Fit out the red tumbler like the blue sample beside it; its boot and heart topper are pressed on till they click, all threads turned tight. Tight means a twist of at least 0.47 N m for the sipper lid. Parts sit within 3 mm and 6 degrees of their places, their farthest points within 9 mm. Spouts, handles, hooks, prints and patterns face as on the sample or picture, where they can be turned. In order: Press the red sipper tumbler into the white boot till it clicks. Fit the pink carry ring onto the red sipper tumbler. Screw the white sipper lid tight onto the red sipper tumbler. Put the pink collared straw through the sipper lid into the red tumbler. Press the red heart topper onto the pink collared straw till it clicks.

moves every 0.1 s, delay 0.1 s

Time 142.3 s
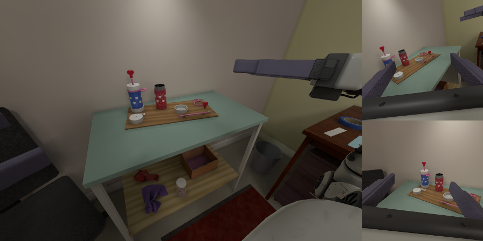C533 R540518333425507565565521573128e605587295 L444531284548506588587507452128e407600212

hold
R500498500 L500498500
R500491500e500491500 L500491500e500491500
R500483500e499483500 L500483500e501483499
R500477499e500477500 L500477500e499477500
R500474500e503473502 L500474500e496474503
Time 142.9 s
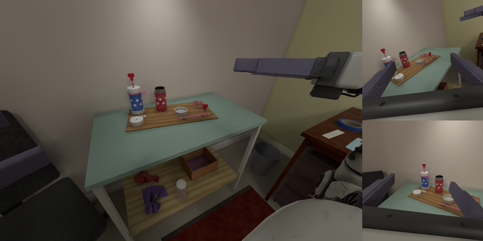C533 R540517333425507565565521573128e605588295 L444530284548506588587507452128e407601213

R500476500e503475502 L500476500e497476503
R500480500e500481500 L500481500e500481500
R500481500e499482499 L500481500e501481500
R500480500e500480500 L500479500e500480500
R500483500e498483499 L500482500e502482498
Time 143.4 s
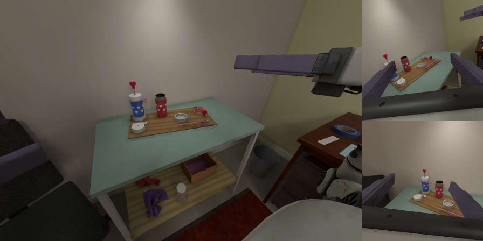C533 R540516333425507565565521573128e606586296 L444529284548506588587507452128e406600214

R500490500e495491497 L500490500e506489495
R500497500
hold
hold
hold
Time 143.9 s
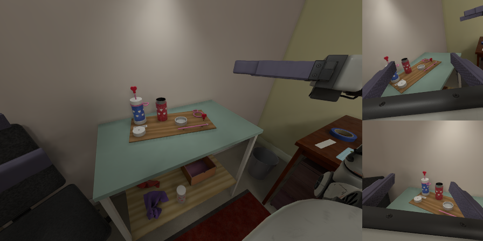C533 R540518333425507565565521573128e605587295 L444531284548506588587507452128e408600212

R500499500
B500500498
B501500492
B502500483
B503500474
R501500500 B504500465
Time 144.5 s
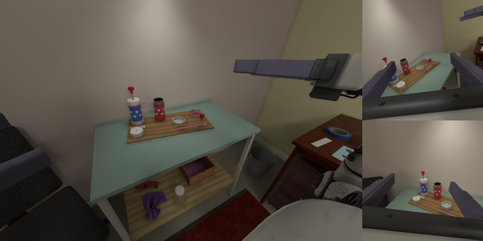C533 R540518333425507565565521573128e605587295 L444531284548506588587507452128e407600212

B505500456
B506500448
L501500501 B507499442
B508499436
R501500500 B509500431
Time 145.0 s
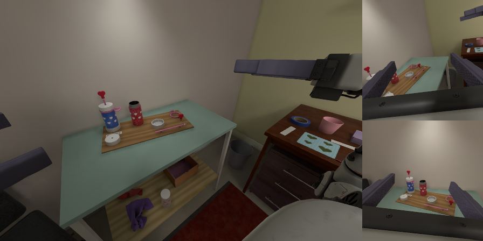C533 R540518333425507565565521573128e607587293 L444531284548506588587507452128e407600215

B509500427
B509499424
B509499422
B509499421
B509499421
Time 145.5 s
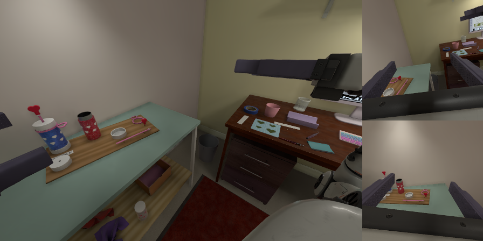C533 R540518333425507565565521573128e605587295 L444531285548506588587507452128e407600212

B509499423
B509500426
B508500430
B508500435
B507499440
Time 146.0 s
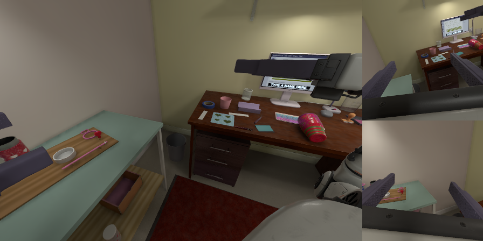C533 R540518333425507565565521573128e605587295 L444531285548506588587507452128e408600212

B506499447
B505500455
R499500500 B504500463
L499500499 B504500471
B503500480
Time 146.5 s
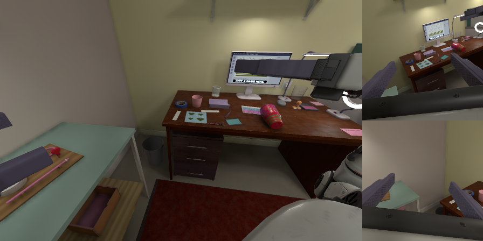C533 R540518333425507565565521573128e605587295 L444531285548506588587507452128e408600213

L499500500 B501500490
R499500500 B501500500
B503500510
L499500500 B506500520
B509500530
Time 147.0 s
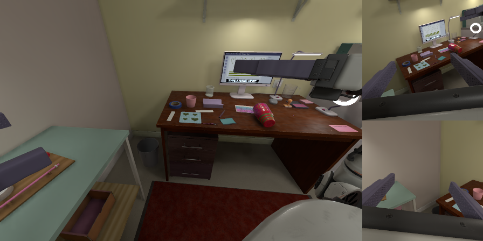C533 R540518334425507565565521573128e605587295 L444531285548506588587507452128e407600213

R499500500 B512501539
L499500500 B515501548
R498500500 B518501556
B520501563
B521501568
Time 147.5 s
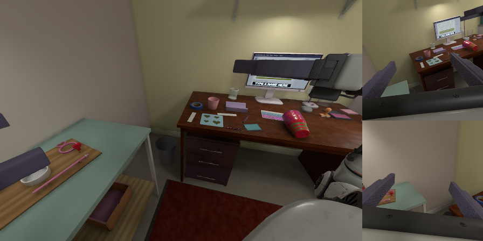C533 R540518333425507565565521573128e605587295 L444531284547506588587507452128e407600212

B522501573
L500500499 B523502576
B524502577
R499499500 B524502577
B524502577
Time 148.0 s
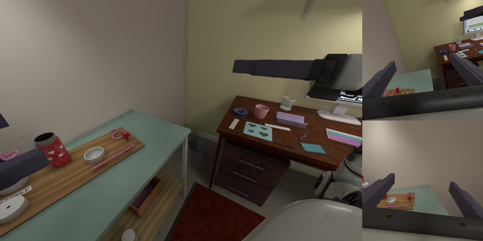C533 R539518333425507565565521573128e605587295 L444531284547506588588507452128e407600212

L500500500 B523501574
B522501570
B520501565
B518501559
B516501552
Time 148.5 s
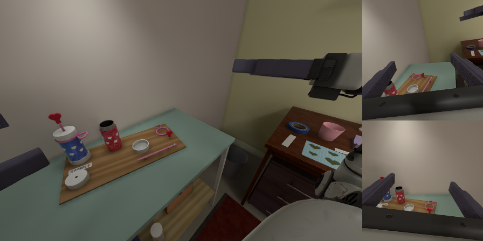C533 R539518334425507565565521573128e605587295 L444531284548506588587507452128e407600212

B513501543
R501500500 B510501534
R502500499 L501500500 B507500524
B505500514
L502500501
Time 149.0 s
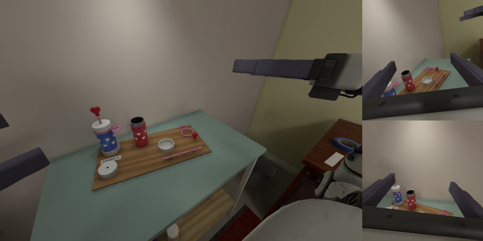C533 R540518334425507565565521573128e605587295 L444531284548506588587507452128e407600212

hold
R501500499
hold
hold
hold
hold
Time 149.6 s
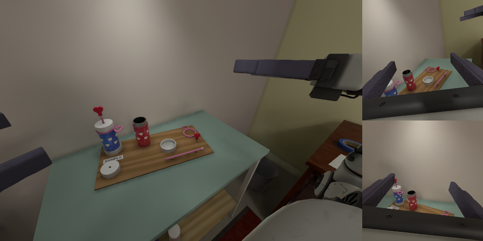C533 R540518333425507565565521573128e605587295 L444531284548506588587507452128e407600212

R500500502
R499501504498499501500
R498501507497498502500e495502504
R498501510497498503500e492503507
R497502512496498503500e492503507
R495503514495497503500e491503508
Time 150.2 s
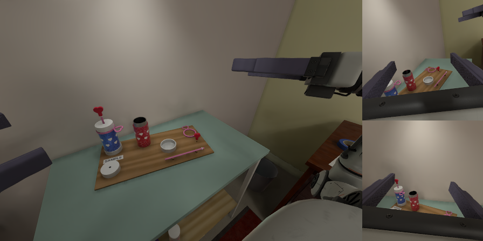C533 R539518336423507563563526574128e603588296 L444531284548506588587507452128e407600212

R493504517494497503500e489503509
R490506520493497503500e487504511
R487508521493496503500e485503511
R483509523492495503500e484503512
R479510524491495503500e482502514
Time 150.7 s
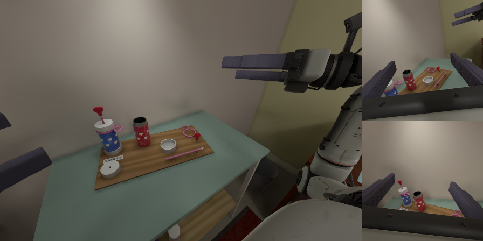C533 R534521346418510557556538574128e597589302 L444531284548506588587507452128e407600212

R475513524491495501500e481501515
R470515524491494500500e480500515
R465517523491494499500e478499516
R461518522492494498500e477497516
R456520519492493496500e476495516
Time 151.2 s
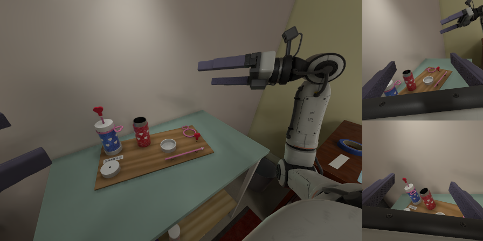C533 R518529359412518544547552572128e586589310 L444531284547506588588507452128e407600212

R453522516492493494500e475493517
R450523513493494493500e475492516
R449524511494494491500e475490516
R449525508496494490500e475488515
R451527505497495488500
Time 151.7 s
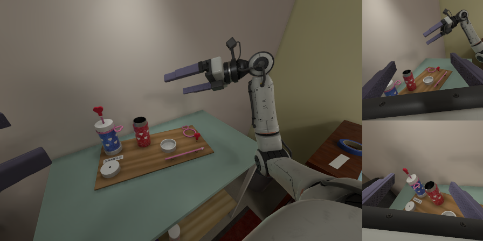C533 R492541368411535529544556570128e572584319 L444531284547506588588507452128e407600212

R453527502498496487500
R456527501500496487500
R460528501501496486500e479484510
R465527501502497485500e482481510
R471525502503499486500e482482508
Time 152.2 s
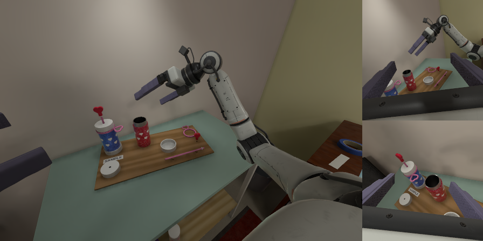C533 R466557369420557520551546573128e558576326 L444531284547506588588507452128e407600212

R476524502504499486500e483483507
R481522504505499486500e485483506
R485519506506500487500e486483505
R489516507506500488500e488484504
R493514507505501489500e489486503
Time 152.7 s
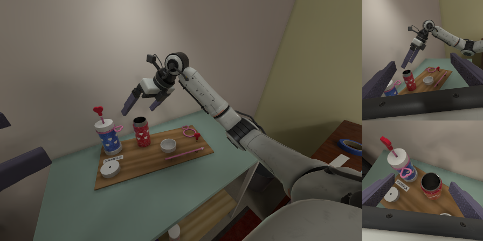C533 R454570371439575524559524577128e549566330 L444531284548506588587507452128e407600212

R495512507505501490500e490488502
R497509507505501492500e493488502
R499507507505501493500e495491501
R500505507504501495500e495493501
R500503505503500496500e496494501
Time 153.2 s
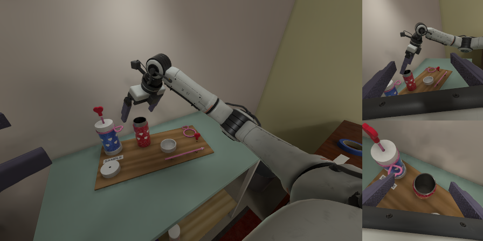C533 R451576375453582533563505577128e544559331 L444531284548506588587507452128e407600212

R500501503
R500501501500500499500
R500501500
hold
hold
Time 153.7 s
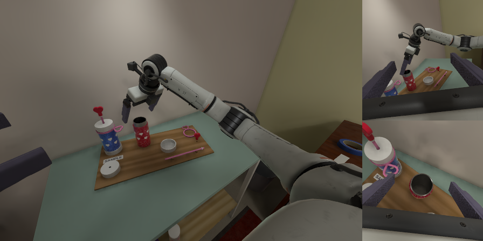C533 R451577377457583535563500577128e542557331 L444531284548506588587507452128e407600212

R500504500501501500460
R500508500501501500460
R499510501500500500460
R499510502500500500461
R499511501
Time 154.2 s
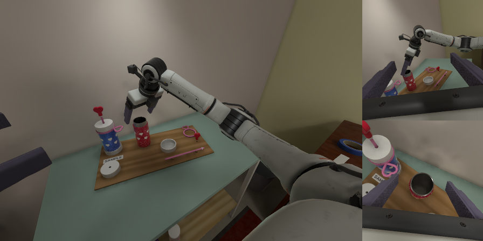C533 R451580377457583536564500577100e543559331 L444531284548506588587507452128e407600212

R499510501
R498509501
R498508501
R498507501
R499506501
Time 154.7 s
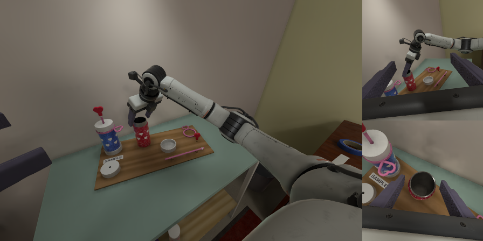C533 R450585378457583536564500577083e543561331 L444531284548506588587507452128e407600212

R500504501
hold
hold
R500500500
R500500500500500500469
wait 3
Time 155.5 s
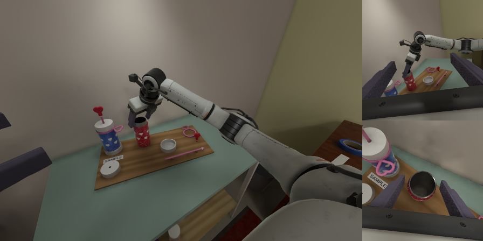C533 R450587378457583536564500577083e543562331 L444531284548506588587507452128e407600212

hold
hold
R500499500
R500495500
R501489499500501500500
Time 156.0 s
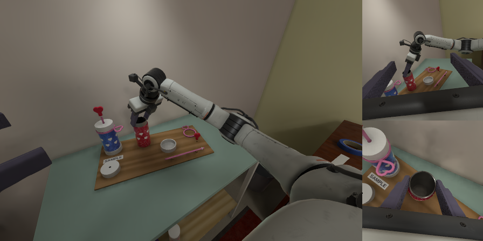C533 R450587378457583536564500577060e543562331 L444531284548506588587507452128e407600212

R509482498500505500500
R520478496499511500500
R533478493499518499500
R542482491499522499500
R547488490500524500500
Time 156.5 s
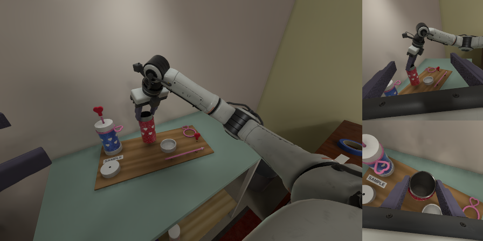C533 R461577375466584543579500562060e546558332 L444531284548506588587507452128e407600212

R548494490500524500500e526492502
R542501491500521500500e528486502
R533507493501516500500e525486501
R519511496500509500500e517494499
R506511498e509499499
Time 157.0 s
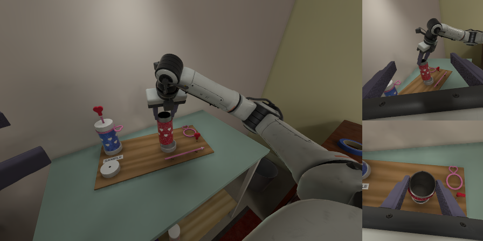C533 R483576371484582554596500529060e560553333 L444531284548506588587507452128e407600213

R500507499e503499500
Re500500500
R500499500
hold
hold
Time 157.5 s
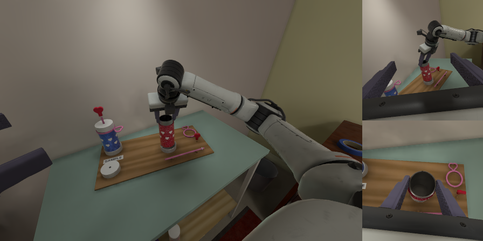C533 R483579371484583553596500528060e562554332 L444531284548506588587507452128e408600212

R501501500501500500500
R503503499502500499500
R502505499
R501507500500500500500
R500509500
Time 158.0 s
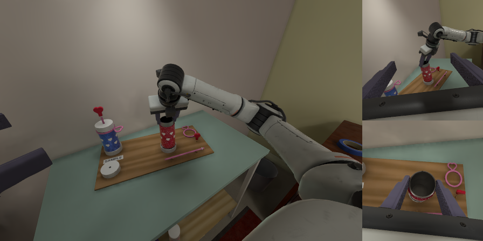C533 R484581371485582555596499528060e563554332 L444531284548506588587507452128e408601212

R500511500
R500513500499500500500
R500513499
R500513499498500499500
R500518499497500499500
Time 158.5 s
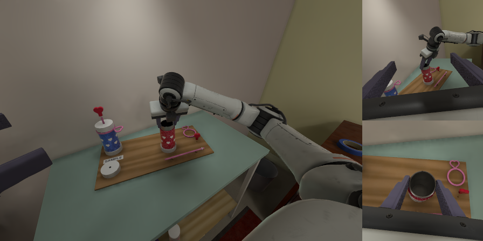C533 R484586371485583554596500528060e564557332 L444531284548506588587507452128e408601212

R500523498496500499500
R500527498495500498500
R500528498
hold
hold
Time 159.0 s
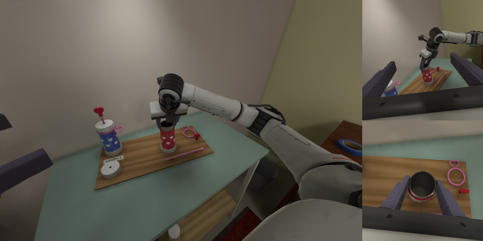C533 R483587372485583554596499528060e564558333 L444531285548506588587508452128e408601213

R501523498
R500519499496499499500
R500512499498499499500
R500505499499499499500
R500501499
R500498500500500500500
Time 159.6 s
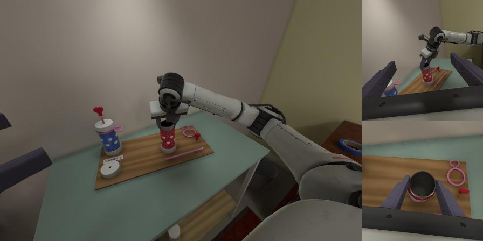C533 R484586371485583554596499528060e564557332 L444531284548506588587507452128e408600212

R500497500501500500500
hold
R500500499
R500501500
R500502500
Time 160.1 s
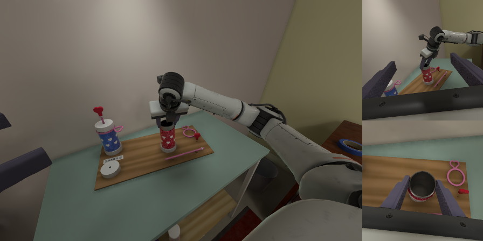C533 R484586371485582555596499528060e564557332 L444531284548506588587507452128e407600212

R500502500
hold
hold
R500502500500500500532
hold
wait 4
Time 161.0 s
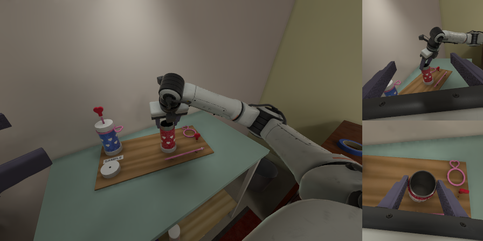C533 R484586371485582555596499528077e564557332 L444531284548506588587507452128e408601212

hold
hold
R500497500
R501492498
R503485499499499499500
R508479504498496498500
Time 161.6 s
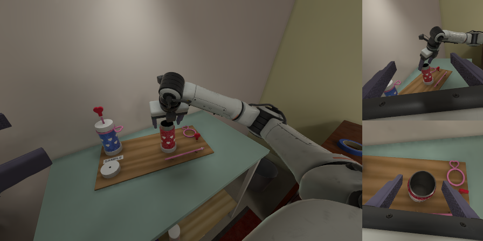C533 R484585370485582555596499528092e564557332 L444531284548506588587507452128e408600212

R515478514497491497500
R524485524495486495500
R529494531493483494500
R530502534493481493500
R528511532494481494500
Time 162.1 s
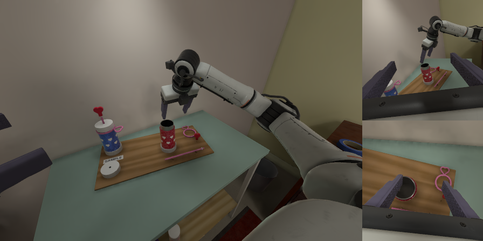C533 R494576380481588544588495547092e571551331 L444531284548506588587507452128e408601212

R526521529494481495500
R523529526495481496500
R520535522495481496500
R517540518495481497500
R512544513495481498500
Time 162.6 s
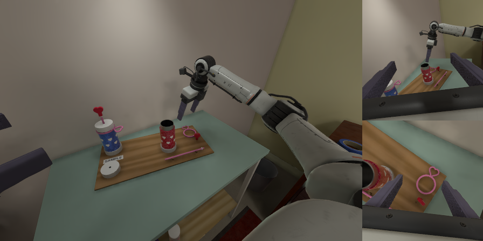C533 R507589395477594525565496576092e575552330 L444531284548506588587507452128e408601212

R507543508496483498500
R503539503498487498500
R500531500499492499500
R499520500
R499511501
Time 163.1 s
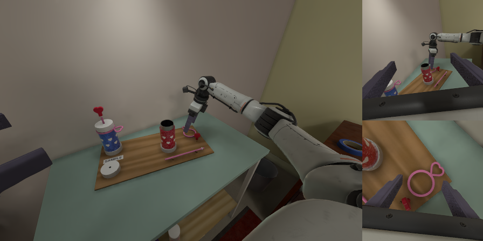C533 R511609399475596512542500591092e571557330 L444531284548506588587507452128e408600212

hold
hold
hold
hold
R500505499
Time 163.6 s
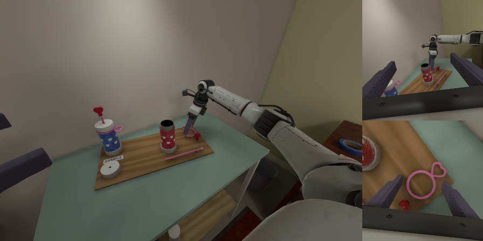C533 R511613399474596512541500591092e570558330 L444531284548506588587507452128e408601212

R500511498
R500514499
R500513500
R500508500
hold
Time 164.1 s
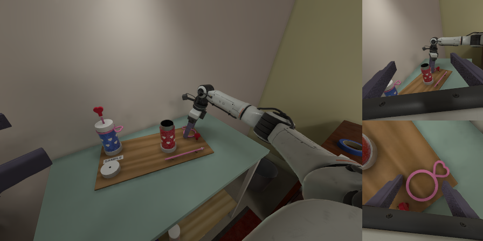C533 R511619399474596512541500591092e571560330 L444531284548506588587507452128e408601212

hold
hold
R500500500500500500478
hold
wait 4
R500497500500500500494
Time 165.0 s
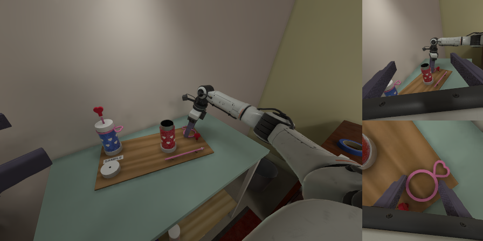C533 R511619399474596512541500591075e571561330 L444531284548506588587507452128e408601212

R500491500
R500483500500505500500
R500474500498513498500
R499467498497521496500
R497463495497529495500
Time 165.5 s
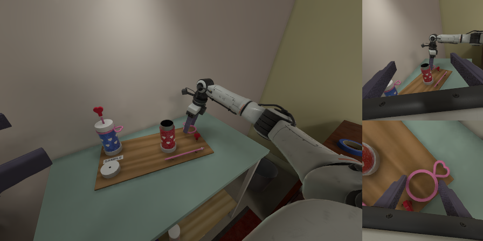C533 R511612399476596513550500587075e571558330 L444531284548506588587507452128e407601212

R494462492498535495500
R491462489499536495500
R489463487500536496500
R487465485502537496500
R484468482503537497500
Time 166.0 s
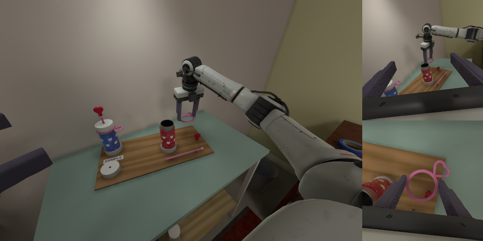C533 R506589393497598520594496534075e563549333 L444531284548506588587507452128e408601212

R481472480504536497500e475477502 Le499500500
R480477478506536497500e476468500
R479482477508536498500e476468498
R478488475509536499500e476470495
R476492474510535500500e471471493
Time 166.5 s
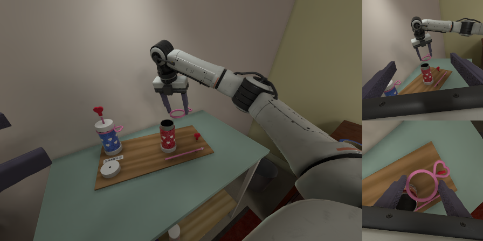C533 R496576381519595526593491465075e549535333 L444531284548506588587507452128e407600212

R476497475510532500500e470475491
R479503478510527500500e471482491
R486507485507519500500e480490493
R494511493503509500500e491497497
R499510498e498500500
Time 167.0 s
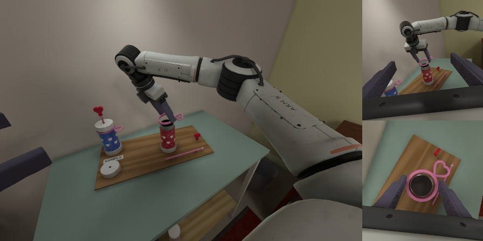C533 R486576371533590529567500425075e535524329 L444531284548506588587507452128e407600212

hold
hold
hold
R500504501
R501508502499501501500e501499500
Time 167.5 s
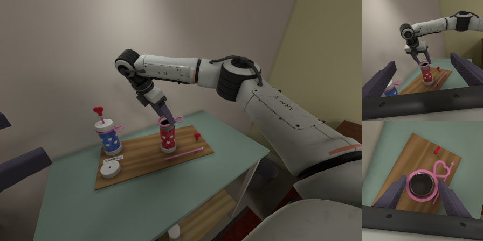C533 R485579370534590529565500424075e534524329 L444531284548506588587507452128e407600212

R502506503e501495499
R502503503e503495499
R501505501497500504500e509501502
R501507500494500508500
R500506500495500506500
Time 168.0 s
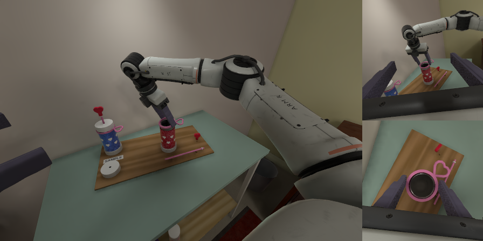C533 R486582371529592525564500423075e536523329 L444531284548506588587507452128e407600212

hold
hold
hold
R500504500498500502500
R500507500497500503500
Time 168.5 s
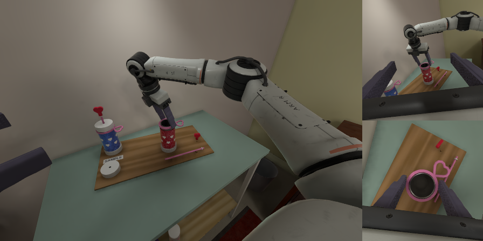C533 R486583371526594522564500424075e538524330 L444531284548506588587507452128e407600212

R500509500497500504500
R500508500498500503500
R500504500499500502500
R500501500
hold
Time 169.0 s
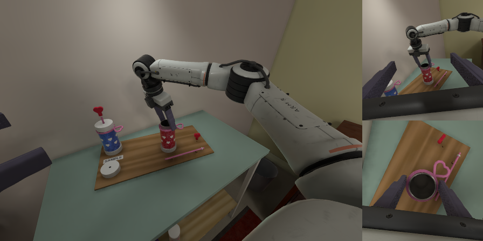C533 R486587371521596518564500424075e541526331 L444531284548506588587507452128e407600212

hold
R500501500499500500511
hold
hold
hold
R500496500
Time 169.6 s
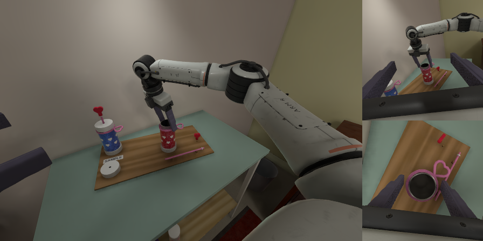C533 R486587371521596517564500424086e541526331 L444531284548506588587507452128e407600212

R499491500
R494485496499495500500
R486480491497487499500
R477482486494478498500
R469491481492469497500
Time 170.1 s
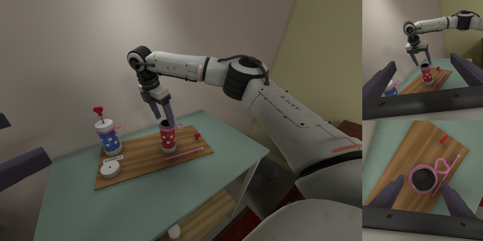C533 R482580368520597517574497433086e539524330 L444531284548506588587507452128e407600212

R465500479491464497500
R464504478490463498500
R465506479491462499500
R466508480492461499500
R466511480492461499500
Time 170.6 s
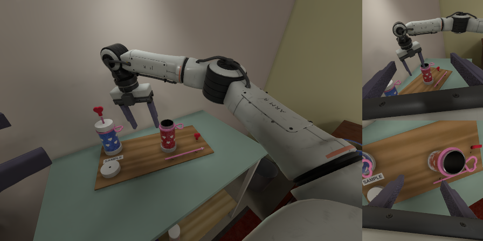C533 R464580358515598512599486490086e525524326 L444531284548506588587507452128e407600212

R467513480492462500500
R468515481493462501500
R469518481494461501500
R469520481495461501500
R470523482495461502500
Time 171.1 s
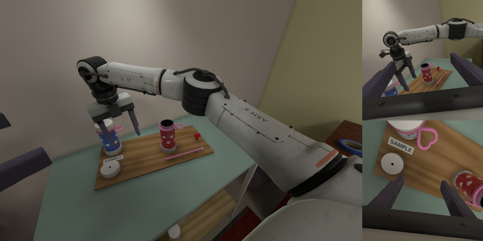C533 R446588346508599506578490561086e512529320 L444531284548506588587507452128e407600212

R471525483495461502500
R471526483495461503500
R473527484496464503500
R478527487498470503500
R485524491499479502500
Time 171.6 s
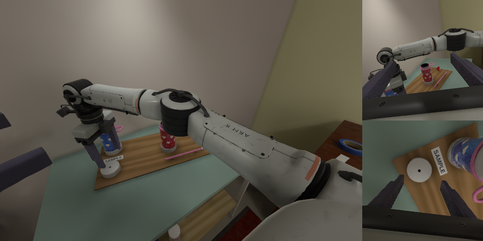C533 R431602337502600500517499599086e500538312 L444531284548506588587507452128e407600212

R493519497
R498512500500498501500
R500505500
hold
hold
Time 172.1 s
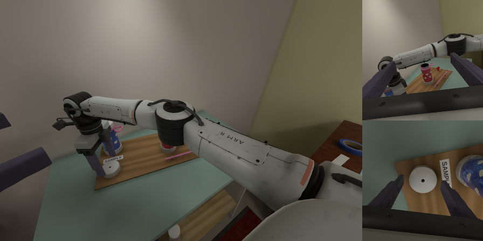C533 R426611334500600499498501600086e497542309 L444531284548506588587507452128e407600212

R500500501
hold
hold
R500504500
R501509500500500499500
R502514501
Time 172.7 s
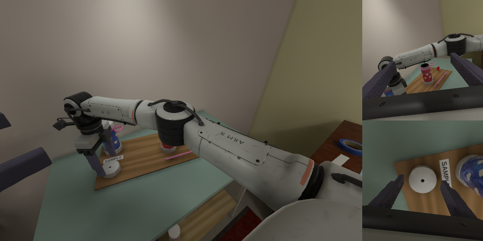C533 R427611334500600500498500600086e498543310 L444531284548506588587507452128e407600212

R501516500
R500513500
R500509500
R500505500
R500502500
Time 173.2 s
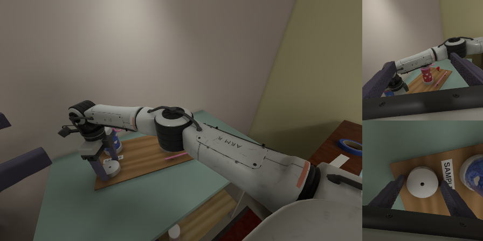C533 R427618335501600500498500600086e497546309 L444531284548506588587507452128e407600212

hold
hold
R500500500500501500482 L500500500500500500470
hold
hold
hold
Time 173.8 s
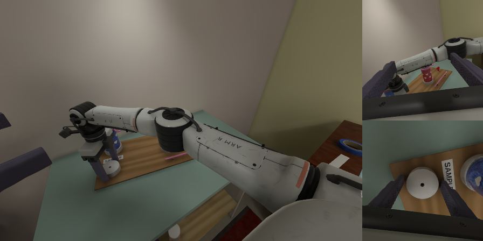C533 R427619335501600500499500600084e497547309 L444531284548506588587507452128e407600212

hold
hold
R500499500500500500497
R500493500
R500485500500498500500
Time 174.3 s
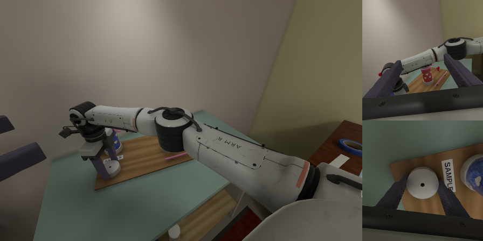C533 R427618335501600500499500600070e497547309 L444531284548506588587507452098e407600212

R501474501500489500500
R505465502500478500500 L500499500
R512458507500467500500 L501494501
R519456512500460500500 L502488504499500500500
R526458516500458500500 L507486515497500501500
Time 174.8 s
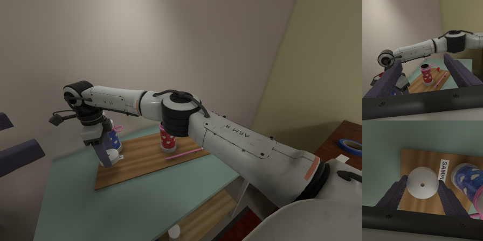C533 R430603336501600500467500595070e501538312 L444530285548506588587507452098e407599213

R531462518500458500500 L513488528496500501500
R534466520500459500500 L517499538496500501500
R536469522500459499500 L519513543496500501500e514498522
R538475523500458499500 L520522544496500501500
R540480524499458499500 L520527542497500501500
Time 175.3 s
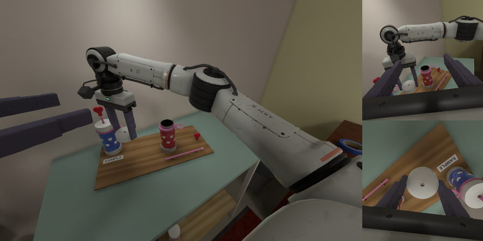C533 R449581348500600501406499535070e517528323 L453529303548514587587505451098e405591226

R543485526500458499500 L519531540498499500500
R544490526500457499500 L517534538497499500500
R545495526500458499500 L517536536497500501500
R543498526500460499500 L516539534497500501500
R539502524500464499500 L515542532497500500500e521515499
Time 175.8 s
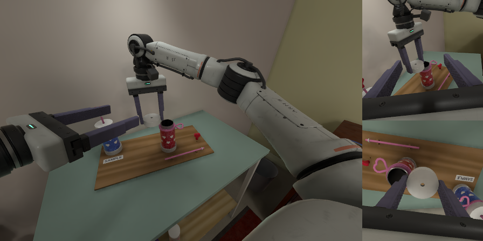C533 R470575361500600501407500463070e536526330 L462544323548519586587504451098e415596230

R532506520500470499500 L514542531497500500500
R519511512500482500500 L513543530497500500500
R507512504500493500500 L513543529497500501500
R501508500 L513543528497499501500
L513544528497499500500
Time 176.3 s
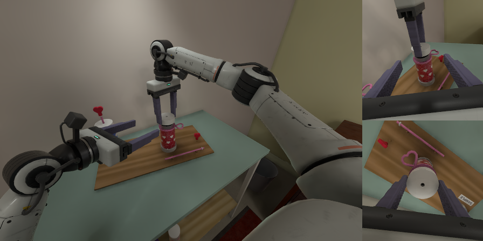C533 R484579370500600501432500427070e547529332 L470567340548525584587502450098e425602230

R500500500 L513544528498500500500
L512543528498500501500
L511540526497499501500
L510536523
L507527516499500500500e512499506
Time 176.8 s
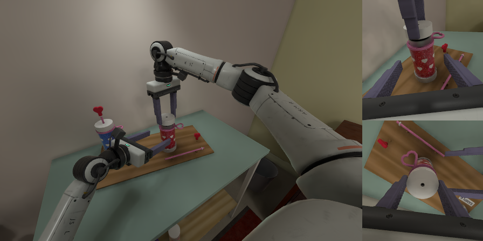C533 R484579370500600501432500427070e547530332 L477591356547530583587500451098e432603233

L504516509499500500500
L501507503
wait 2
L500500500
L500500501
R500502500 L503501505
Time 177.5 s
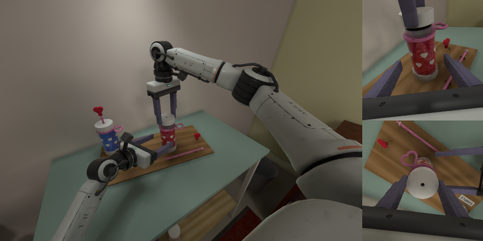C533 R484579370500600501432500427070e547530332 L479599361547531583587500451098e436603234

R500505500 L506501510
R500507501 L509502514
R500506500 L510502517
R500503500 L511503518
L511502518e506487515
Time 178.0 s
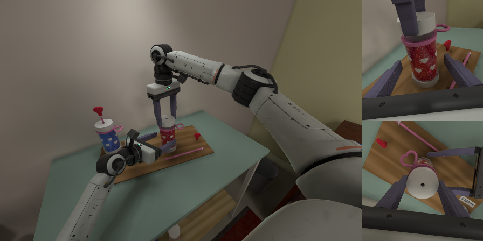C533 R484582370500600501432500427070e548531332 L483601367547531583587500450098e439599239

L509503515500499500500e502488513
R500500500 L506502512e501490509
hold
L501500502
hold
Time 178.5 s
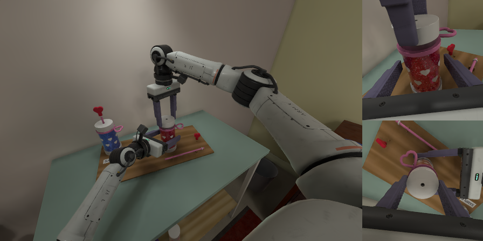C533 R484582370500600501432500427070e548531332 L487601374547531583587500451098e440594245

hold
L500500499500500500462
hold
hold
hold
hold
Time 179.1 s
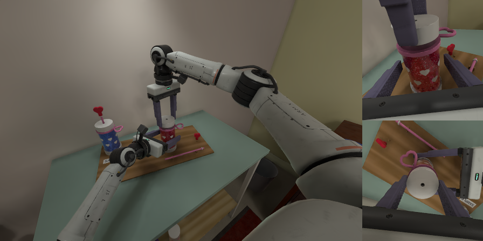C533 R484582370500600501432500427070e548531332 L488602374547531583587500451098e441594245

L500500500
hold
hold
R500503500
R500505500500502500500
R500504500500513500500
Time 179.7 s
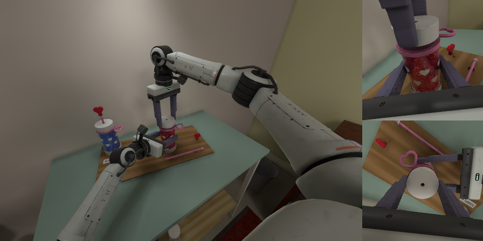C533 R484583370500600501432500427070e548531332 L488602374547531583587500451070e441594245

R500502500499526500500
R500502500499539500500
R500502500500548500500
R500502500500551500500
R500502500500552500500
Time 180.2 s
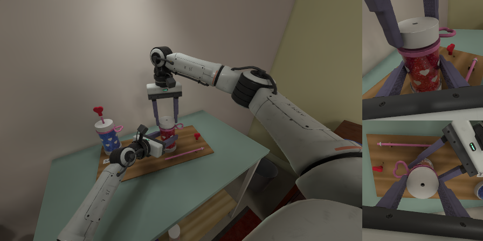C533 R484583370501600501401501483070e548531333 L488602374547531583587500451070e441594245

R500502500500552501500e502497500
R500502500500551501500
R500502500500552501500 L500500500500500500500
R500502500500552500500
R500502500500551500500
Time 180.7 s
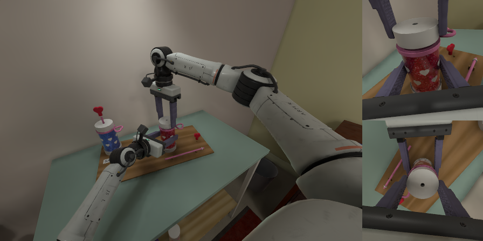C533 R484583370501600500432500573070e548530332 L488602374547531583587500451070e441594245

R500502500501551501500
R500502500501552501500
R499502501500552500500 L500500501
R499502501500552500500
R500502500501551500500
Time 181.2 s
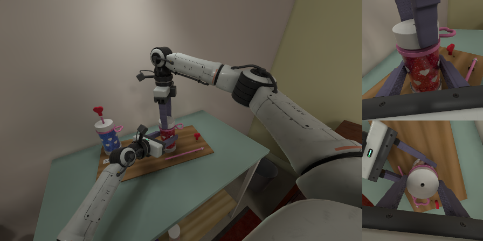C533 R484583370501600499523501597070e547530332 L488602374547531583587500451070e440594245

R500501500501551500500
R500502501501551500500e503496499
R500502501501551500500
R500501500501551500500
R500501500501551499500
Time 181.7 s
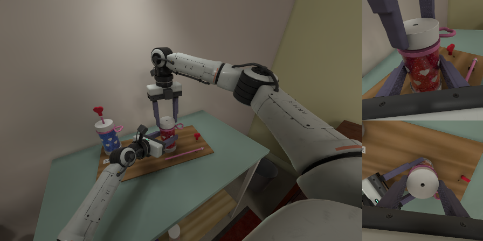C533 R484584370500600500590500545070e548529332 L488602374547531583587500451070e440594246

R500501500501552499500
R500502500500552500500
R500502500500551500500
R500501500500551499500
R500501500500551499500
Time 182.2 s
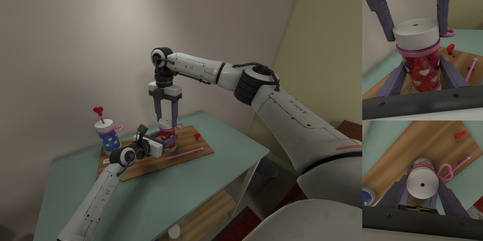C533 R484584370500600500581500442070e548529332 L488602374547531583587500451070e440594245

R500501500500551500500
R500501500500551500500 L500500500
R500501500500552499500
R500501500500549500500
R500501500500532500500
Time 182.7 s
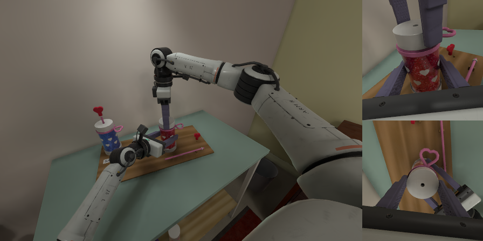C533 R484584370500600500507500400070e548528332 L488602374547531583587500451070e441594245

R500501500500515500500
R500501500500508500500
R500501500500507500500
R498502498499506500500e497486497
R497502497499505499500e495468491
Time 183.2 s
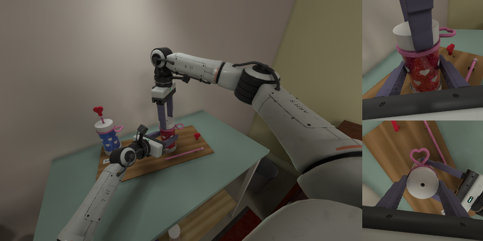C533 R484584370500600501471501404070e548528332 L488602374547531583587500451070e441594245

R499502498499506500500e494462488
R500502499499507500500e493468488
R501501500500507500500e492476490
R500501500500504500500
hold
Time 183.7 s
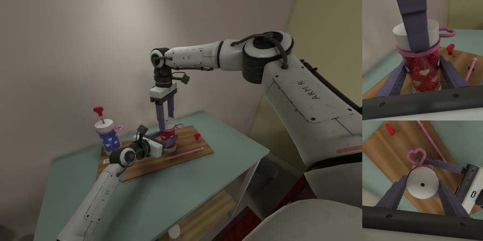C533 R484584370500600501459501409070e546512327 L488602374547531583587500451070e440594245

hold
R500501500500500500509
hold
hold
hold
R500500501500493500500
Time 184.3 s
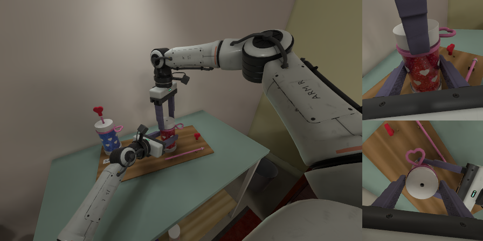C533 R484584369500600500458501409079e545511326 L488602374547531583587500451070e441594245

R500500500500481500500
R500500500500468500500
R500499500500457500500
R501500500500452500500
R500500500500450500500e500503502
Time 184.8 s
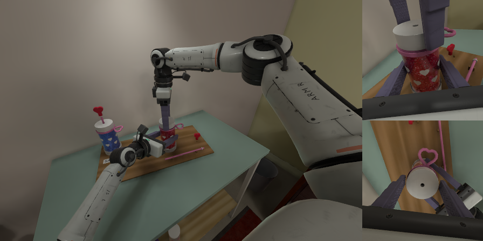C533 R484584370500600500512500401079e546513327 L488602374547531583587500451070e441594245

R500500500500449500500
R500500500500450500500
R500500500500450500500
R500499500500450500500
R500500500500450500500
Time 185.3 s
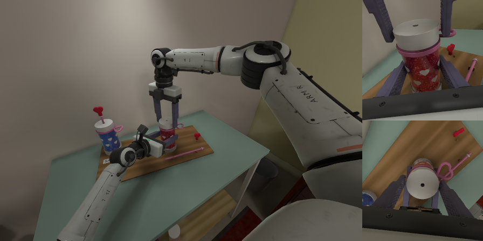C533 R484584370500600500589500454079e547516328 L488602374547531583587500451070e441594245

R500500500500449500500
R500500500500449500500
R500500500500450500500e500501500
R500500500501450500500
R500499500501450500500
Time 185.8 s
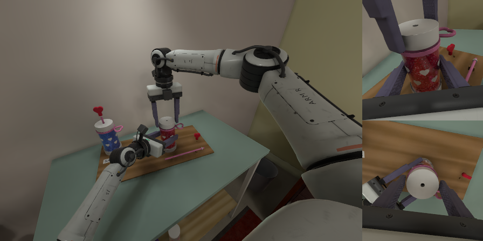C533 R484584370500600500588500547079e547518329 L488601374547531583587500451070e441594245

R500500500500450499500
R500500500499450500500
R500500500500450500500
R500500500500450500500
R500500500500449500500
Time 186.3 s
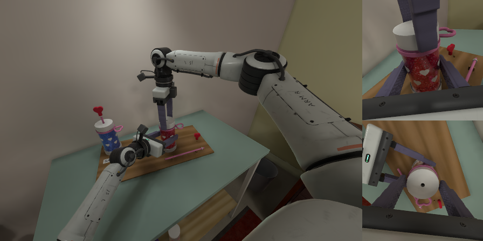C533 R484584370500600501512499599079e548520330 L488601374547531583587500451070e441594245

R500500500500449500500e500501501
R500500500500450500500
R499500500500450500500
R500500500500450499500
R500499500500450499500
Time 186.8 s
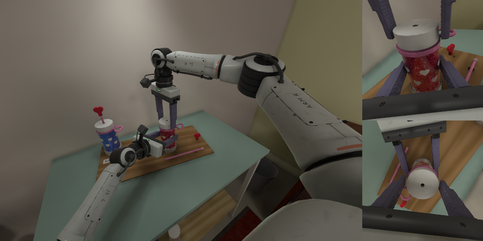C533 R484584370500600500425500566079e548522331 L488602374547531583587500451070e441594245

R500500500500450500500
R500500500500449500500
R500500500500454500500e500500500
R500500500500463500500
R500500500500475500500
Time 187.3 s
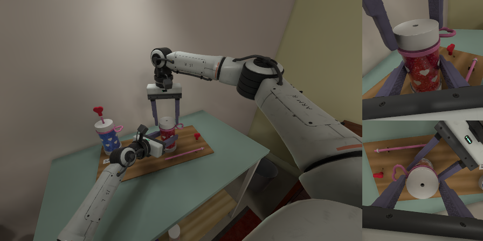C533 R484584370500600500402500481079e548524331 L488602374547531583587500451070e441594245

R500500500500489499500
hold
R500500500500500500500
hold
hold
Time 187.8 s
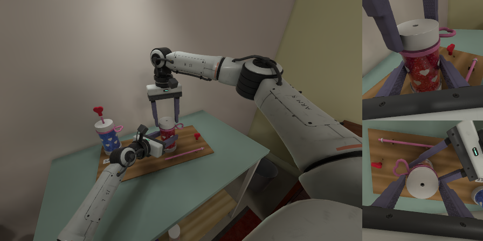C533 R484584370500600500406500465079e548524331 L488602374547531583587500451070e441594245

R500500500500500500489
hold
hold
hold
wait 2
R500500500500507500500
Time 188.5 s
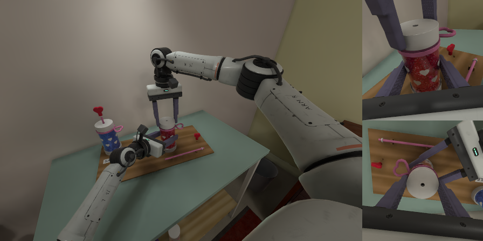C533 R484584370500600500406500465070e548524331 L488602374547531583587500451070e441594245

R500500500500520500500
R500500500500533500500
R500500500500543500500
R500500500500549500500
R500500500500550500500e500494498
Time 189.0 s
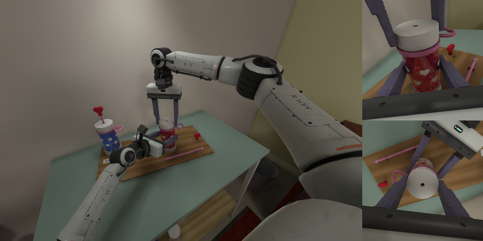C533 R484584370500600500402500520070e548524331 L488602374547531583587500451070e441594245

R500500500500550500500
R500500500501551500500
R500500500501551500500
R500500500500551500497
R500500500500551500500
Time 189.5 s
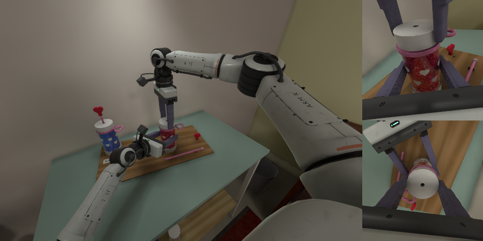C533 R484584370500600500453500588070e548522330 L488602374547530583587500451070e441594245

R500500500501551500500
R500500500501551500500e500494498
R500500500501551500500
R500500500501551500500
R500500500500550500500
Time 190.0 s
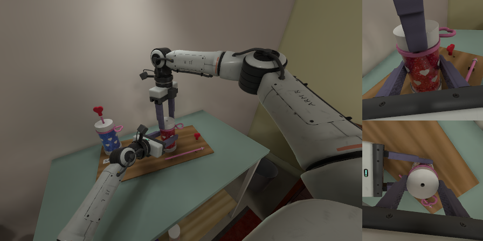C533 R484584370500600500546500589070e548520330 L488601374547530583587500451070e441594245

R500500500500550500500
R500500500501551500500
R500500500501551500500e498492498
R500500500500551500500
R500500500500551500500
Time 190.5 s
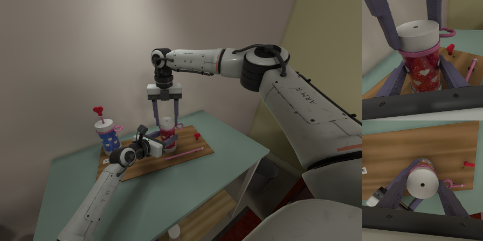C533 R484584370500600500600500502070e548517329 L488601374547531583587500451070e441594245

R500500500500551499500
R499500500500547499500
R498500500500542500500
R499500500501530500500
R499500500501516500500
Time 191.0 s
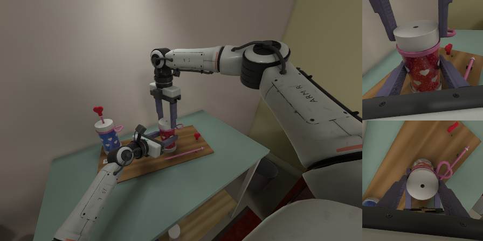C533 R484584370501600500575499434070e547516328 L488601373550530581585499447070e439593246

R499500500500508501507
hold
hold
hold
hold
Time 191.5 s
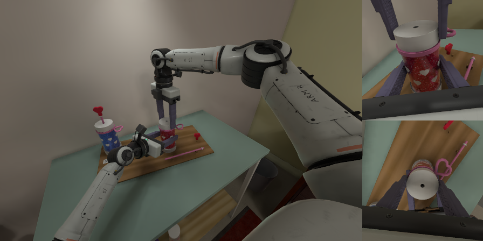C533 R485585370500600500568500427070e547515328 L488602373550531581585500448070e439593246

hold
hold
R499500500500502500510
R499500500500501500509
hold
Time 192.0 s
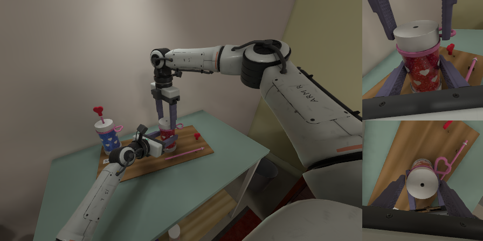C533 R484584370501600500567500426080e547515328 L488601374547531583587500451070e440593246

hold
hold
R500499500
R500494500
R502487500500500501500
R509480499500501503500
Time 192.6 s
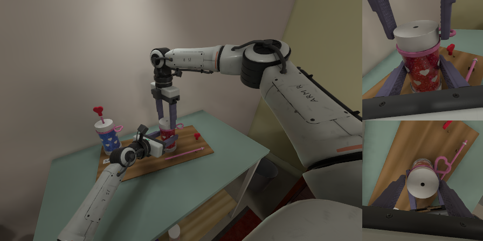C533 R484584370501600500567500426079e547515328 L488601374547531583587500451070e441594245

R519478497499502506500
R531488496499505510500e552495496
R541500495498507513500
R544510494497507515500
R543517494497508516500
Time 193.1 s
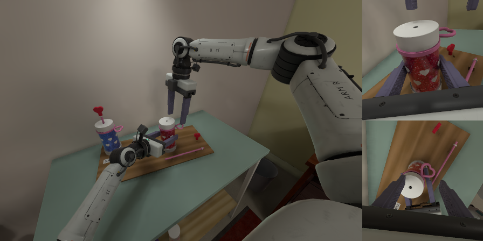C533 R497577368486599500561509421079e569513326 L488602374547531583587500451070e441594245

R540523494497508516500
R537527494496507515500
R534532495495507514500
R531534495495506514500
R525534496496505512500
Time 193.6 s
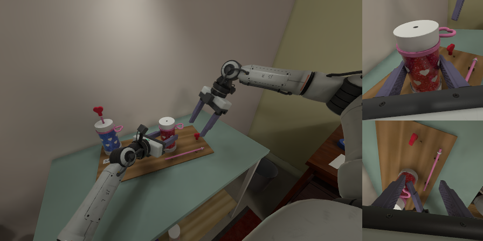C533 R519590365457590498544519412079e603532315 L488602374547531583587500451070e441594245

R518532497497504509500
R508524499
R501516500500501501500
R498508500
hold
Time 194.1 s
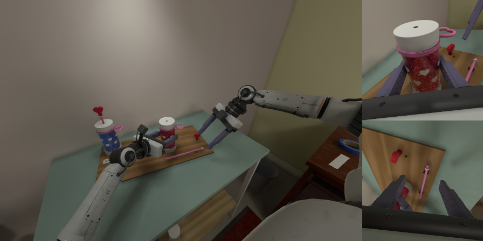C533 R526605364444583497536521409079e611541308 L488602374547531583587500451070e441594245

R500500500
hold
R500500500500500500460
R499504500500500500460
R498509500499500500460
R497514499
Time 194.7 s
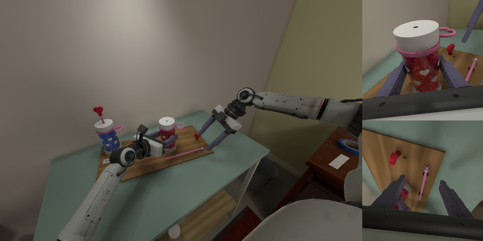C533 R526607364444583497536521409079e611541308 L488602374547531583587500451070e441594245

R496517499500500500460
R496517499500500500472
R497515500
R498512501
R498509500
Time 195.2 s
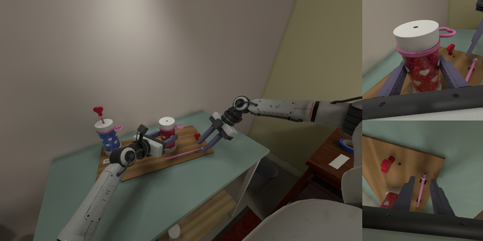C533 R524615363444583496536520409025e609541310 L488602374547531583587500451070e441594245

R498505500
hold
hold
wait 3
R500499500500500500485
hold
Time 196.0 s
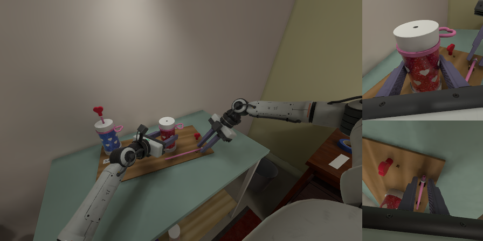C533 R524617363444583496536520409023e608541311 L488602374547531583587500451070e441594245

hold
hold
hold
hold
R500497499
R500491499
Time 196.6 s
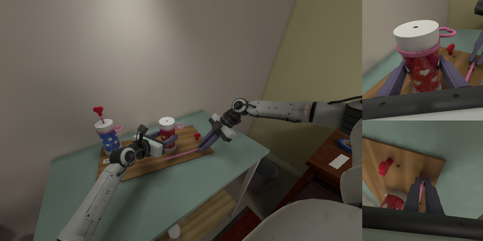C533 R524617363444583496536520409011e608541311 L488602374547531583587500451070e441594245

R498481497503497500500
R495470493507492501500
R491462486512486503500
R486458479517479505500
R483457475521475505500
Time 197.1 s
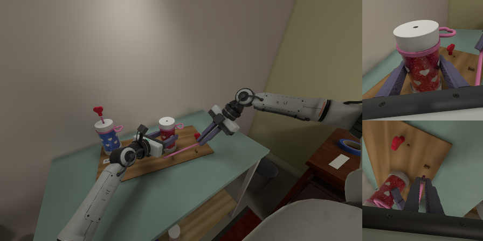C533 R521604360443582499546531417011e612542307 L488602374547531583587500451070e441594245

R482458474523474505500
R482457475524475505500
R482456476524475505500
R482456479525475504500
R481455484527474503500
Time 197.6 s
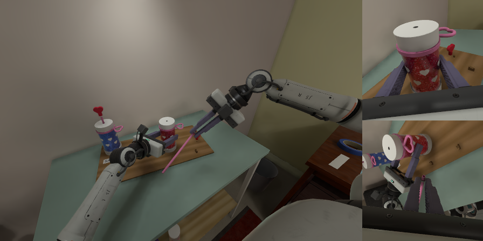C533 R511577345434575506572565475011e617544301 L488602374547531583587500451070e441594245

R479454492529474503500
R478454500530475503500
R479455509530476503500
R479457518531476502500
R479459525531477501500
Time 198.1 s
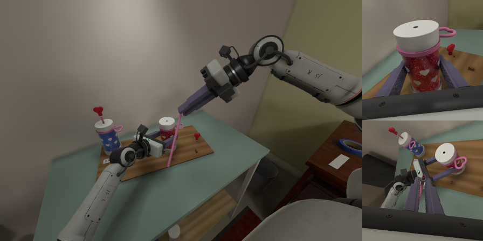C533 R499552345426566512563562547011e613538306 L488602374547531583587500451070e441594245

R480461530530480501500e481478515
R481463534530481500500
R480465537532481500500
R481475534530483500500
R485489529525486500500
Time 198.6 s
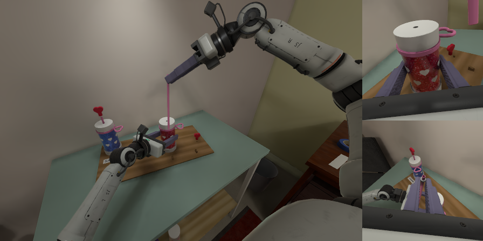C533 R488532362420557518535519592011e601527315 L488602374547531583587500451070e441594245

R490502520517491500500
R496510508508496500500
R500510501
hold
R500502500
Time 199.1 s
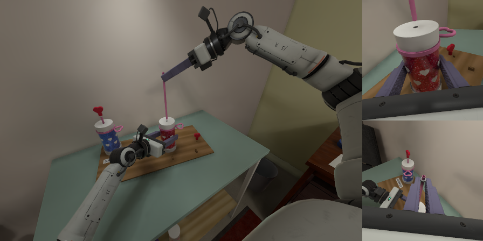C533 R484534369418553520524499597011e598527318 L488602374547531583587500451070e441594245

hold
hold
R500501500
R499503500
R499505500
R500505500
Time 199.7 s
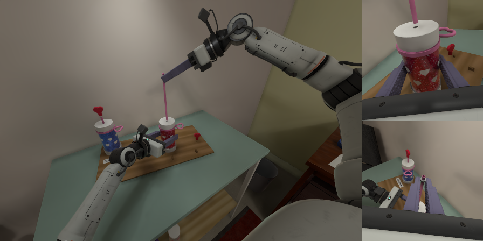C533 R484534369418554520524500597011e598528318 L488602374547531583587500451070e441594245

R500505500
R500505500
hold
hold
hold
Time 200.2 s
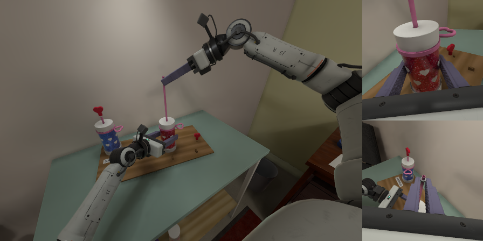C533 R484537369418554520524500597011e598529318 L488602374547531583587500451070e441594245

R500505501
R501511501
R501517501
R501522501499500501500
R500529500
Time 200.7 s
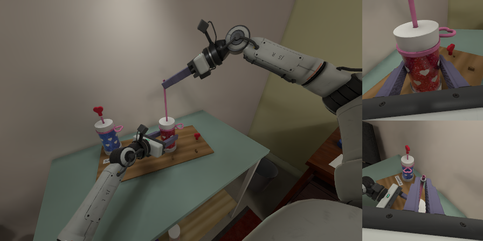C533 R484541370418554520524500597012e599530318 L488602374547531583587500451070e441594245

R500534500
R500536500
R500536500
R500535500
R500533500e503505498
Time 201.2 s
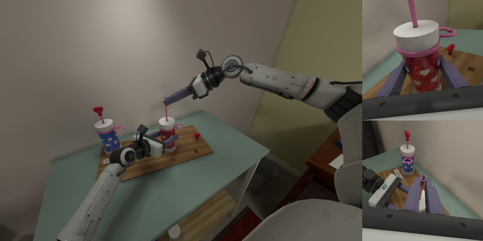C533 R484558370418553520524501597011e602536316 L488602374547531583587500451070e441594245

R500526500e501501499
R500517500
R500512500500500499500
R501509500
R500505499
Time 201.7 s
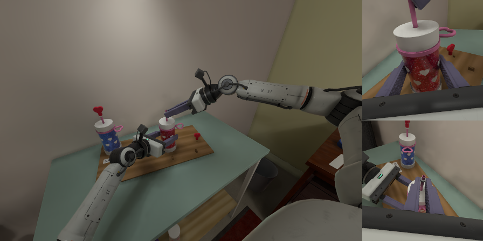C533 R484572370418553520524501597011e603538316 L488601374547531583587500451070e441594245

R500502500
R500502500
hold
R500502500500500500539
hold
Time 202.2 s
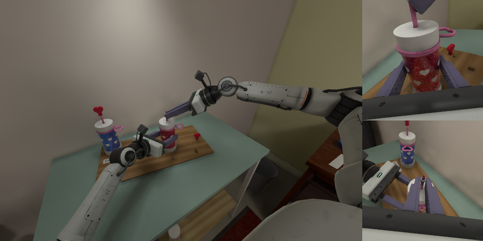C533 R484573370418553520524500597011e603538316 L488601374547531583587500451070e441594246

hold
hold
hold
hold
hold
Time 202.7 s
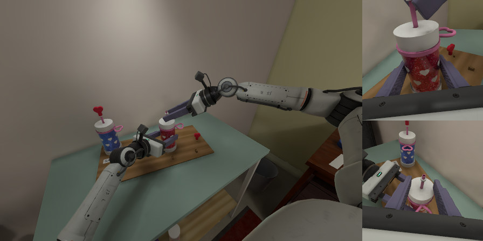C533 R485574370418553520524501597050e603538316 L488601374547531583587500451070e441594245

hold
R500498499
R502493499
R507488500499501499500
R518489504496507496500
R530493510492514492500
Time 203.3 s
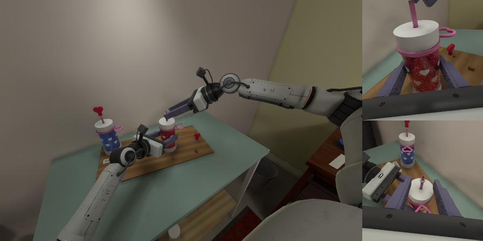C533 R487570370419555521526502597050e604538315 L488601374547531583587500451070e441594245

R541506517488523489500
R548520522485530486500
R548531522485535486500
R543538519488537487500
R536545515491538488500
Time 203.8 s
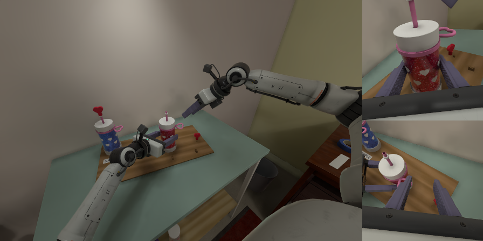C533 R510579380450577540572511569050e607537312 L488601374547531583587500451070e441594245

R528548511493538488500e481493516
R517546507497532491500e475493519
R509541505499525493500e475496518
R504531503499514496500e483501512
R500519503500505499500e493502505
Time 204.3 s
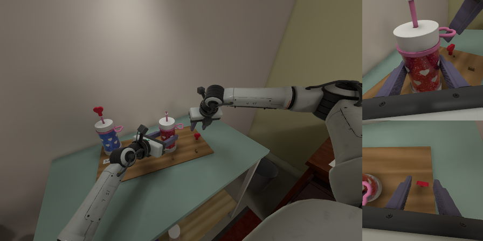C533 R521602385490586550598501519050e596535320 L488602374547531583587500451070e441594245

R500509501e499502501
hold
hold
hold
R500505501
R500510502
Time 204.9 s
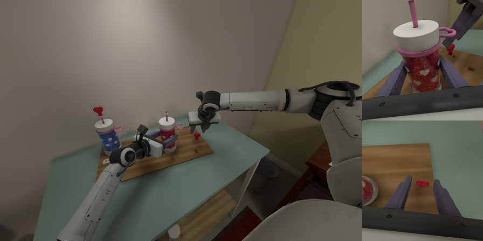C533 R521607385493586550599500515050e594536322 L488602374547531583587500451070e441594245

R500515503
R500517504500501500500
R500515503
R500511502
R500505502
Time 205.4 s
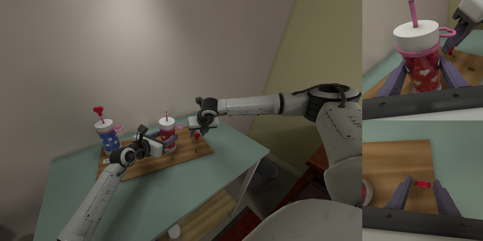C533 R522614387493586550599500514050e593538323 L488602374547531583587500451070e441594245

hold
R500500500
hold
R500500499500500500476
hold
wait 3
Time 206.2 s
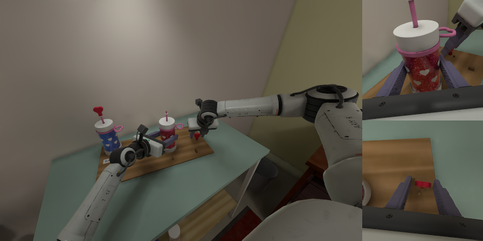C533 R521616387493586550599500514040e592538323 L488602374547531583587500451070e441594245

hold
R500499500
R500494500500500500492
R500488500
R498477499500499500500
R494467498500497500500e503488497
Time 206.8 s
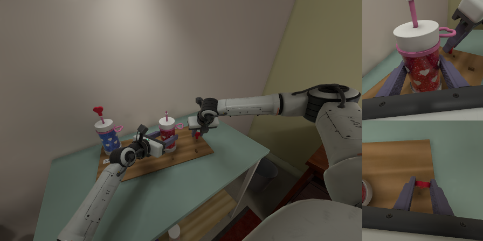C533 R521613387493586550599500514033e593537323 L488602374547531583587500451070e441594245

R489460496499496500500
R484457494499496500500
R481456492500496500500
R479457491500496500500
R477458491500495500500
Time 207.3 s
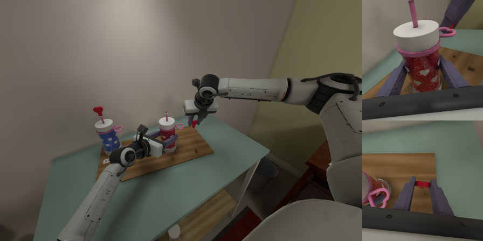C533 R515591384489586549598500521033e592531323 L488602374547531583587500451070e441594245

R475460491500495500500e485480503
R472462489500495500500
R470465487500495500500
R467469486500496500500
R464472486500496500500
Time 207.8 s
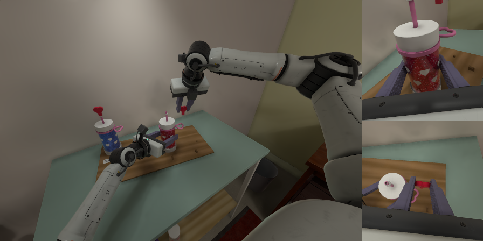C533 R500569378485586548595500530033e582521325 L488602374547531583587500451070e441594245

R465480486500496500500
R470489487501496500500
R482500493
R494508498
R499507500
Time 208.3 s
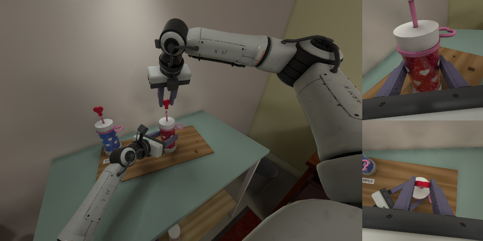C533 R484561371482586548593499536033e569515327 L488602374547531583587500451070e441594246

hold
hold
R501502500
R501504500501500499500
R501505500
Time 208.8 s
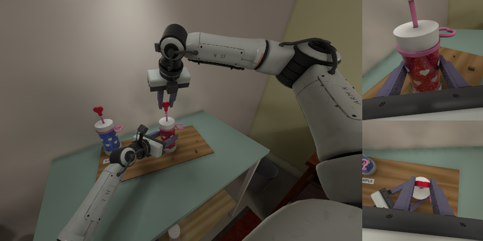C533 R484563371482586548593500536033e569516327 L488602374547531583587500451070e441594245

R500505500
hold
hold
hold
R500504500e500498499
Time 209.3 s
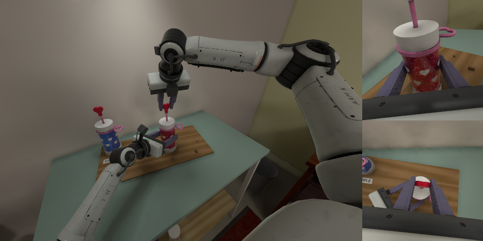C533 R484565371482586548593499536033e569516327 L488602374547531583587500451070e441594245

R500509500
R500510499499500500500
R501512499498500499500
R501513500
hold
hold
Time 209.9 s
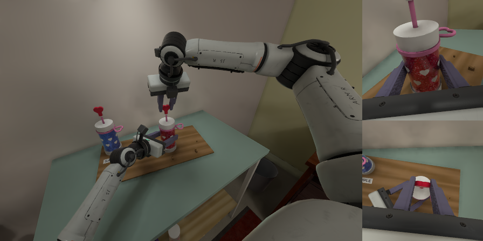C533 R484566371482585549593499537033e570516327 L488602374547531583587500451070e441594246

R501509500
R501505501499500499500
R501501501
R501498501500500499500
R501497500
R500497500
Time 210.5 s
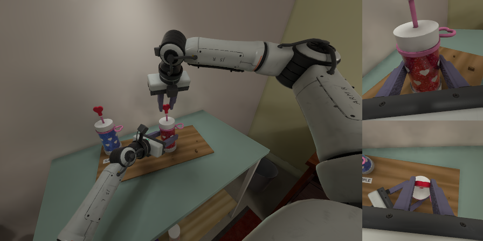C533 R484565371483586548593498537033e569516327 L488601374547531583587500451070e441594245

R500500500
R500502500
R500503500
hold
R500501500
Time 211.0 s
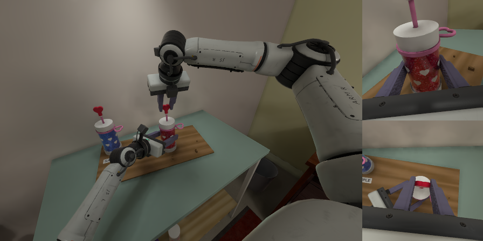C533 R484566371483586548593498537033e569516327 L488601374547531583587500451070e441594245

R500501500
hold
hold
R500501500500500500523 L500500500500500500523
hold
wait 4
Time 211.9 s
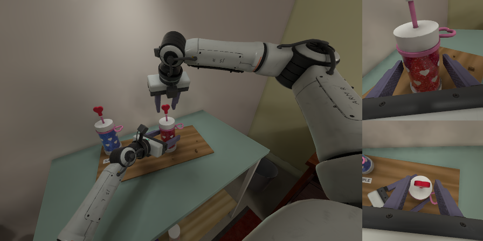C533 R484566371483586548593498537056e569516327 L488601374547531583587500451093e441594245

R501496499 L499499498
R501491498 L496498494
R501482497 L492496486
R501472494 L488492478
R502465492 L485490472
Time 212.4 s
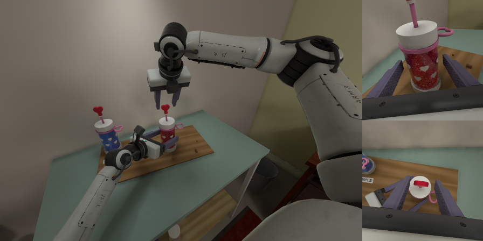C533 R484560370483586548593498537056e570514326 L485600369547531583587500451093e438596243

R503464492 L484488470
R503469494e499485493 L484489470
R502479496 L484490471
R501489498 L487491476500501500500
R500497499 L492494484
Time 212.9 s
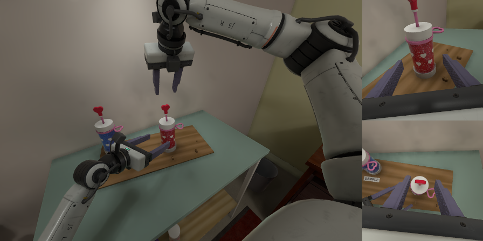C533 R485545367482586548593498537056e569508323 L476594353546531583587500451093e429603231

L496497492
hold
L499500500
hold
L500500500
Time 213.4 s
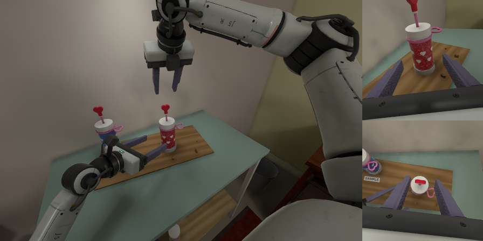C533 R485544367483586548593498537056e569507323 L474593350547531583587500451093e427604228

hold
hold
hold
hold
hold
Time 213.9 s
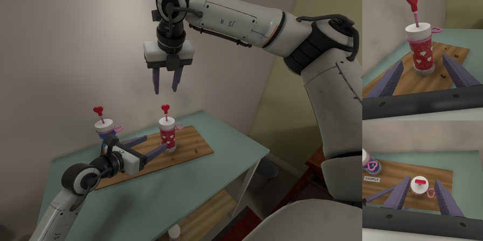C533 R485544367483586548593498537056e569507323 L474593350547531583587500451093e427604228

hold
hold
hold
hold
hold
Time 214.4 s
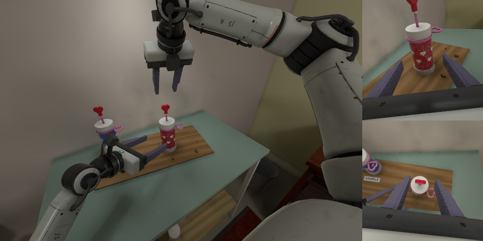C533 R485544367483586548593498537056e569507323 L474593350547531583587500451093e427604228

done
